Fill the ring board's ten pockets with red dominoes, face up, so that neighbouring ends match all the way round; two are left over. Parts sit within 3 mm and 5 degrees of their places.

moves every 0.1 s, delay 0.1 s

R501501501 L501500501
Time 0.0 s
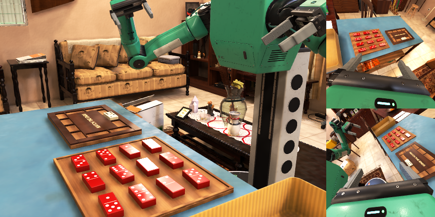C517 R476504534538552424408529474110e468550633 L559516427420560503501497600110e660557437

B500500494
B500500479
B500500462
B500500452
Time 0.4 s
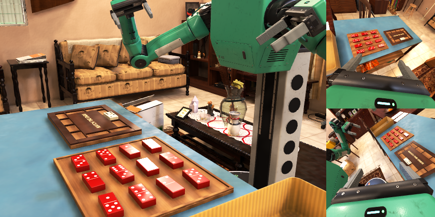C517 R474504542533553422406529480110e472550640 L551516429421560508507497600110e652557433

B500500452
B500500461
L501501501 B500500479
hold
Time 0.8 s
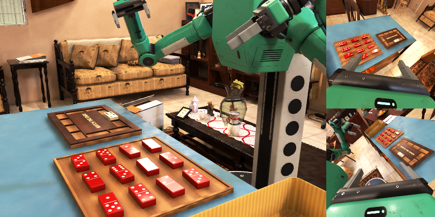C517 R471504556524552418405529491110e481550654 L535516436422561516518497598110e636557428

hold
hold
hold
hold
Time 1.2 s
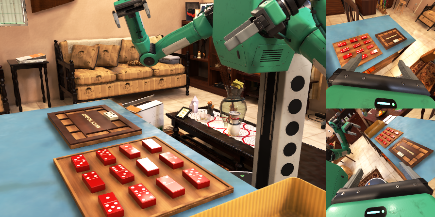C517 R472504556524552418405529491110e481550654 L535516436422561516518497598110e636557428

hold
L499501502500501500500
L497501503500502500500
L494501504500504500500e491495492
L492502506500505500500e488496492
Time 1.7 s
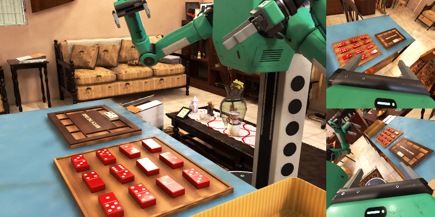C517 R472504556524552418405529491110e481550654 L535516436422561517519497598110e636556428

L489502507500506500500e487494490
L487502508500507501500e486494490
L485502510500509501500e484494489
L484502511499510500500e482492488
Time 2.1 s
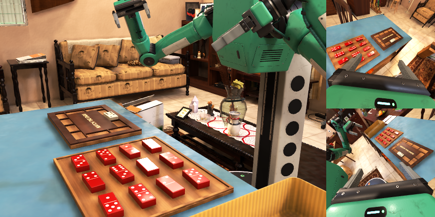C517 R472504556524552418405529491110e481550654 L529517439424560526530497595110e630556425

L482502512499510500500e480491487
L481503513499511500500e479490487
L480504514499512500500e479489486
L479504515499512500500e478487486
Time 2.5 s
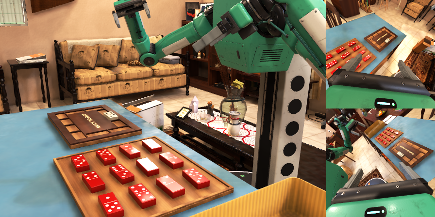C517 R472504556524553418405529491110e481550654 L520518444430561537545498589110e621554420

L479504515498513500500e477485486
L479505515498513500500e478482486
L479506515498513499500e478482486
L480507514497512499500e477480487
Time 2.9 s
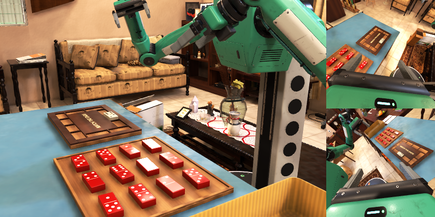C517 R472504556524553418405529491110e481550654 L512520450438562547560499580110e615550416

L480508513497512499500
L482510511497512499500e481477488
L483511509496511499500e481477489
L485512506496510498500e484476489
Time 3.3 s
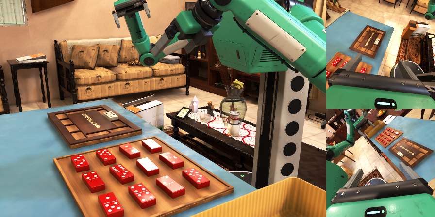C517 R472504556524553418405529491110e481550654 L502524455450566556575501566110e604540411

L486513503496509498500e486475490
L487515499496508498500e487476492
L489516496496507498500e489476493
L491516493496506498500e491477494
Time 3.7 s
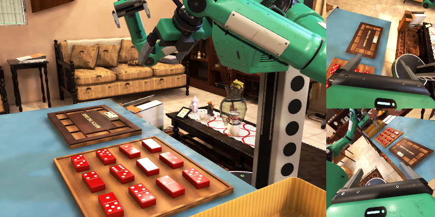C517 R472504556524552418405529491110e481550654 L496530456461571558584502555110e600529407

L494517489496504497500e493479495
L496517486496503497500e496478495
L497518483496503498500e497479496
L499518480496502498500e499481497
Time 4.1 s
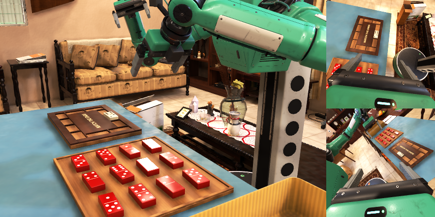C517 R472504556524552418405529491110e481550654 L493537450467576556587501549110e600520405

L501517478497501498500e500483498
L503517477497500498500e502484498
L505517476497500498500e504484498
L506516475497500498500e504488499
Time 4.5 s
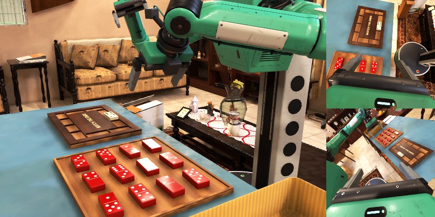C517 R472504556524553418405529491110e481550654 L493545440471579553588500547110e602513404

L507515475498499499500e505488499
L508515476498498499500e506488499
L509513477498498499500e506492500
L509512479498499499500e506495500
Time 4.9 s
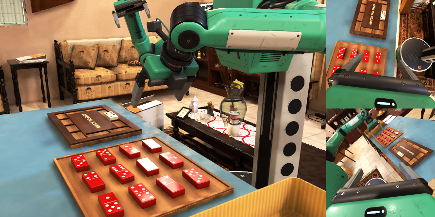C517 R472504556524553418405529491110e481550654 L495551430472581551587500548110e604509404

L509512481499499499500e505493499
L509510483499498499500
L508508485
L508508487499499500500
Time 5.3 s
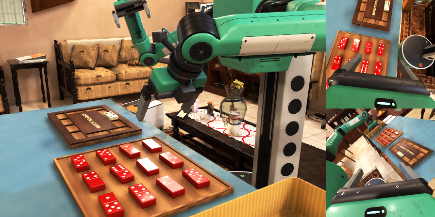C517 R472504556524552418405529491110e481550654 L499556420472582549586500551110e608506404

L507507489499499500500
Re497496498 L505505493e501495500
L504503496499499500500
L502501498
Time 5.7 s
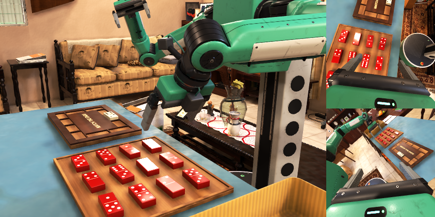C517 R472504556524553418405529491110e481550654 L502558416471583548586500551110e609506404

L502502499
hold
hold
hold
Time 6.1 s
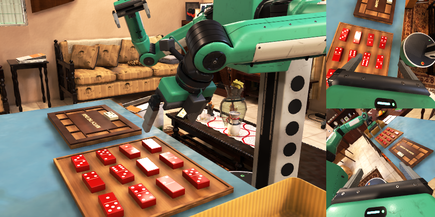C517 R472504556524552418405529491110e481550654 L502559415471583547585500552110e610505404

hold
L501500502
L501500503
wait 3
L501505502500500500460
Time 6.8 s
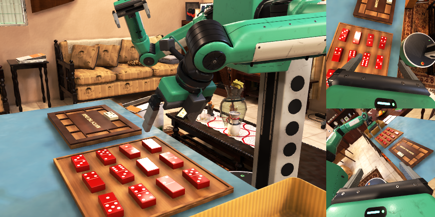C517 R472504556524552418405529491110e481550654 L502559416471583547585500552110e610505404

L501511502500500500460
L501520503500500500460
L501527503500501500466
L501530502
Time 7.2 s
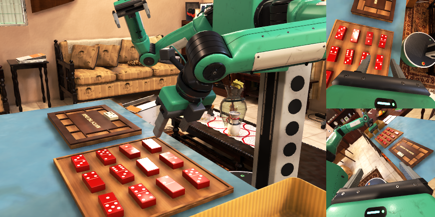C517 R472504556524552418405529491110e481550654 L503567416471583548586500551044e609506404

L501529501
L501525502
L501520502
L500513501
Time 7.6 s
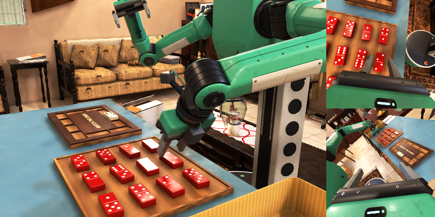C517 R472504556524552418405529491110e481550654 L503577417471583548586500551044e607508404

L501508501
L501504501
hold
L500500500
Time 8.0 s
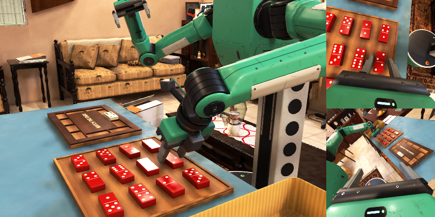C517 R472504556524552418405529491110e481550654 L503580417471583548586500551044e607508404

hold
L500500501500500500460
L501500501500500500460
L501500501500500500462
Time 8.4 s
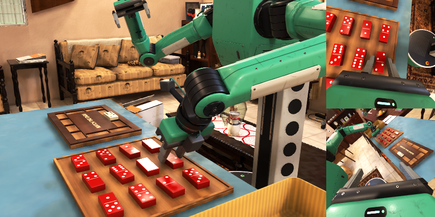C517 R472504556524552418405529491110e481550654 L503580417471583548586500551028e607509404

hold
L500499501
L500495501
L499489503
L495482510
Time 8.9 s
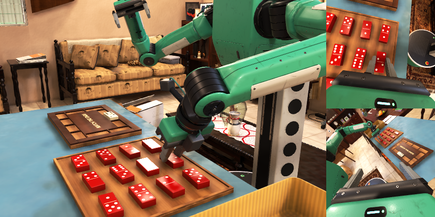C517 R472504556524553418405529491110e481550654 L503579417472583548586500551028e607508404

L490479520
L482481533
L475484544
L470488551500501500500e468500499
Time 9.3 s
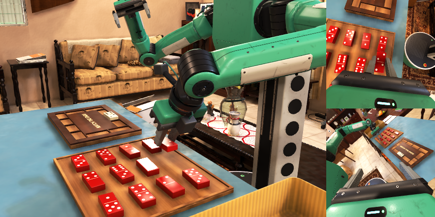C517 R472504556524553418405529491110e481550654 L496570427471583548586500551028e602508404

L469492555e463499500
L467495556e458501502
L468498556e456503504
L469500555e456503506
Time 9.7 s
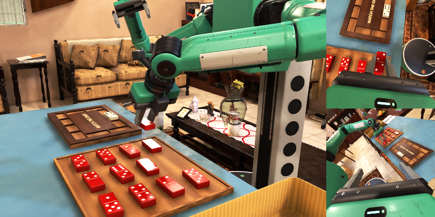C517 R472504556524553418405529491110e481550654 L482567450472583548586500551028e586509404

L471502552e456501508
L475504545
L478506538500501500500
L483508530
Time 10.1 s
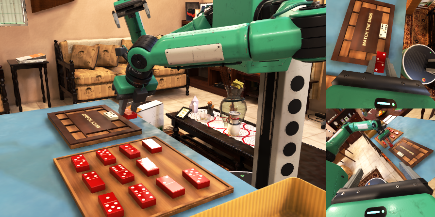C517 R472504556524552418405529491110e481550654 L470568471472583548586500550028e568510408

L488509523
L493509514
L497508507
L499505503
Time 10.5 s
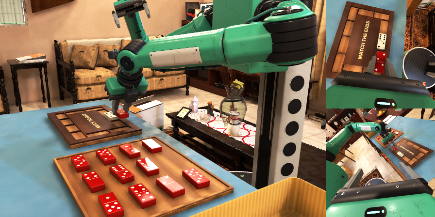C517 R472504556524552418405529491110e481550654 L465572479473583548587500550028e562512410

hold
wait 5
L501501500
hold
L501500500
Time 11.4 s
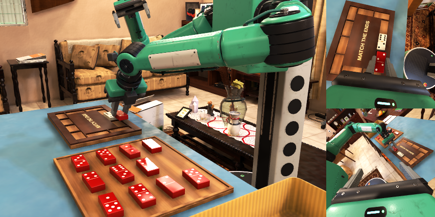C517 R472504556524552418405529491110e481550654 L465573479473583548587500550028e562512411

L501500500
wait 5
L499501503
L497503504
L497507504
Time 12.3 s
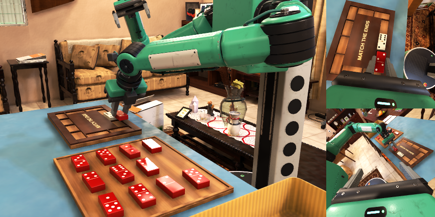C517 R472504556524552418405529491110e481550654 L465573480473583548587500550028e561513411

L499509502
L500511501
L500511501
L500509501
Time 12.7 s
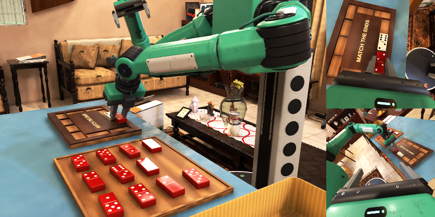C517 R472504556524552418405529491110e481550654 L464577481473583548587500550028e560515412

L501506500
hold
hold
L501501501500500500516
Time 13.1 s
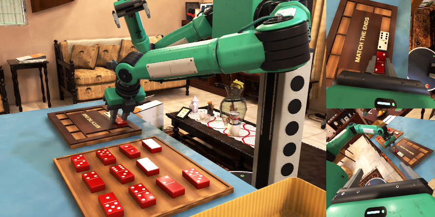C517 R472504556524552418405529491110e481550654 L464579481472583548587500550028e560515412

hold
hold
hold
hold
L501496500500499500500
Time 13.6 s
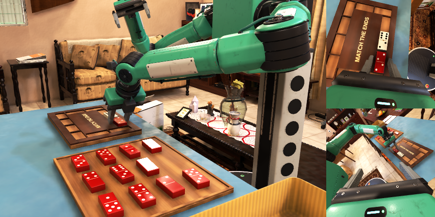C517 R472504556524552418405529491110e481550654 L464579481472583548587500550044e560515412

L501491498500498500500
L503486492500492500500
L505485484500485500500
L507487476500478500500
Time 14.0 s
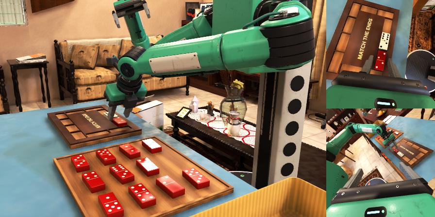C517 R472504556524552418405529491110e481550654 L465574477467583545580500560044e564512410

L509490471500473500500e526487491
L510492467500469500500e528486491
L511494464500467500500
L512496463500466500500
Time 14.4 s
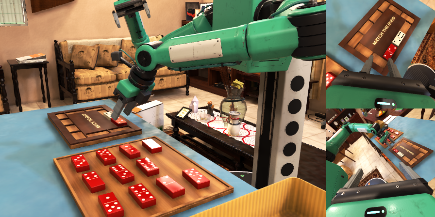C517 R472504556524552418405529491110e481550654 L469570463451583526546500589044e577508406

L513496463501466500500
L513497462501466500500
L514498462500466500500
L514498463500466500500
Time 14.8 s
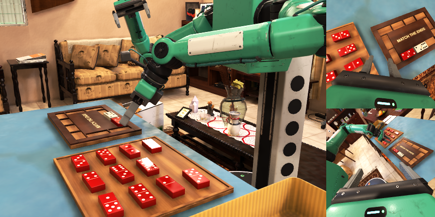C517 R472504556524552418405529491110e481550654 L474568446444583499497500600044e586508404

L515498463500466500500
L516499463500465500500e502496500
L516500463500465500500
L516500464500466500500
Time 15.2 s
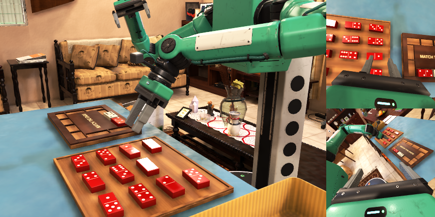C517 R472504556524552418405529491110e481549654 L480567430452583471448499585044e589507404

L517501464500466500500
L518500464499466500500
L518500465500466499500
L519501466500466499500
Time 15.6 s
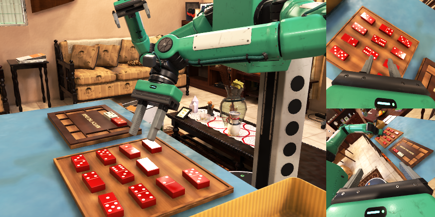C517 R472504556524552418405529491110e481549654 L488567413472583451413500549044e588508404

L519502466500466500500e490497501
L519502466500466500500
L519502468500466500500
L518503470499468500500
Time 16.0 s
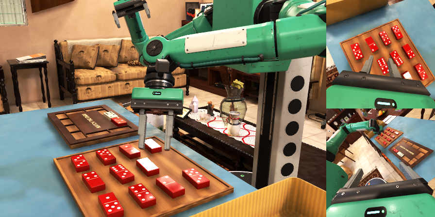C517 R472504556524552418405529491110e481550654 L496568398500583444400500500044e584508404

L517504472499470499500
L515504476500473499500
L512505480500477500500
L510506484500482500500
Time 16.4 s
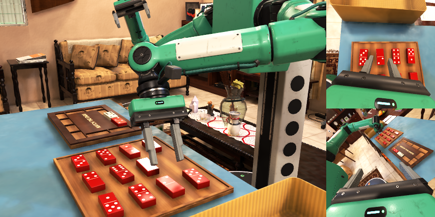C517 R472504556524552418405529491110e481550654 L502570387523583448408500460044e581510405

L508507488500487500500
L505508493499492500500
L503507498499496500500
L501504500
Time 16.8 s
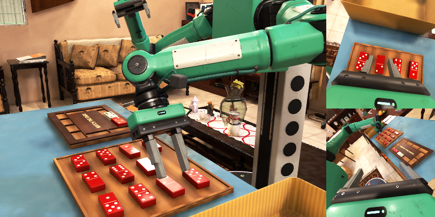C517 R472504556524553418405529491110e481550654 L504573383530582452415500447044e579511405

hold
L501500501500500500500
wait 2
L500504500
L500508499
L500511499
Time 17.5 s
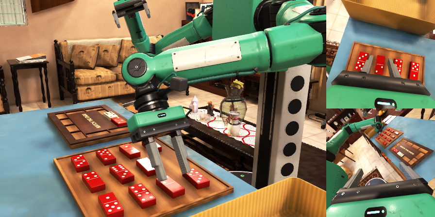C517 R472504556524552418405529491110e481550654 L504575383530582452415500447044e579512406

L501512500500500501500
L501510501e498497500
L501506501e498496500
L500502501e496500501
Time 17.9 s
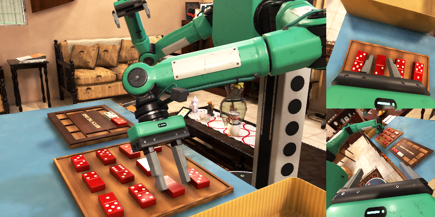C517 R472504556524553418405529491110e481550654 L504579383530583452415500447044e579512406

hold
L501501501
hold
hold
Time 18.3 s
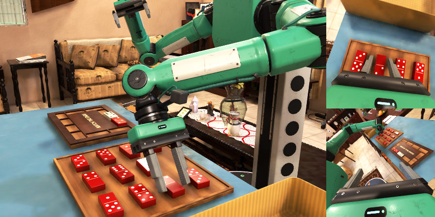C517 R472504556524552418405529491110e481549654 L504580383530583452415500447044e578512406

hold
hold
L500499501
hold
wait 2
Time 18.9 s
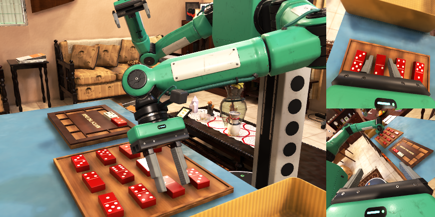C517 R472504556524552418405529491110e481549654 L504579383530583452415500447044e578512406

L501500501500500500460
L501500501500500500460
L501500501500500500467
hold
L500497501
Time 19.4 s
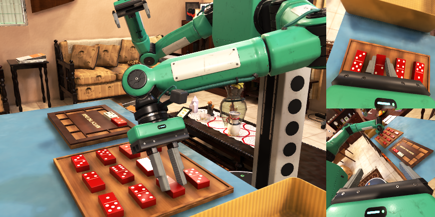C517 R472504556524552418405529491110e481549654 L504579383530583452415500447028e578512406

L500493502
L498487507500503500500
L495482514500508500500
L490481524500514500500
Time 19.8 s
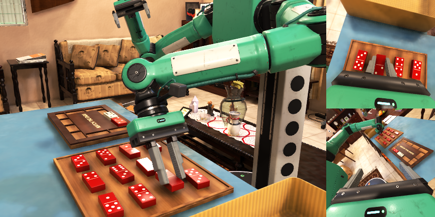C517 R472504556524552418405529491110e481549654 L503574386527583451412500452028e579511406

L485484535499519500500
L481488544499524500500
L478491550500528500500
L477493552500529500500e488494502
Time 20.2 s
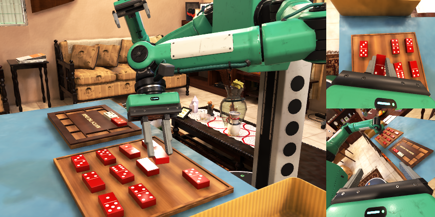C517 R472504556524552418405529491110e481549654 L495569403508582444401500485028e578510406

L477495553500530500500
L477497554500530500500
L477499554500529500500
L477501555500529500500
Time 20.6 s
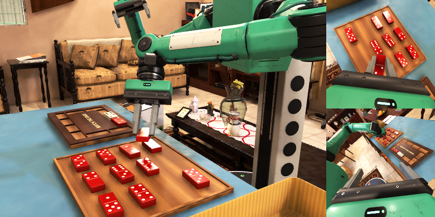C517 R472504556524552418405529491110e481549654 L484567426484582446404500529028e572509407

L476502555500530500500e479498506
L477502554500529500500e478498507
L478503551500527500500e479500507
L481505546501525500500e481499507
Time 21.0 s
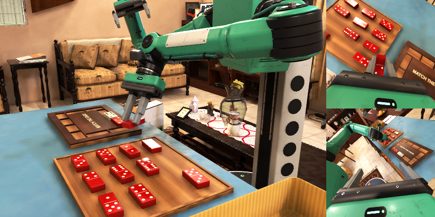C517 R472504556524552418405529491110e481550654 L474568449463582457425501566028e562510410

L483506539501522501500
L485506532500518501500
L488508525500514500500
L491509516500509500500
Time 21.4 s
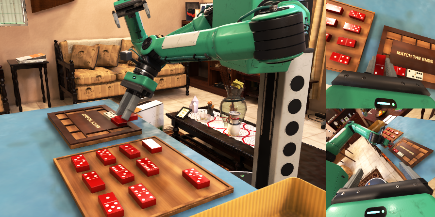C517 R472504556524552418405529491110e481550654 L468571464452583470447500585028e556511413

L494509507
L497507502500502500500
hold
hold
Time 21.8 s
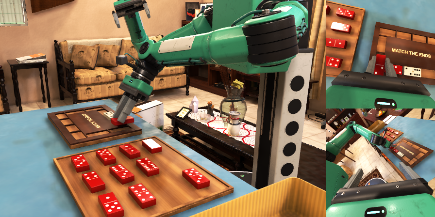C517 R472504556524552418405529491110e481550654 L466573465451583472451500587028e555513414

hold
hold
hold
hold
hold
L501501500
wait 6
L498502498500499501500
L495503496
L495505497
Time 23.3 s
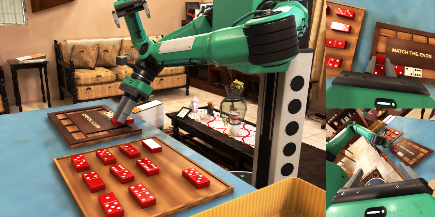C517 R472504556524552418405529491110e481550654 L465574465451582471450500586028e555513414

L497506499
L499508499
L501508500
L501507501
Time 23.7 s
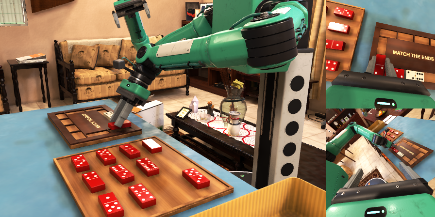C517 R472504556524552418405529491110e481550654 L463577464451582471450500586028e554515414

L501506501
hold
hold
L501502500500500500516
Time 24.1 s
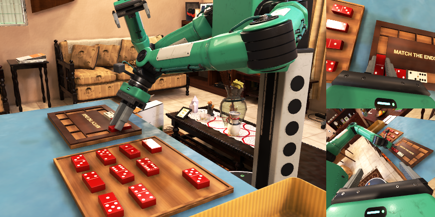C517 R472504556524552418405529491110e481550654 L464578464451582471450500586028e554515414

hold
hold
hold
L501500500
L501495500500501500500e499491500
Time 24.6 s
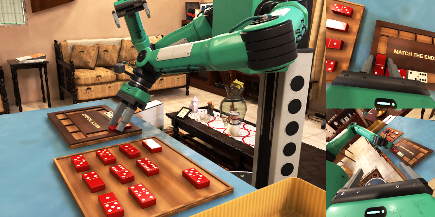C517 R472504556524552418405529491110e481550654 L464579464451582471450500586044e554515414

L500490498500502500500
L500484490500507500500
L499482480500513501500
L498483468500520501500
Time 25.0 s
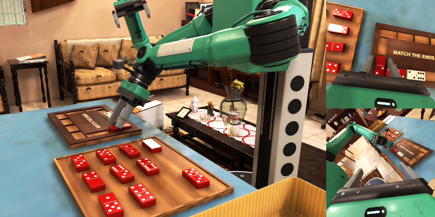C517 R471504556524552418405529490110e481550654 L463573461449582475456500590044e560511411

L498487459500526501500
L499491455500528501500
L499494454500529501500
L499495456499529501500
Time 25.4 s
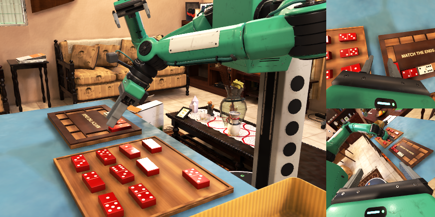C517 R472504556524552418405529491110e481550654 L462569443443582496493499600044e578507405

L499496458499527501500
L500498460499527501500
L500500459499527501500
L501500459500527501500e490502501
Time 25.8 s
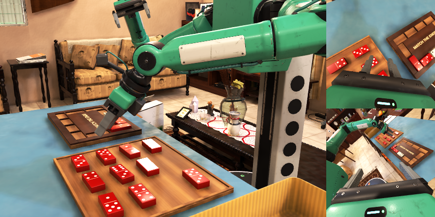C517 R472504556524552418405529491110e481550654 L462567424446582519533500594044e583508405

L501501458500529501500
L501501457500530501500
L502504461500527501500
L502506466499523501500
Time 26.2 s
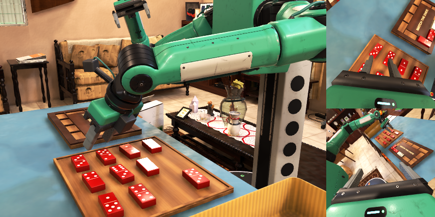C517 R472504556524553418405529491110e480550654 L462568405458581541569499572044e573511407

L502508473499518500500
L502510480499514500500
L502511488499509500500
L501509495
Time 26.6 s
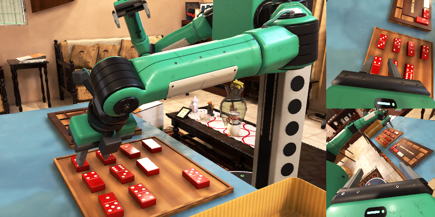C517 R472504556524553418405529491110e480550654 L462572394469581551585500553044e560515411

L501505499499501500500
hold
hold
hold
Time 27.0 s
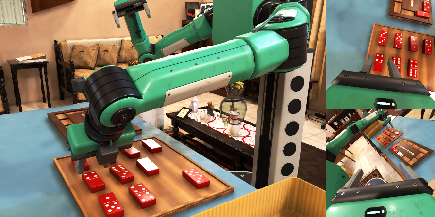C517 R472504556524553418405529491110e480550654 L463573393470581551586500551044e559515412

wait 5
L500503501
L499507500500500501500
L499511500
L501512500
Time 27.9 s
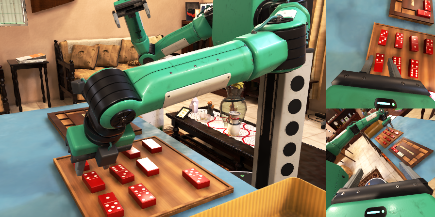C517 R472504556524552418405529491110e480550654 L462575393470581551586500551044e558517413

L501509501
L500506501
hold
hold
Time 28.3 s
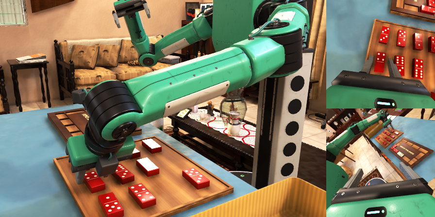C517 R472504556524552418405529491110e480550654 L462579393469581551586500551044e557518413

hold
L501500501500500500460
L501500501500500500460
L501500502500500500465
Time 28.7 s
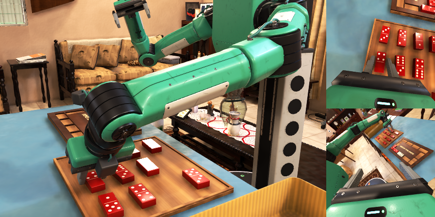C517 R472504556524552418405529491110e480550654 L462579393470580551586500551028e557518413

hold
L501497501
L501492502
L500486507500496500500
L499480515500491500500
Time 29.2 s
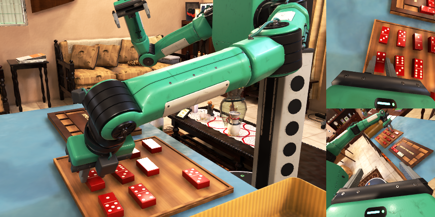C517 R472504556524553418405529491110e480550654 L462577393469581551586500552028e559517412

L497479524500484500500
L495483535500477500500
L494488543500473500500
L494490546501470500500
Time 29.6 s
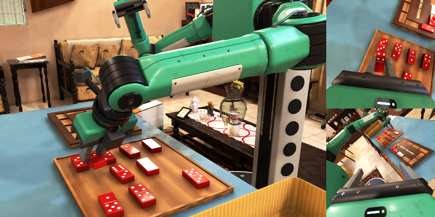C517 R472504556524552418405529491110e480550654 L460570405457581540568500573028e575511406

L495494546501470500500
L496496544501472500500
L496498542501473500500e497486500
L496499540501474500500e489488501
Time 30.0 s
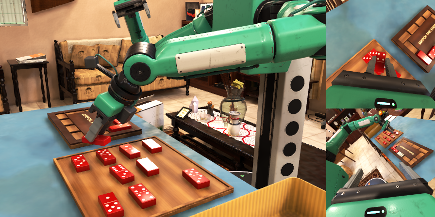C517 R472504556524552418405529491110e480550654 L458567424444581518531500595028e580506405

Re497497497 L496500540501474500500e483496504
Re497497498 L496502540501473499500e476505506
L496503541500471500500
L496504539500471500500
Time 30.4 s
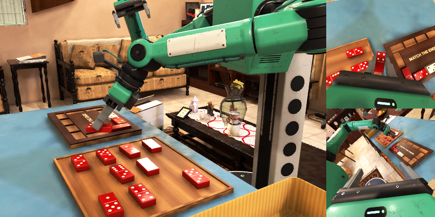C517 R472504556524552418405529491110e480550654 L456567441442581496492500600028e570507407

L497505536500474500500
L497507530500479500500
L497508523500483500500
L497509515500488500500
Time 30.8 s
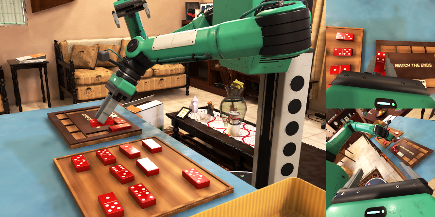C517 R472504556524552418405529491110e480550654 L454570455447581475458500591028e555510413

L497510507500493500500
L498508502
L500504500
hold
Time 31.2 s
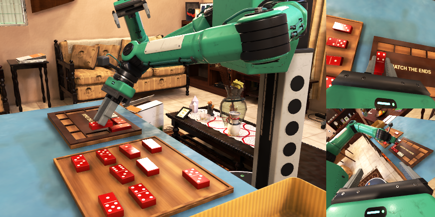C517 R472504556524552418405529491110e480550654 L453573458449581470450500586028e551512415

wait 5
L501501500
hold
hold
hold
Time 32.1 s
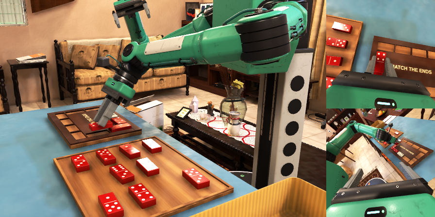C517 R472504556524552418405529491110e480550654 L453573458449581470450500587028e551512415

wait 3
L497501498500500501500
L494503496
L495505497
L498506499
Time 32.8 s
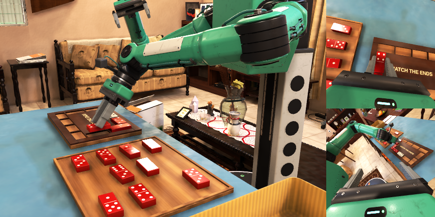C517 R472504556524552418405529491110e480550654 L451574457449581470450500587028e551513416

L500508500e496497502
L500508501e496498502
L500507501
L501506500
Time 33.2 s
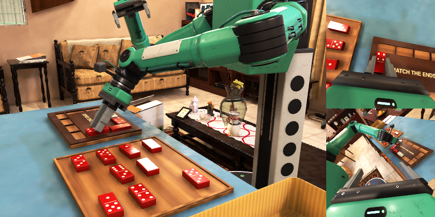C517 R472504556524552418405529491110e480550654 L451577457449581470450500587028e550513416

hold
hold
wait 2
L501502500500500500516
hold
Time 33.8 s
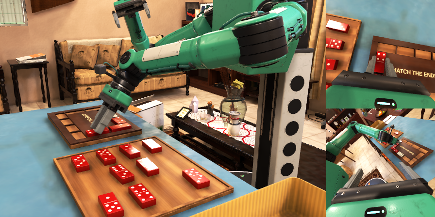C517 R472504556524552418405529491110e480550654 L451578457448580470450500587029e550513416

hold
hold
L501499501
L501495500
L502491498499499500500
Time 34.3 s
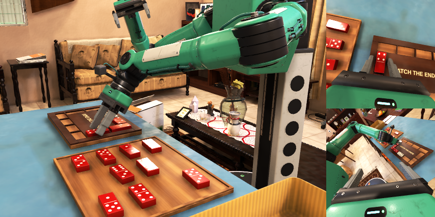C517 R472504556524552418405529491110e480550654 L451578456449580471450500587044e550513416

L505486491500495500500
L509483483500490500500
L514484471500483500500
L518488462500478500500
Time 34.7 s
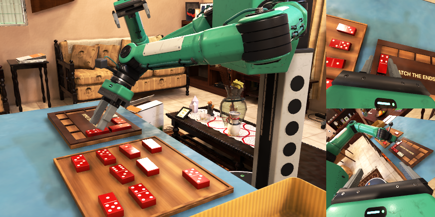C517 R472504556524552418405529491110e480550654 L453572451452580465441500581044e553511414

L521492455500474500500e513492493
L524493451500472500500e512492494
L525494449500471500500e511494495
L526497449500471500500
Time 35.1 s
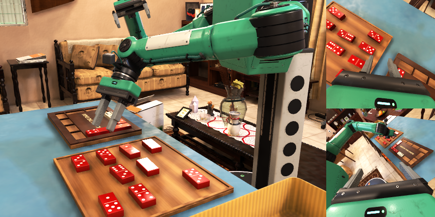C517 R472504556524552418405529491110e480550654 L462568431469580449415500552044e559509411

L526499451500471500500
L526500451500470499500
L525500452500471499500
L525501453500471500500
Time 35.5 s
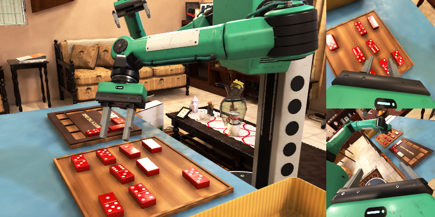C517 R472504556524552418405529491110e480550654 L473567409494581441401500510044e564510410

L524502456500473500500e503499499
L523504460500475500500e499498500
L519505466499478500500
L516506471499482500500
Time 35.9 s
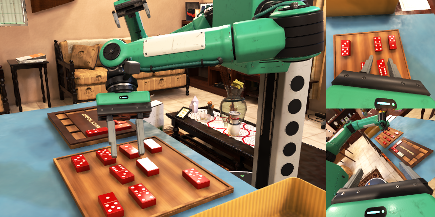C517 R472504556524552418405529491110e480550654 L483568390517581444404500471044e565510409

L512508478500486500500
L510509484500489500500
L506508491500494500500
L503507497500498500500
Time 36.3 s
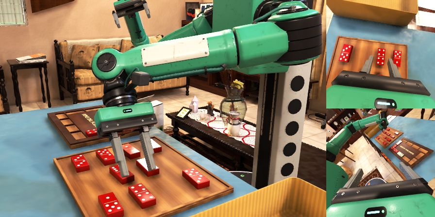C517 R472504556524552418405529491110e480550654 L488572381528581448412500452044e564512410

L501505500
hold
hold
hold
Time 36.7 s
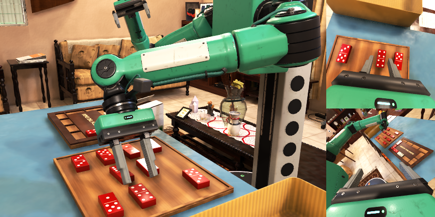C517 R472504556524552418405529491110e480550654 L488573380529581448412500452044e564512410

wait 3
L501499502
hold
L500500501
hold
hold
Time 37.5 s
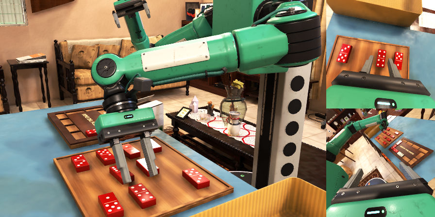C517 R472504556524552418405529491110e480550654 L488573380529581448412500452044e564512410

L501503499
L500507498
L500510498499500500500
L500512499
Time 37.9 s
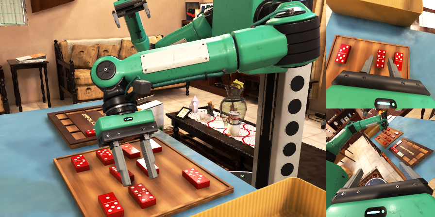C517 R472504556524552418405529491110e480550654 L488575379529581448412500452044e563513410

L501510500
L501507501
hold
L500501501
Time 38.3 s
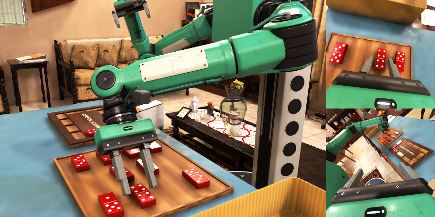C517 R472504556524552418405529491110e480550654 L488579379529580448412500452044e563515410

hold
hold
L501500501500500500460
L501500501500500500460
L501500501500500500467
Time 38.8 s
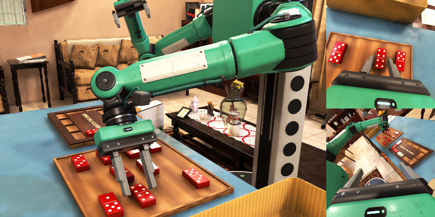C517 R472504556524552418405529491110e480550654 L488579379529580448412500452028e563515410

hold
L500499501
L500495501
L499490503
L495485510
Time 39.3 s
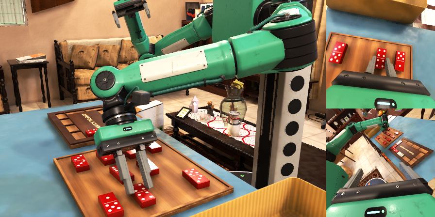C517 R472504556524552418405529491110e480550654 L487578379529580448412500452028e563514410

L490482518
L483482529500499500500
L476485539
L471489547e468494515
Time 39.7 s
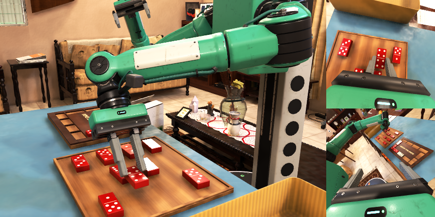C517 R472504556524553418405529491110e480550654 L482571388529581448413500451028e556512413

L469492551
L467494553
L467496553e460494526
L468498553e457487530
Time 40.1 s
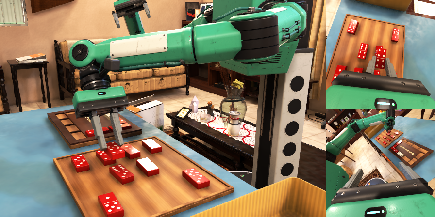C517 R472504556524553418405529491110e480550654 L468568410529580448413500451028e540511422

L468498552e458484533
L468501553501499500500e459488537
L468501552e459490541
L469502549e463494542
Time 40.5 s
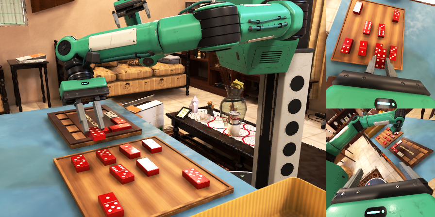C517 R472504556524552418405529491110e480550654 L453567433530580449413501450028e523506437

L472503545
L476506539
L480506534
L485508526
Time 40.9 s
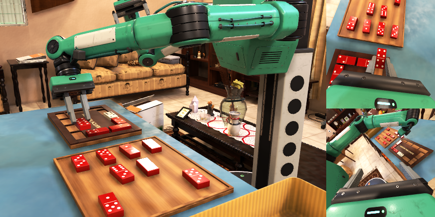C517 R472504556524552418405529491110e480550654 L441569451530580449413501450028e511508453

L489509519
L495509509
L499508502
L501505499
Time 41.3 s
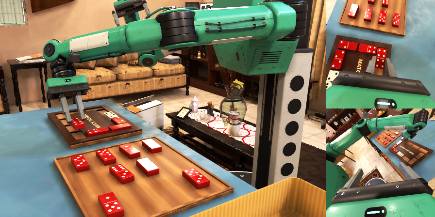C517 R471504556524552418405529490110e480550654 L437572458530580449413500450028e508510459

hold
hold
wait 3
L502501499
hold
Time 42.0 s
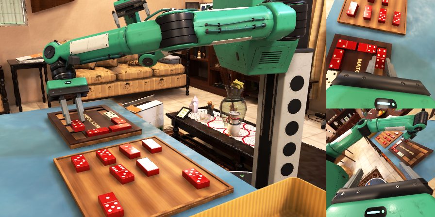C517 R472504556524552418405529491110e480550654 L437573458530581449413500450028e508511459

L502501499
L502500499
hold
hold
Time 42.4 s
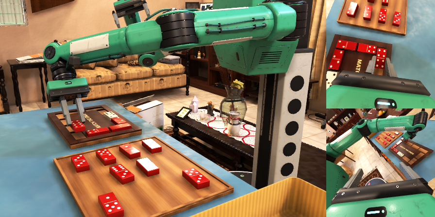C517 R472504556524552418405529491110e480550654 L437573458530581449413500450028e508511459

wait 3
Re501495499 L503502496
L504503493
L504505493
L503509496
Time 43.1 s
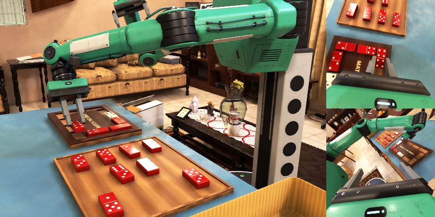C517 R472504556524552418405529491110e481550654 L438574456530581449413500450028e509510458

L502509498499500500500
L502509499
L501507500
L501505500
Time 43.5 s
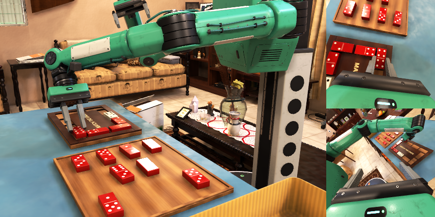C517 R471504556524552418405529491110e481550654 L438578455530580448413500450028e509512458

L501503500
hold
hold
L501502500500500500516
hold
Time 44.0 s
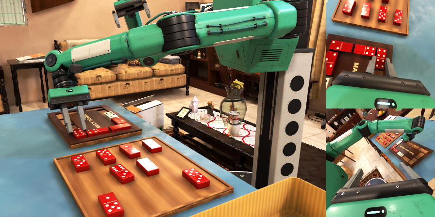C517 R472504556524552418405529491110e481550654 L438578455530580448413500450028e509512458

hold
hold
L502498500
L502493500
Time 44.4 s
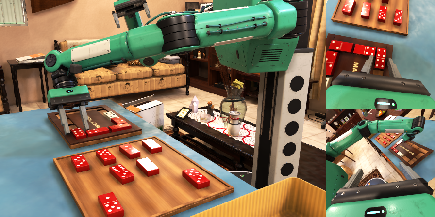C517 R472504556524552418405529491110e481550654 L438578455530580448413500450044e509512458

L507486497
L516481494501500501500
L528480489
L541484484501501500500e527476458
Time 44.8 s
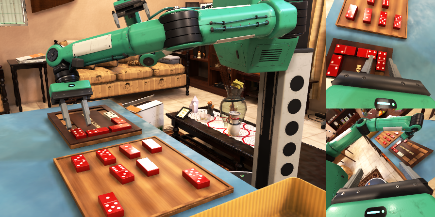C517 R471504556524552418405529490110e481550654 L443572454529581449413500450044e514507449

L551488481500502500500e533467457
L558492478501502500500e539470456
L559497478e542481459
L558500478501501500500
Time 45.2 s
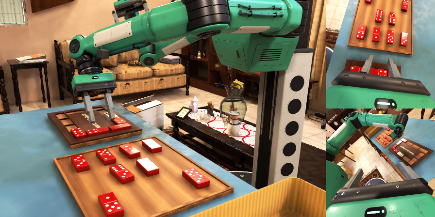C517 R472504556524552418405529490110e481550654 L465567445527581448412499453044e531496429

L552503481
L545505483501501499500
L537508486
L528511490
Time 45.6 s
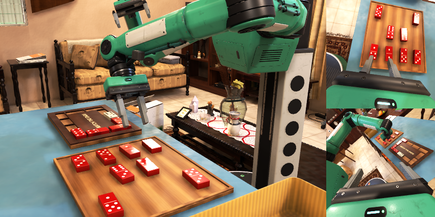C517 R472504556524552418405529491110e481550654 L486568437526582449411500455044e548496417

L518512494500500500500
L509511497
L504507499
L501503500
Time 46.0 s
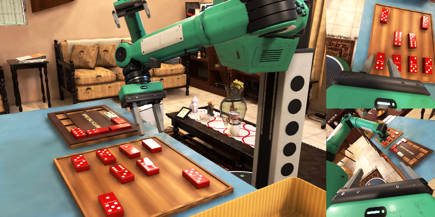C517 R472504556524552418405529491110e481550654 L492573435526582449411500455044e552498415

hold
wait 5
L500501501
hold
hold
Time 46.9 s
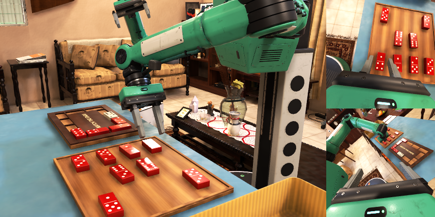C517 R472504556524552418405529491110e481550654 L492573435526582449411500455044e552498415

hold
L501504499
L501508498
L500511498
L500513499
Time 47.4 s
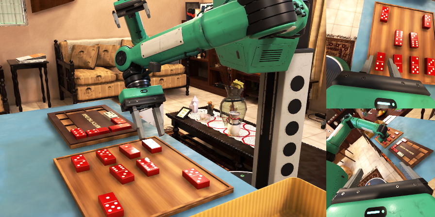C517 R472504556524552418405529491110e481550654 L492575434526582449411500455044e551499415

L501511500
L501507501
hold
hold
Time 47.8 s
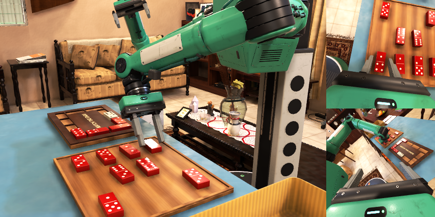C517 R472504556524552418405529491110e481550654 L492579434526582449411500455044e551501415

hold
L500501500500501500460
L501501500500501500460
L501500500500500500469
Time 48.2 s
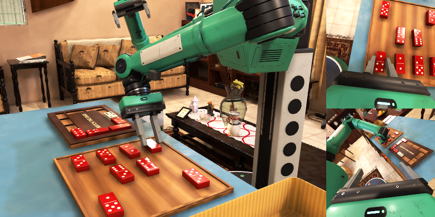C517 R472504556524552418405529491110e481550654 L492579434526582449410500455028e551501415

hold
L500498501
L500493501e499492501
L498488502499504501500e499490501
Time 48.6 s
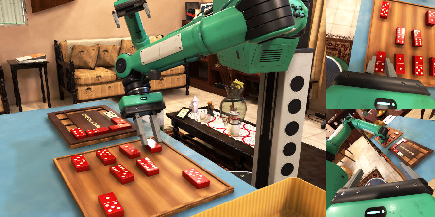C517 R472504556524552418405529491110e481550654 L492578434526582449411500455028e551500415

L493484503499511501500e501488500
L488484505500518500500e498488502
L483487506500523500500e500489501
L478490507500528500500e500489501
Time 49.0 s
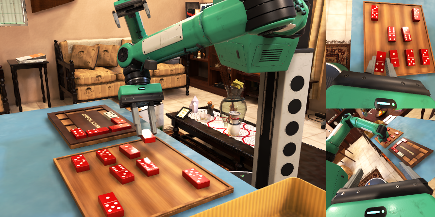C517 R472504556524552418405529491110e481550654 L487571435512582444402500478028e551496415

L476493508500531500500
L475494510499533501500
L476495511499533501500
L475495511500533500500e507493497
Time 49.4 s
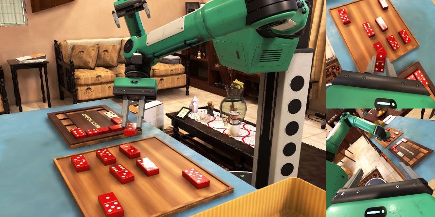C517 R472504556524552418405529491110e481550654 L476569439485582444403500526028e552493415

L475497511500533500500e507494497
L476498511500533501500e508495497
L476498512500534501500e511496495
L476498513500534501500e508497497
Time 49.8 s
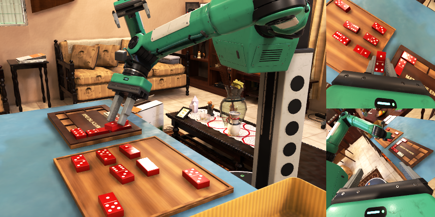C517 R472504556524552418405529491110e481550654 L465568444460582459428500569028e556492414

L477499514500533500500
L478499514500533500500
L478500514500533501500
L478500514500533501500e501496500
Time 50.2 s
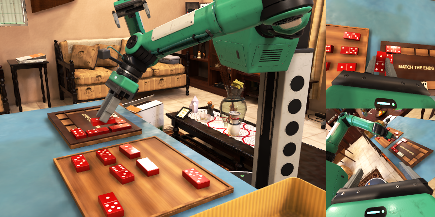C517 R472504556524552418405529491110e481550654 L454567450446582483470500595028e558492412

L479500514500533500500e495495503
L479500515500533500500e492497504
L480501515500533501500e489500505
L482502515500532501500
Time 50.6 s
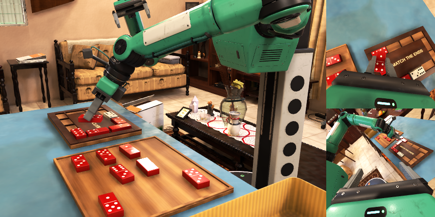C517 R472504556524552418405529491110e481550654 L445568457444582511519500598028e555491414

L483502514500532501500
L483503514499531501500
L484504514499530500500
L486504514500529500500
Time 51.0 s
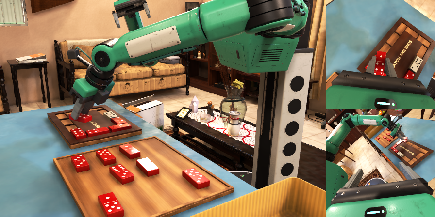C517 R472504556524552418405529491110e481550654 L437569462455582535561500580028e548499417

L488505512500525501500
L490506511500521501500
L491506510500517501500
L493507508499512501500
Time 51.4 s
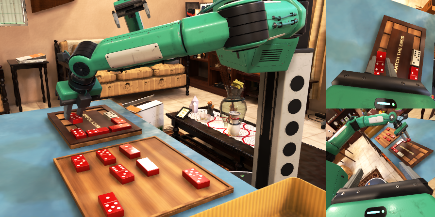C517 R472504556524552418405529491110e481550654 L432571467468582548583500556028e539507422

L496508505499506500500
L499506503500503500500
L500503502500501500500
hold
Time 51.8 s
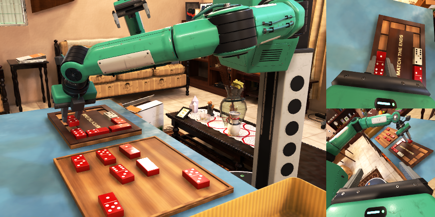C517 R472504556524552418405529491110e481550654 L431573468471582550586500550028e537509425

hold
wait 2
L500502504499501500500
L499503507
L499505507
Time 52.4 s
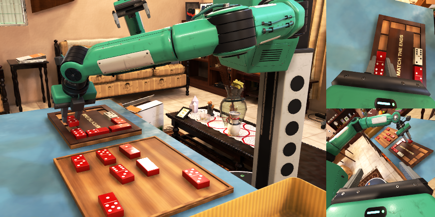C517 R472504556524552418405529491110e481550654 L431574469472582549587500550028e536509425

L500507504
L501509502
L501509501
L501508500
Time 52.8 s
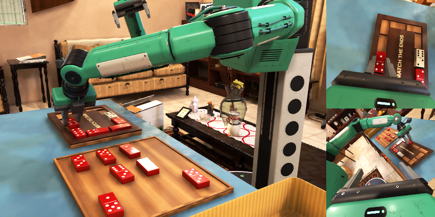C517 R472504556524552418405529491110e481550654 L430577471472582549587500550028e535511426

L501506500
L501503501
hold
hold
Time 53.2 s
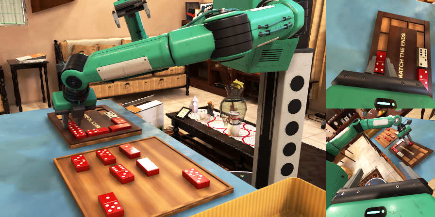C517 R472504556524552418405529491110e481550654 L430579471472582549587500550028e535512426

L501501501500500500516
hold
hold
hold
L501498500
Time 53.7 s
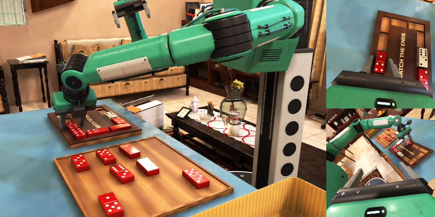C517 R472504556524552418405529491110e481550654 L430579471472583549587500550044e535512426

L501494500
L504488497
L510483492e507485493
L519481485e517485486
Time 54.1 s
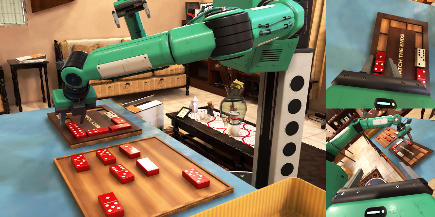C517 R471504556524552418405529491110e481549654 L431575470472583549587500550044e537509424

L528483477501499500500e528489480
L536488469501498500500
L541490464
L545494462500499500500
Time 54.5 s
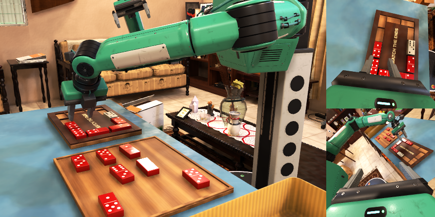C517 R472504556524552418405529490110e481550654 L444569459471582549586500551044e553505414

L545497462501499500500
L543499464501499500500
L541501466500498500500e540496487
L536504470
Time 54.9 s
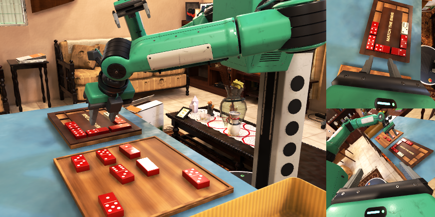C517 R472504556524552418405529491110e481550654 L463567442469581549585500553044e573505407

L531505475500499500500
L525508480
L518510485
L512511491
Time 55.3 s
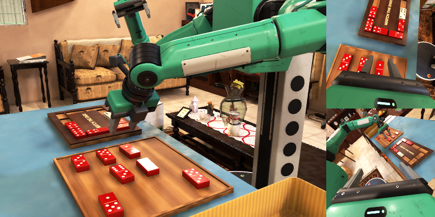C517 R472504556524552418405529491110e481550654 L474569433468581549584500554044e583505405

L506510496500499500500
L502506499
L501503501500500500500
hold
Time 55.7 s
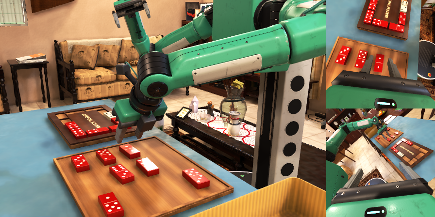C517 R472504556524552418405529491110e481550654 L477573430468581549583500555044e585506404

L500500501
hold
hold
hold
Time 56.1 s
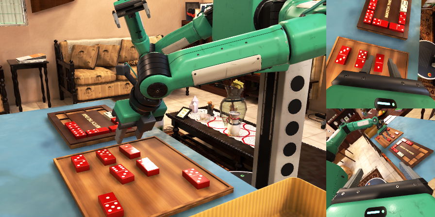C517 R472504556524552418405529491110e481550654 L477573430468581549584500555044e585507404

L501504500
L501508499
L500511500
L500512501500501501500
L500510501
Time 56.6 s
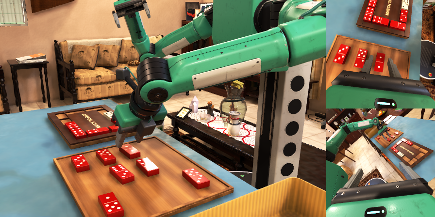C517 R472504556524552418405529491110e481550654 L477577429468581549584500555044e584508404

L501507500
hold
hold
L500500501
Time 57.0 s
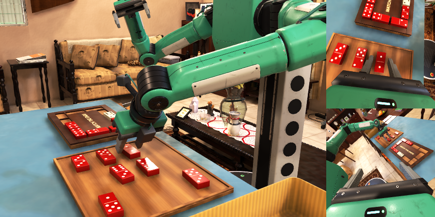C517 R472504556524552418405529491110e481550654 L477579429468581549584500554044e584509405

hold
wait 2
L501500501500500500460
L501500501500500500460
L501500501500500500471
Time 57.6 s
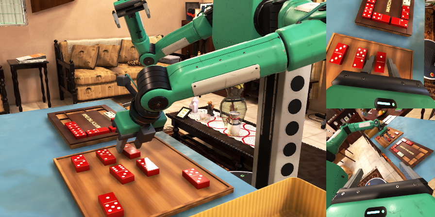C517 R472504556524552418405529491110e481550654 L477579429468581549584500554028e584509405

hold
L500498501
L500494501
L497487504
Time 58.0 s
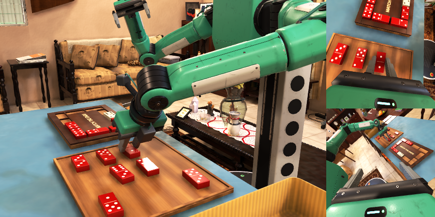C517 R472504556524552418405529491110e481550654 L477578429468581549584500554028e584508404

L492481510
L484480518
Re497496498 L474483527500501500500e473491505
L466487535
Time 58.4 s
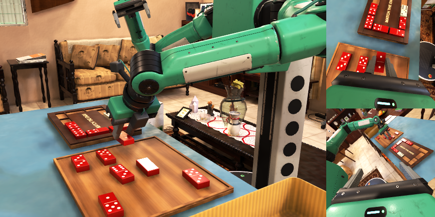C517 R472504556524553418405529491110e481550654 L470570436468581550584500554028e578506405

L461491540500501500500
L459494542500501500500
L458496543500501500500
L458498542e450496521
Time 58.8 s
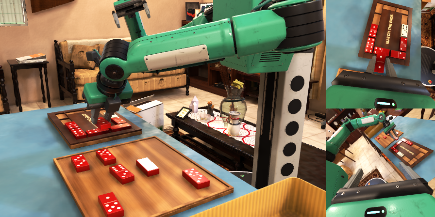C517 R472504556524553418405529491110e481550654 L452567453470581550585499552028e559505411

L459500543500501501500
L460501541
L463504538500501500500
L468505534
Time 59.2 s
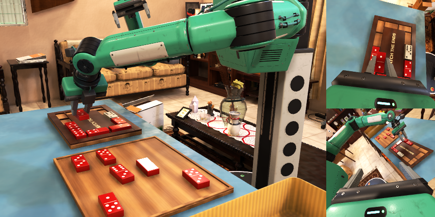C517 R472504556524552418405529491110e481549654 L434568471471581551586499551028e540506422

L473506530
L478507524
L484508518500501501500
L489509513
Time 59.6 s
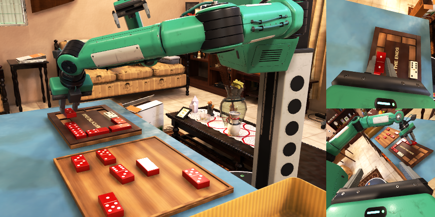C517 R472504556524552418405529491110e481549654 L424571482471581551587500550028e529509431

L495508508
L499506503
hold
hold
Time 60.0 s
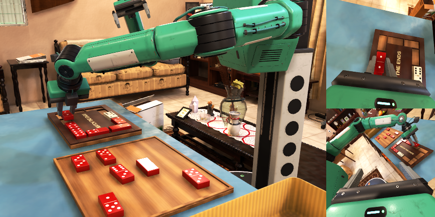C517 R472504556524552418405529491110e481549654 L422573484471581551587500550028e527510433

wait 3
L499502503
L498503506499500499500
L498505506
L499506503
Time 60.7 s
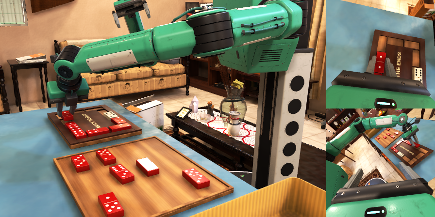C517 R472504556524552418405529491110e481549654 L421575485472582550587499550028e526510435

L500508502
L501509501
L501508500
L501506500e497499503
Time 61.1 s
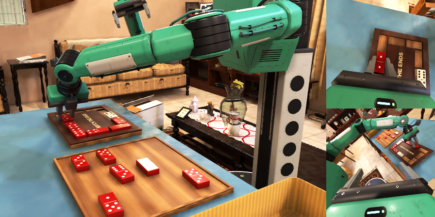C517 R472504556524552418405529491110e481550654 L421578486472582550587499550028e525513435

L501503500
hold
hold
L501503500500500500516
hold
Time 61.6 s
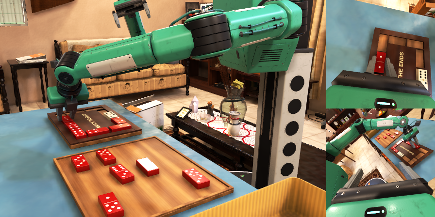C517 R472504556524552418405529491110e481550654 L421578486471581551587500550028e525512435

hold
hold
L501499500
L502495500500499500500
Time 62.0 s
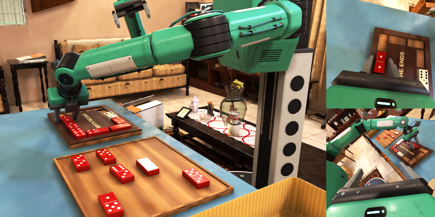C517 R472504556524552418405529491110e481550654 L421579486471581551587500550044e525512435

L502490498500497500500
L505487490500492500500
L507486482500487500500
L511487472501480500500
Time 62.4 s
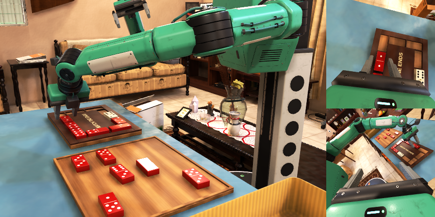C517 R471504556524552418405529490110e481549654 L422575483467581548582500557044e529508431

L513489466501474500500
L515491460500470500500
L516493458500468500500e525464484
L517494457500467500500
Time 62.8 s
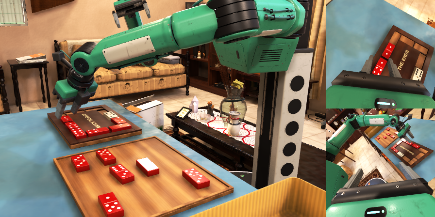C517 R472504556524552418405529491110e481550654 L427570469453581535559500581044e538500423

L518495457501467500500e520475490
L519497456501467500500e521487489
L519499455500467500500e520497489
L519498455500467500500e519505489
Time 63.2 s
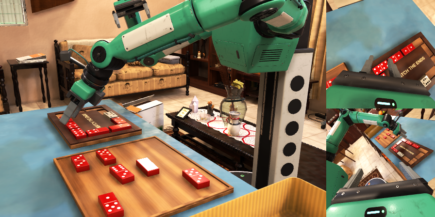C517 R472504556524552418405529491110e481549654 L435568448441581505507499600044e550489417

L520498455500466500500e517503491
L521499455500466500500
L521499456500466500500
L522500456500467500500
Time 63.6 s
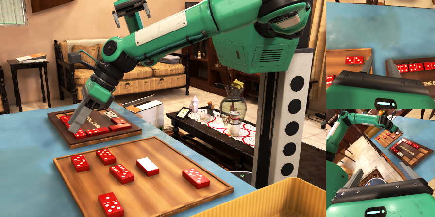C517 R472504556524552418405529491110e481550654 L444567428446580476459499591044e557491413

L523500456499467500500e500499500
L523501457499467500500e499497501
L523501458500467500500e496498502
L524501458500466500500e494498503
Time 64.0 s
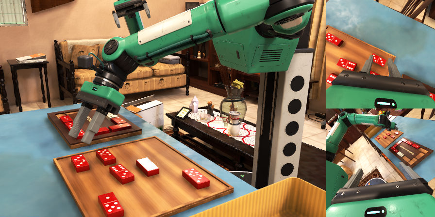C517 R472504556524552418405529491110e481550654 L453567409464580452420500560044e558491413

L524501459500466500500
L524502460500467500500
L525503460499468499500
L524503462499469499500
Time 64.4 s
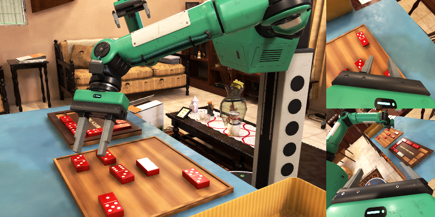C517 R472504556524552418405529491110e481550654 L463568390491580441401499514044e555493414

L522503466500471500500
L519505472500474500500
L517505476499478500500
L514506481499483499500
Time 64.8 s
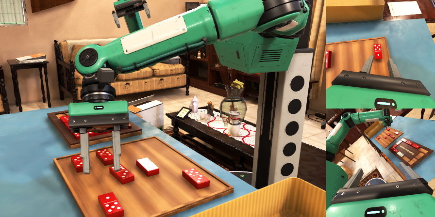C517 R472504556524552418405529491110e481550654 L472569376517580442404500473044e551496415

L510506485500487500500
L506508492500492500500
L504507496500496500500
L502505499
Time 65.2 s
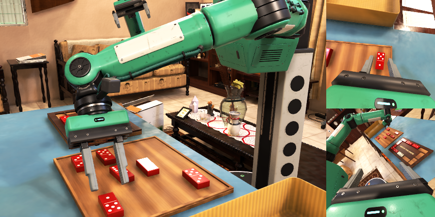C517 R472504556524552418405529491110e481550654 L476572370527579445410500457044e548499417

hold
hold
hold
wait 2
L500503500499500500500
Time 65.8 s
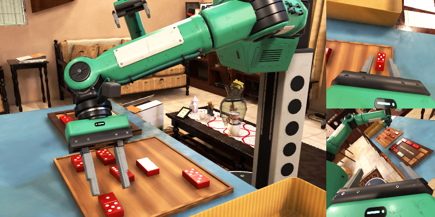C517 R472504556524552418405529491110e481550654 L476573370527579446410500456044e548500417

L500506498
L500510498e494502504
L500512499e495502504
L501510500e495503503
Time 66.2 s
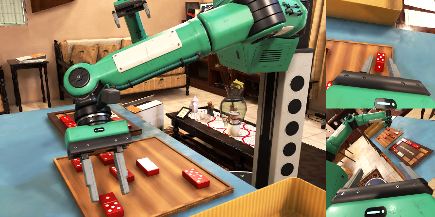C517 R472504556524552418405529491110e481549654 L475577369527579445410500456044e546501418

L501507500
L501504501
hold
hold
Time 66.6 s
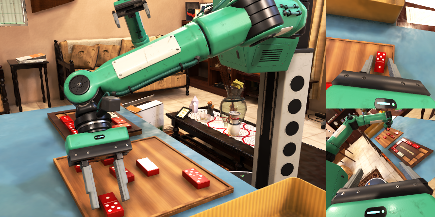C517 R472504556524552418405529491110e481549654 L476579369527579445410500456044e546502418

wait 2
L501500501500501500460
L501500501500501500460
L501500501500500500460
hold
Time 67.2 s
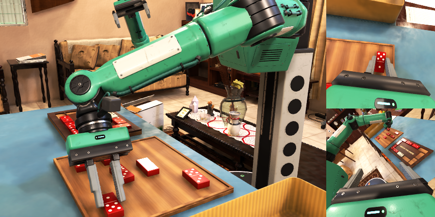C517 R472504556524552418405529491110e481549654 L476579369527579445410500457028e546502418

L500499501
L500494501
L499489503499502500500
L495485510499508500500
L491484519500514500500
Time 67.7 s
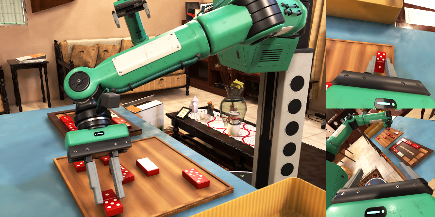C517 R472504556524552418405529491110e481549654 L475576370525579444409500459028e548500417

L485485528500520500500
L480488535500526500500
L476491541500530500500
L475493544500532501500e506487498
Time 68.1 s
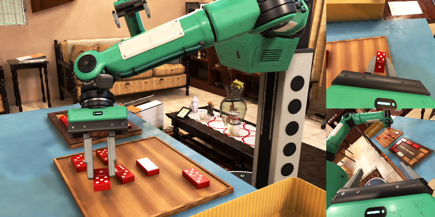C517 R472504556524552418405529491110e481549654 L468570382505579439400500491028e553494415

L475494545500533501500
L474495546500533500500
L474497547500533500500
L475497548500533500500e499496501
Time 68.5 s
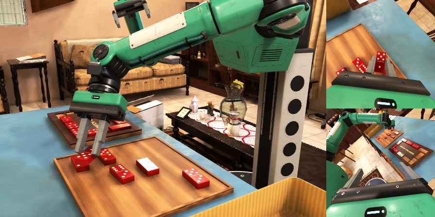C517 R472504556524552418405529491110e481549654 L456568402476579444408500540028e555491414

L475497548500533500500e498494502
L476498549500533500500e496494503
L476499549500533501500e495497503
L477499549500533501500e493497504
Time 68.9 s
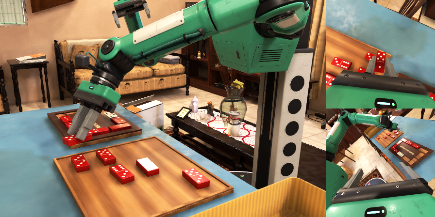C517 R472504556524552418405529491110e481550654 L445567423452579462439501579028e553490415

L477500549500533500500e489498506
L477500550500533500500e486498508
L478500550501533500500e483498510
L479501550501533500500e482499511
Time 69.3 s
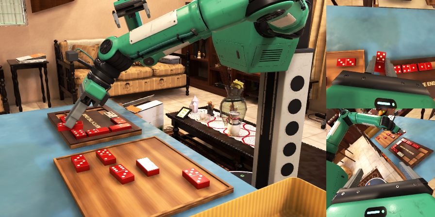C517 R472504556524552418405529491110e481550654 L435567444440579490484500599028e548489418

L480501550500532501500e478504513
L480502551500532501500
L481502550500533501500
L482503549500533501500
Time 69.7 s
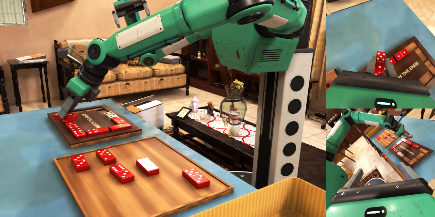C517 R472504556524552418405529491110e481549654 L426568466442579520532500595028e538495424

L483504548499532501500
L485504545499530500500
L487505540500526500500
L489505534500522501500
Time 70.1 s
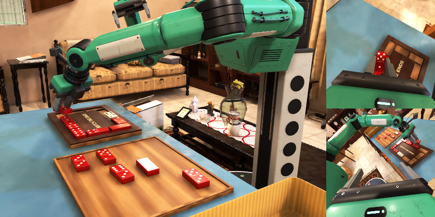C517 R472504556524552418405529491110e481549654 L418569486458580543571499571028e527507433

L491506528500518501500
L494507521500513501500
L496508514500508501500
L498507507
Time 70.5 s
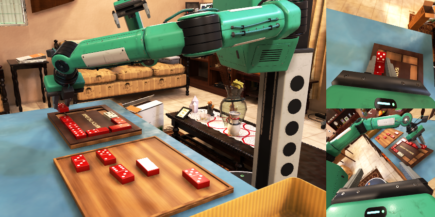C517 R471504556524552418405529491110e481549654 L415572497469579553586500552028e520513442

L499504503499501500500
hold
L501500500
hold
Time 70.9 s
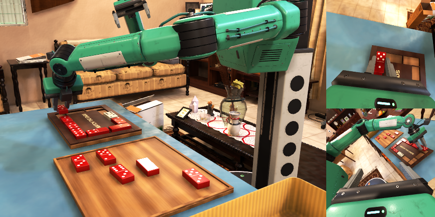C517 R472504556524552418405529491110e481549654 L414573499470579553587500550028e519513443

hold
hold
hold
L502500499
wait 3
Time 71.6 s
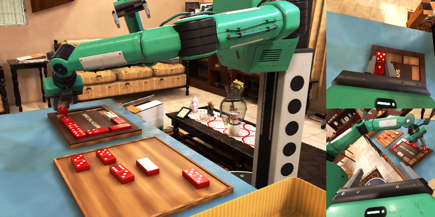C517 R472504556524552418405529491110e481549654 L414573498470579553587500550028e519513443

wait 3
L499501503500501500500
L498503506
L498506505
L499508503500500500500
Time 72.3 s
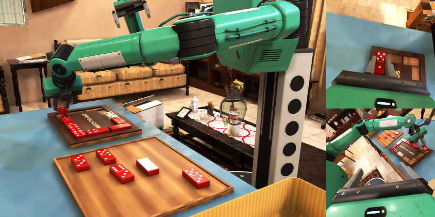C517 R472504556524552418405529491110e481549654 L413574500470579553587500549028e518514445

L500509501
L501509500
L501508500
L501506500
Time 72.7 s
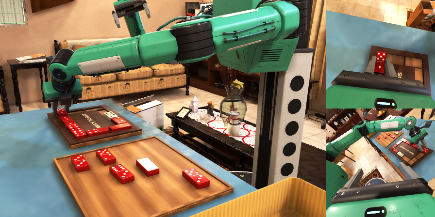C517 R472504556524552418405529491110e481549654 L413578500470579553587500549028e517516446

hold
hold
L502502500500500500516
hold
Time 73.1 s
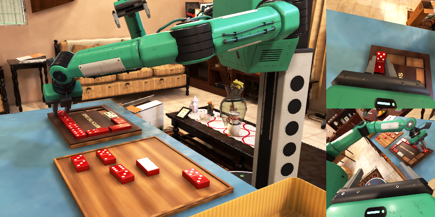C517 R472504556524552418405529491110e481549654 L413579500470579553587500549028e517517446

hold
hold
L501498499
L502493499
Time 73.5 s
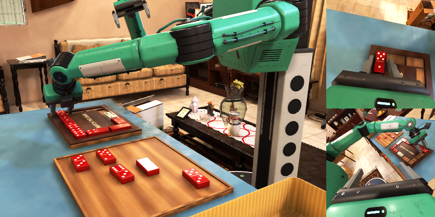C517 R472504556524552418405529491110e481549654 L413579500470579553587499549044e517517446

L507487494
L515485486e509486484
L525485476500501500500
L533487467
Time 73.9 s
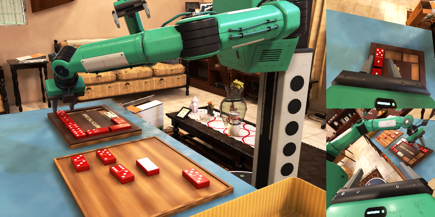C517 R472504556524552418405529490110e481549654 L419573494471579553587500549044e523512438

L540491460
L544493456500501500500
L546494454
L546495454499501499500e545491469
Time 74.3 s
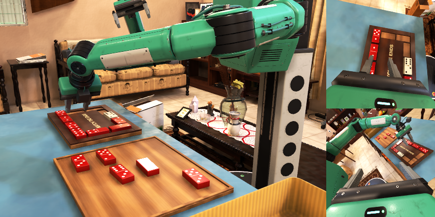C517 R472504556524552418405529490110e481549654 L437569476471579553588500548044e542510421

L546496454e545491473
L546497454e546494476
L546498454500502500500
L546499454
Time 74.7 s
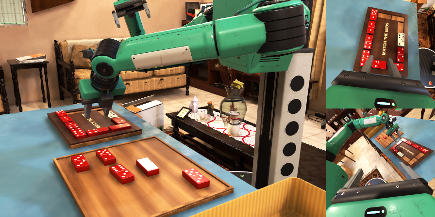C517 R472504556524552418405529491110e481550654 L457567456472580553588500547044e563507410

L546499455
L546500455499501499500
L546500455
L546500454e542496494
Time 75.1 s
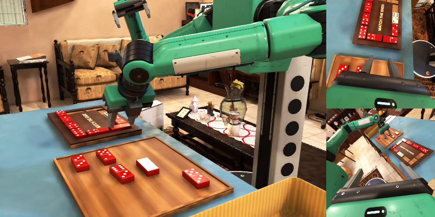C517 R472504556524552418405529491110e481550654 L476567435473580553589500546044e583507405

L546501454499501500500e540495496
L545502455e537496498
L544503456e532497499
L543504458500501499500
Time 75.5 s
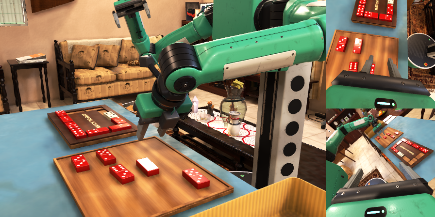C517 R472504556524552418405529491110e481550654 L494567418473581552589500545044e597506403

L539504462
L534505467499501499500
L528506474
L522507480
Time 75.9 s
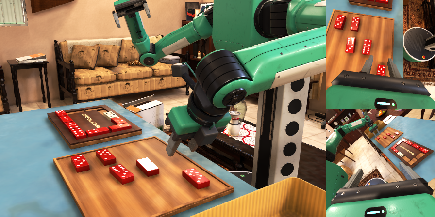C517 R472504556524552418405529491110e481550654 L511570400474581553590500544044e610506404

L515508486
L508509493
L503507498
hold
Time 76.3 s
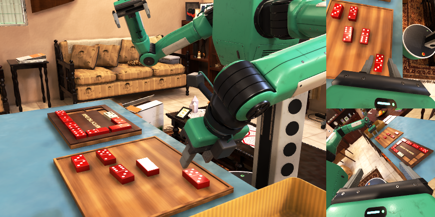C517 R472504556524552418405529491110e481550654 L515573396475581553590499544044e611506404

hold
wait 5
L500500502
hold
hold
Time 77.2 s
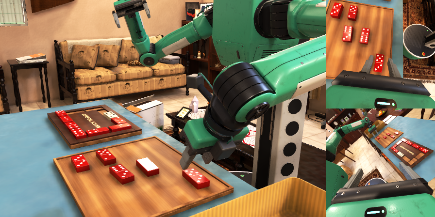C517 R472504556524552418405529491110e481550654 L515573396475581553590499544044e611506404

hold
L500504501
L500508500499501501500
L500511500
L501512500
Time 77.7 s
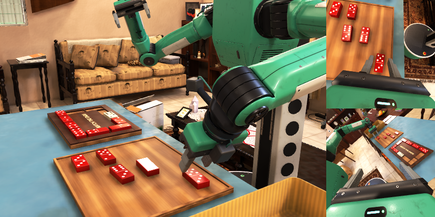C517 R472504556524552418405529491110e481550654 L514575396474581552590501543044e611506404

L501511501
L500507501
hold
L501501501
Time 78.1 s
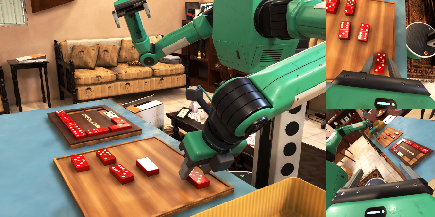C517 R472504556524552418405529491110e481550654 L514579396474581552590501543044e609507404

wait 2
L501500501500500500460
L501500501500500500460
L501500501500500500469
hold
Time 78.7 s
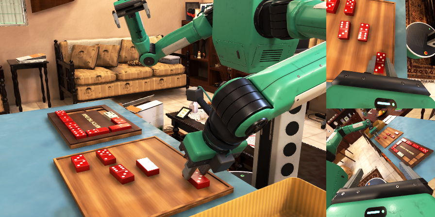C517 R472504556524552418405529491110e481550654 L515579396474581552590500543028e610507404

L500499501
L500495501
L498490503499499500500
L493486511500496500500
L487484519500493500500
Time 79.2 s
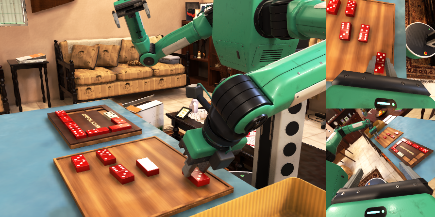C517 R472504556524553418405529491110e481550654 L514576397474582552589500545028e611506404

L478485529500489500500
L471487537500486501500
L466490544500483501500
L464492547501481500500
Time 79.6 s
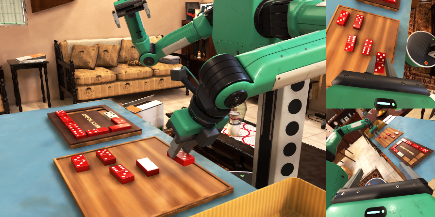C517 R472504556524552418405529491110e481550654 L503570410465582546580501560028e611506404

L463494549501480500500
L463495549501480500500e477497497
L462495549501481500500e470495497
L463496548500481500500
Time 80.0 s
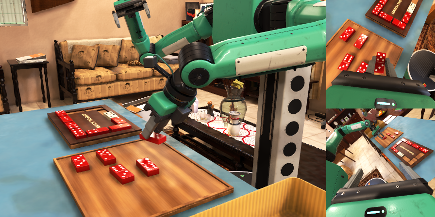C517 R472504556524553418405529491110e481549654 L487568431453582534559500581028e602505403

L463498548500480500500
L463498548501480500500
L464499548501480500500
L464500548500480500500
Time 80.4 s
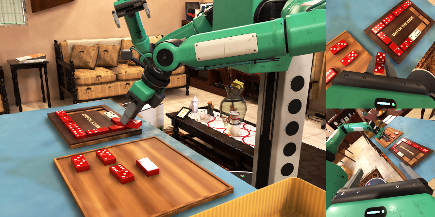C517 R472504556524553418405529491110e481550654 L470567451446582520534500594028e581505405

L464500548500480500500
L464500548500479500500e435501521
L464501547500479501500e433501528
L464501547500480501500e434502534
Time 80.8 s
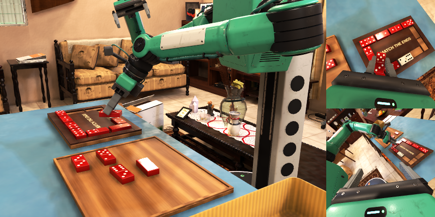C517 R472504556524553418405529491110e481550654 L454567472442582503505500600028e553507414

L465502548501480500500e435505541
L465503547501480500500e438503546
L467504544500482500500e445504548
L469504540500483500500e451505551
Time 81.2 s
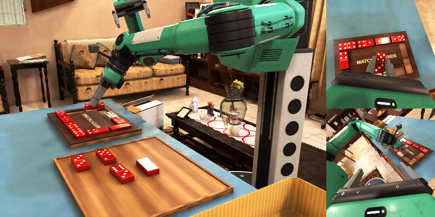C517 R472504556524552418405529491110e481550654 L439568492444582486475500597028e527510433

L474504535500485500500
L478505530500488501500
L482507522500490501500
L485508516500492500500
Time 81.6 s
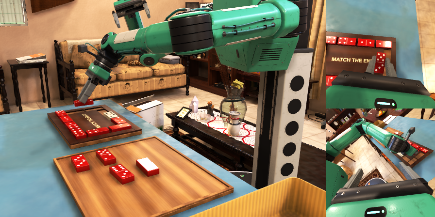C517 R472504556524552418405529490110e481549654 L427570507448581474456500590028e513512451

L491508509
L495507503500499500500
hold
hold
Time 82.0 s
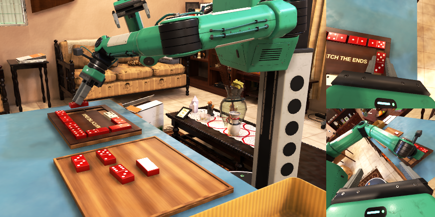C517 R471504556524552418405529491110e481549654 L423573510450582471451500587028e511514456

hold
hold
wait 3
L502501498
hold
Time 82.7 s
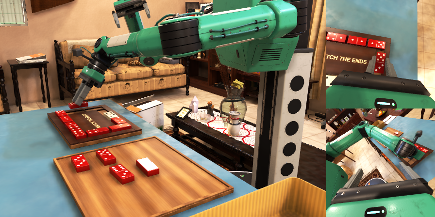C517 R471504556524552418405529491110e481549654 L423573510450582471451500587028e511514456

hold
hold
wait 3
L497501497500499501500
L494503495499499502500
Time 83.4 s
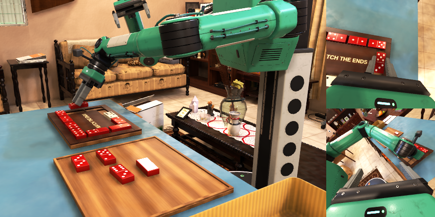C517 R472504556524552418405529491110e481549654 L423573509450581471451500587028e511514456

L494505495499499502500
L497507496
L499508498
L501508499
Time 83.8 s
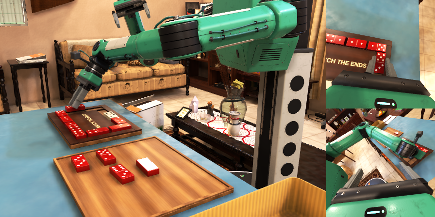C517 R472504556524552418405529491110e481549654 L420576508449580470450500586028e511516456

L501507500
L501506500
hold
L501502499
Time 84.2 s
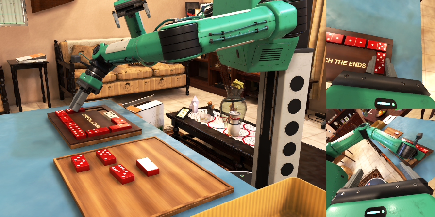C517 R472504556524552418405529490110e481549654 L420578508448580470450500586028e511517457

hold
hold
L501502499500500500516
hold
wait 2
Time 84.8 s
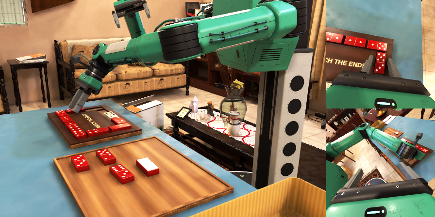C517 R471504556524552418405529491110e481549654 L420578508449580470450500586044e511517457

L501497499
L501493499
L503488492500497500500
L507484481500492500500
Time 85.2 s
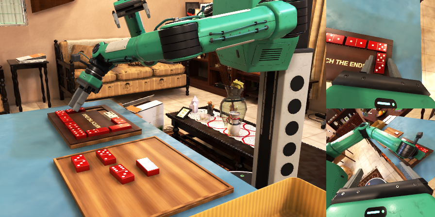C517 R471504556524552418405529490110e481549654 L421575506449580469448500586044e511516456

L511483468500486500500e507487485
L515486456500480500500e508489484
L517490445500476500500e511492481
L519492440501474500500e513493479
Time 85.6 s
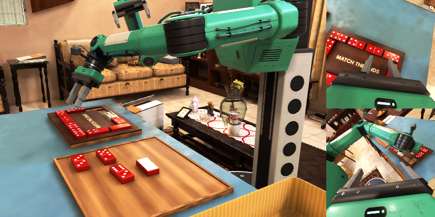C517 R471504556524552418405529490110e481549654 L426569488459580456427500568044e515512448

L521495438500473500500
L521496438500473499500
L521497439500473499500
L521499440500472500500
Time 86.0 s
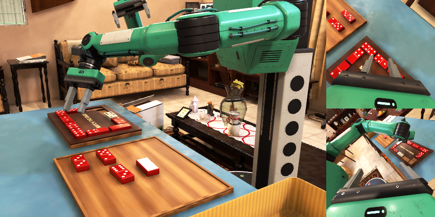C517 R472504556524552418405529491110e481550654 L435567461480581444406500534044e522512439

L522500440500472500500
L522501440500473500500
L521502442500473500500
L520503445500474500500
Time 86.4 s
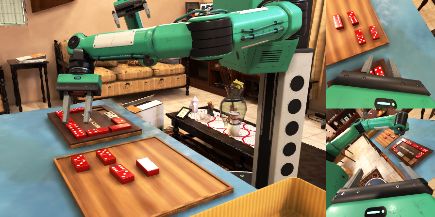C517 R472504556524552418405529491110e481550654 L444567436504581441400500493044e527513433

L518504450499477499500
L516505458499480499500
L513507466500484500500
L511509473500487501500
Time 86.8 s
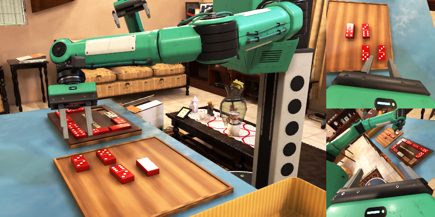C517 R472504556524552418405529491110e481550654 L450569418521580445406501465044e529514432

L508510482500491500500
L504509491500496500500
L501506498
L501503500
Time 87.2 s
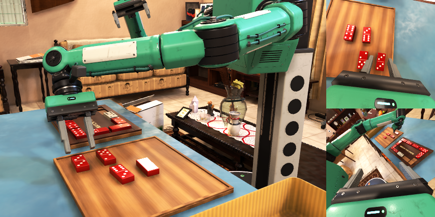C517 R472504556524552418405529491110e481550654 L452573411527581448411500455044e530516431

L501501500499500500500
hold
hold
L501500501
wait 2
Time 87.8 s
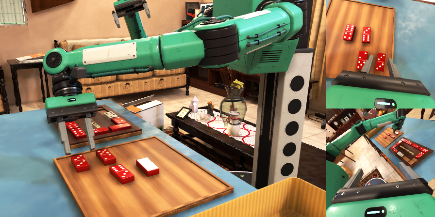C517 R472504556524552418405529491110e481550654 L452573411527580447411500455044e529516432

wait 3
L501500501
hold
hold
L500504499
L499507498
L500511498
L500513499500500501500
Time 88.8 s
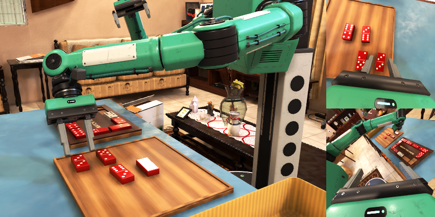C517 R472504556524552418405529491110e481550654 L451575411527580447411500455044e529518432

L501511500
L501507501
hold
hold
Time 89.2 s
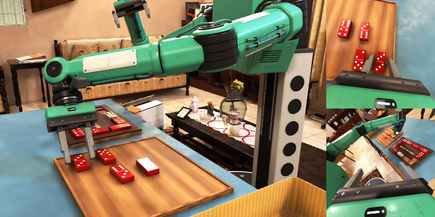C517 R472504556524552418405529491110e481550654 L451579411526581447411499455044e529519433

hold
L501500500500500500460
L501500500500500500460
L500500500500500500460
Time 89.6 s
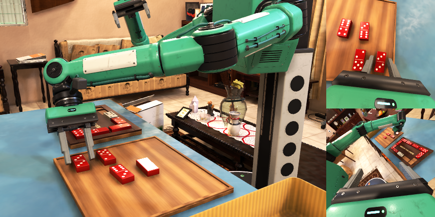C517 R472504556524552418405529491110e481550654 L451579410526581447411500455028e529519433

L500500501500500500490
L501498501500500500490
L501493501500500500490
L501487506500502500500
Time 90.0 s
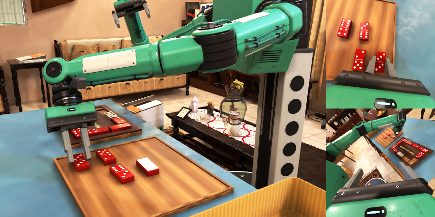C517 R472504556524552418405529491110e481550654 L451578411527581447411500455028e529519433

L499483515500506500500e500486498
L498482528500511500500
L497485540500516500500
L495489549500520500500
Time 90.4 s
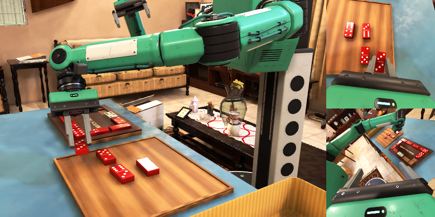C517 R472504556524552418405529491110e481549654 L450571422518581443405500470028e530514430

L494491555500523500500
L494494559500524500500
L494496561500524500500
L493497561500524500500
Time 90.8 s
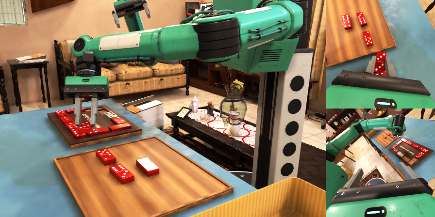C517 R472504556524552418405529491110e481549654 L447568447497580441400500505028e529513432

L493498561500524500500
L493499561500525500500
L493499561500525500500e485495516
L493500562500525500500e483495519
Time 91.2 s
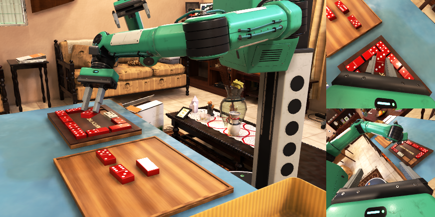C517 R472504556524552418405529490110e481549654 L444567473476580446409500541028e523512438

L493502562500525500500e483496520
L494504560501524500500e484498520
L494504557501522500500
L494504551500520500500
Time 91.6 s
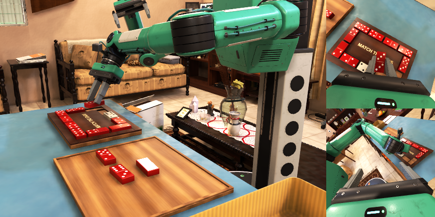C517 R472504556524552418405529491110e481550654 L441568499459581458429500570028e516512446

L495505544500518500500
L496507536500515500500
L496508528500512500500
L496509518501508501500
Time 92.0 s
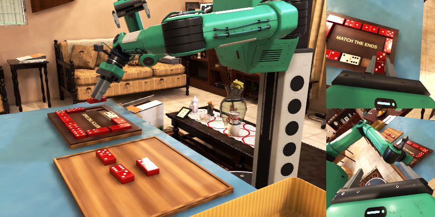C517 R472504556524552418405529491110e481550654 L439570516450581468447501585028e512513454

L497509508501504501500
L499507501
L500503499
hold
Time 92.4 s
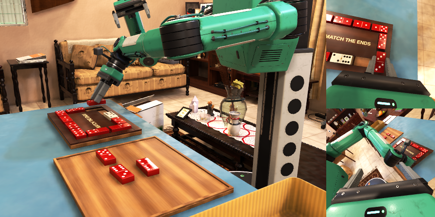C517 R471504556524552418405529491110e481550654 L437573518449581470450500587028e511515454

hold
hold
hold
hold
hold
L501500499
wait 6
L498502498499501500500
L496503496
L497505496
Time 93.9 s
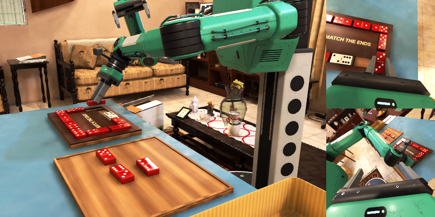C517 R472504556524552418405529491110e481550654 L437573517449580470450501587028e511515454

L499508497
L500509498
L500509499
L501508500
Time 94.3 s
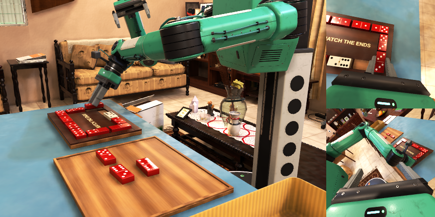C517 R472504556524552418405529491110e481550654 L436576516449580470451501587028e512517454

L501506500
hold
hold
L501502500500500500516
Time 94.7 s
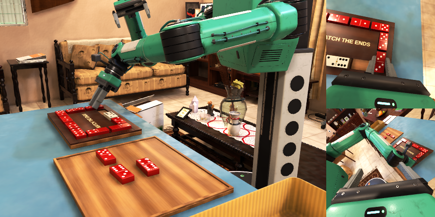C517 R472504556524552418405529491110e481550654 L436578516448580470451500587028e512518455

hold
hold
hold
L501498499
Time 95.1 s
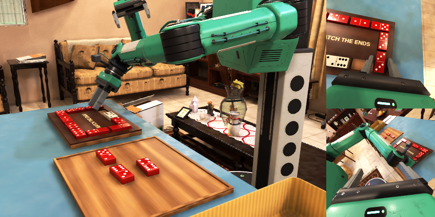C517 R471504556524552418405529491110e481550654 L436579516449580470451501587044e512518455

L501493498e499489499
L503488492500497501500e500488497
L507485482500493500500
L511486470500488500500
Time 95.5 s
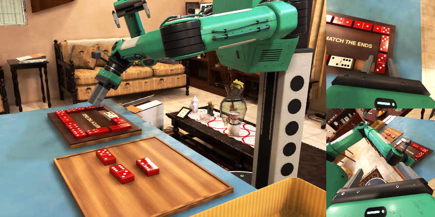C517 R472504556524552418405529490110e481549654 L437574513450580468446501584044e513515452

L515487458500484500500
L518490448500480500500
L520492442500478500500
L521494440500477500500e520494474
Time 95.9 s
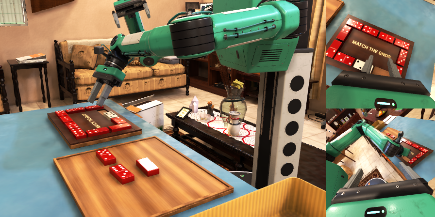C517 R472504556524552418405529490110e481549654 L443569495459580457428500569044e517513445

L522496440500476499500e521494475
L522497440500476499500e522496476
L522498440500476500500e523498477
L522498441500476500500e523496478
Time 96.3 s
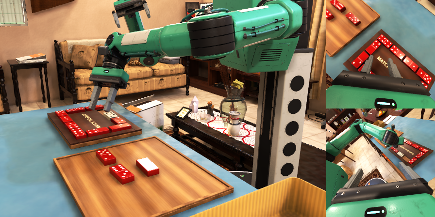C517 R472504556524552418405529491110e481549654 L453567465479581445407500536044e530512431

L522499441501476500500
L523500441500476500500
L523500442500476500500
L522501442500477500500
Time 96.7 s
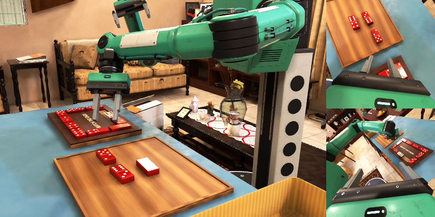C517 R472504556524552418405529491110e481550654 L461567443497581441400500505044e538512424

L522502443500477500500
L522503445500477500500
L520503448500478500500
L518504454500480500500e508497495
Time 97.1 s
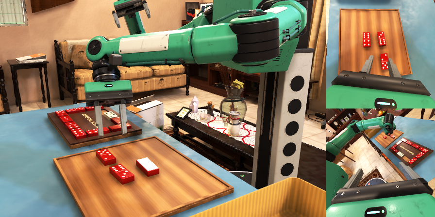C517 R472504556524552418405529491110e481550654 L471568415520581445406500466044e549513417

L516505461500483500500
L513505468500487500500
L510508475500490500500
L507509483500493500500
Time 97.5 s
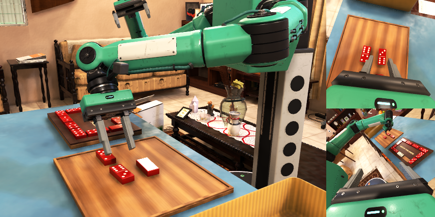C517 R472504556524552418405529491110e481549654 L477570401531582451415500447044e551513415

L504509492
L502506498499499500500
hold
hold
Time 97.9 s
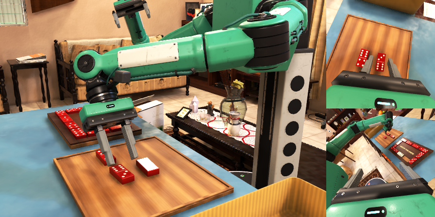C517 R472504556524552418405529491110e481549654 L478573398533581452417500444044e552514416

L500500501
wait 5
L500500502
hold
hold
L501500501
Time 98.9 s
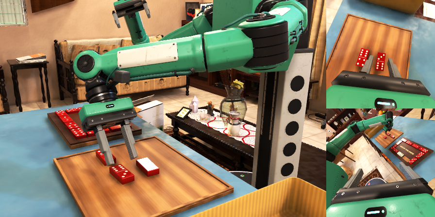C517 R472504556524552418405529491110e481549654 L477573399533581452417500444044e551514416

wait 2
L501503499500500501500
L501507498
L501511498
L500512499
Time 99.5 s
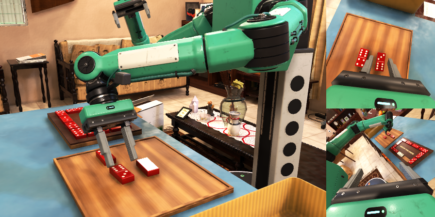C517 R472504556524552418405529491110e481549654 L477575398532582452417500444044e551515416

L500510500
L501507501
L501504501
hold
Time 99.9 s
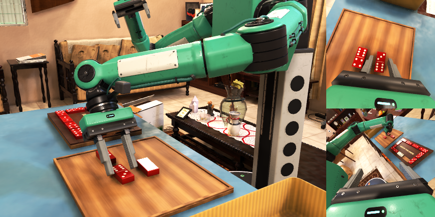C517 R472504556524552418405529491110e481549654 L477579398532581452417500444044e551517416

hold
hold
L501499500500500500460
L501499500500500500460
L501500501500499500467
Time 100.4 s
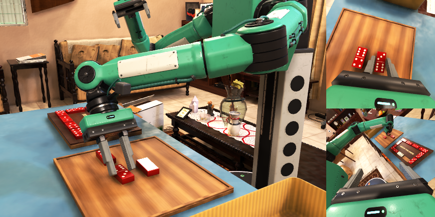C517 R472504556524552418405529491110e481549654 L477579397532582452417500445028e551517416

hold
L500497501
L500492501500501501500
L499488505500505501500
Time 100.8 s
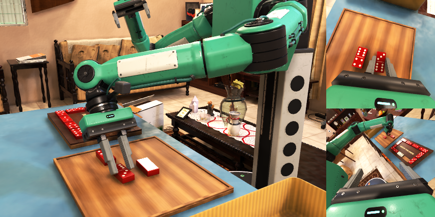C517 R472504556524552418405529491110e481549654 L477577398532582452417500444028e551516416

L497485512500512500500
L493484520500519500500
L490486526500525500500
L489490532500529500500
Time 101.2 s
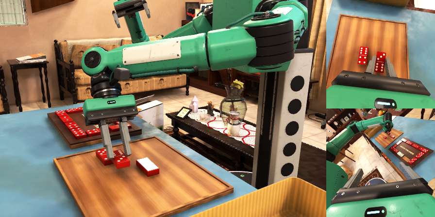C517 R472504556524552418405529491110e481549654 L474571405518582445405500468028e554513414

L488493535500532500500
L487494537500534500500e504490497
L486495538500534500500
L486496539500534500500
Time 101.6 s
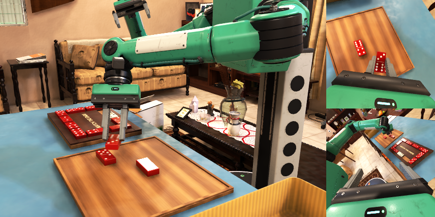C517 R472504556524552418405529491110e481550654 L468568421490582443402500518028e557510412

L487497539500534500500
L488498539500534501500
L487499540500534501500
L487499541500534501500e502495499
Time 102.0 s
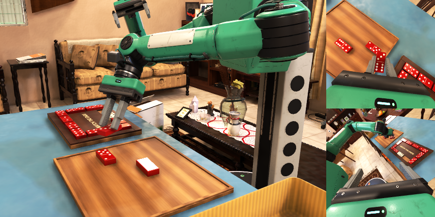C517 R472504556524552418405529491110e481550654 L462567438463582456423500564028e559510411

L488499541500534500500e500494500
L489499542500535500500e500496500
L490501543500535500500e498498501
L490501542500534501500e497497501
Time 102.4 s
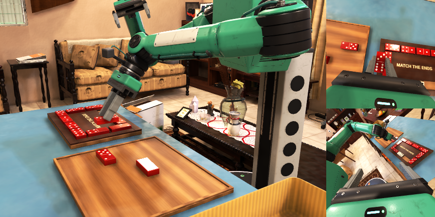C517 R472504556524552418405529491110e481549654 L457567456446582480465501594028e560509411

L490501542501534501500
L490501543501534500500
L491501543500534500500
L492501544500535501500e483495508
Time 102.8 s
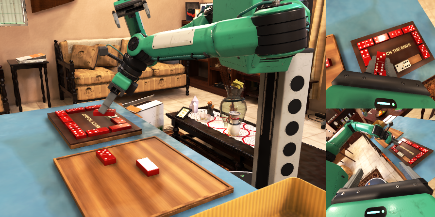C517 R472504556524552418405529491110e481550654 L453567473443582506509500600028e558509412

L493502543500535501500
L493503542500533501500
L494504540500532500500
L495504537500529500500
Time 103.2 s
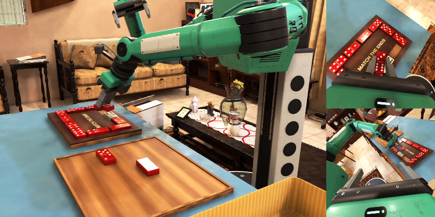C517 R472504556524552418405529491110e481550654 L450569493455582536561499579028e548509417

L496505532500526501500
L497506527500522501500
L498507522500517501500
L498508516500511500500
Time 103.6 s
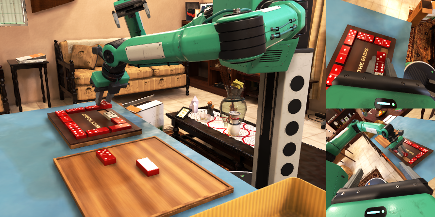C517 R472504556524552418405529491110e481550654 L448571505468581549584500555028e539513423

L498508510500506500500
L499506505
L501503502
hold
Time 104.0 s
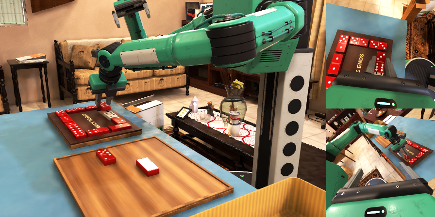C517 R472504556524552418405529491110e481550654 L447573508471581551587499550028e537515425

hold
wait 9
L500502503499501500500
L499503506e493495505
L499505507499501500500
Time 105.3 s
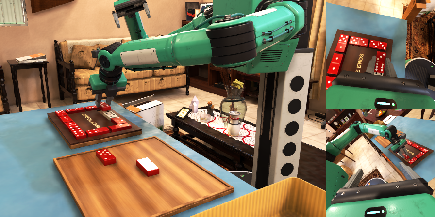C517 R472504556524552418405529491110e481550654 L447574508472582550587500549028e536515426

L500507504
L501509502
L501508500
L501507500
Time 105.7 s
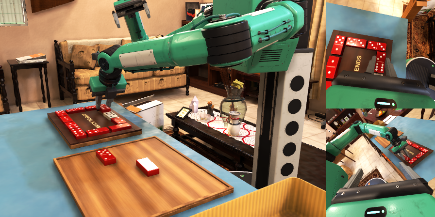C517 R472504556524552418405529491110e481550654 L447577510472582550587500549028e535516427

L501506500
hold
hold
hold
hold
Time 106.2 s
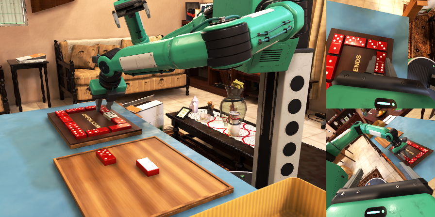C517 R472504556524552418405529491110e481550654 L447578510472582550587500549028e535516427

L501502501500500500532
hold
hold
hold
L501497500
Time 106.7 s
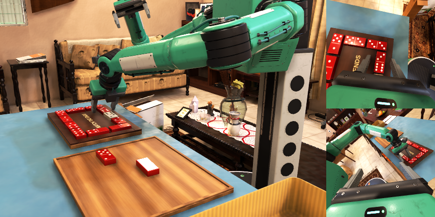C517 R472504556524552418405529491110e481550654 L447579510472582550587500549060e535516427

L501493500
L501485499500498500500
L502477498500495500500
L503469495500489500500
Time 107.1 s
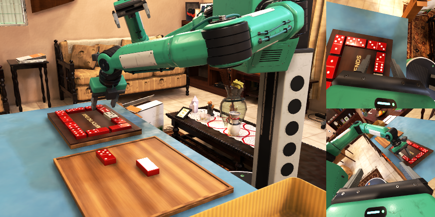C517 R472504556524552418405529491110e481550654 L447574510471582549586500551060e536513426

L505464491500482500500
L506464487500476500500
L507467486500473500500
L507471486501474500500
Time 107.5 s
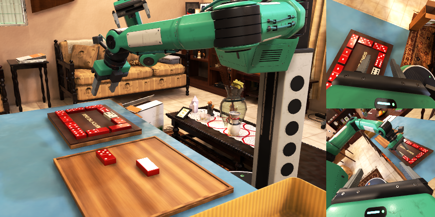C517 R472504556524552418405529490110e481550654 L449559505458582539568500574060e541502421

L507475486501478500500e508478496
L506478488500482499500e506480497
L506480490500486499500
L505484493500491500500
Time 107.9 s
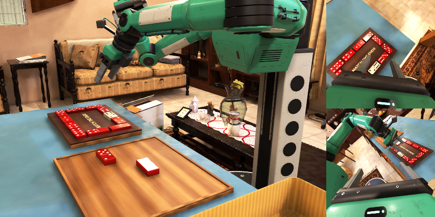C517 R472504556524552418405529491110e481549654 L451548499448582524542500591060e544495419

L504489496500496500500
L502494498
hold
hold
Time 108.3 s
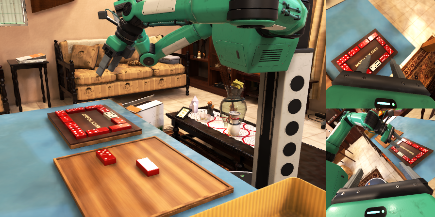C517 R472504556524552418405529491110e481550654 L452544497447582521536500593060e546494419

hold
hold
hold
hold
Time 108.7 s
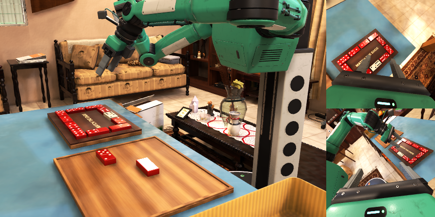C517 R472504556524552418405529491110e481550654 L452544497447582521537500593060e546494419

hold
hold
hold
hold
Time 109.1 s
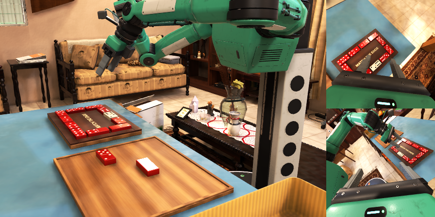C517 R472504556524552418405529491110e481549654 L452544497447582521537500593060e546494419

done
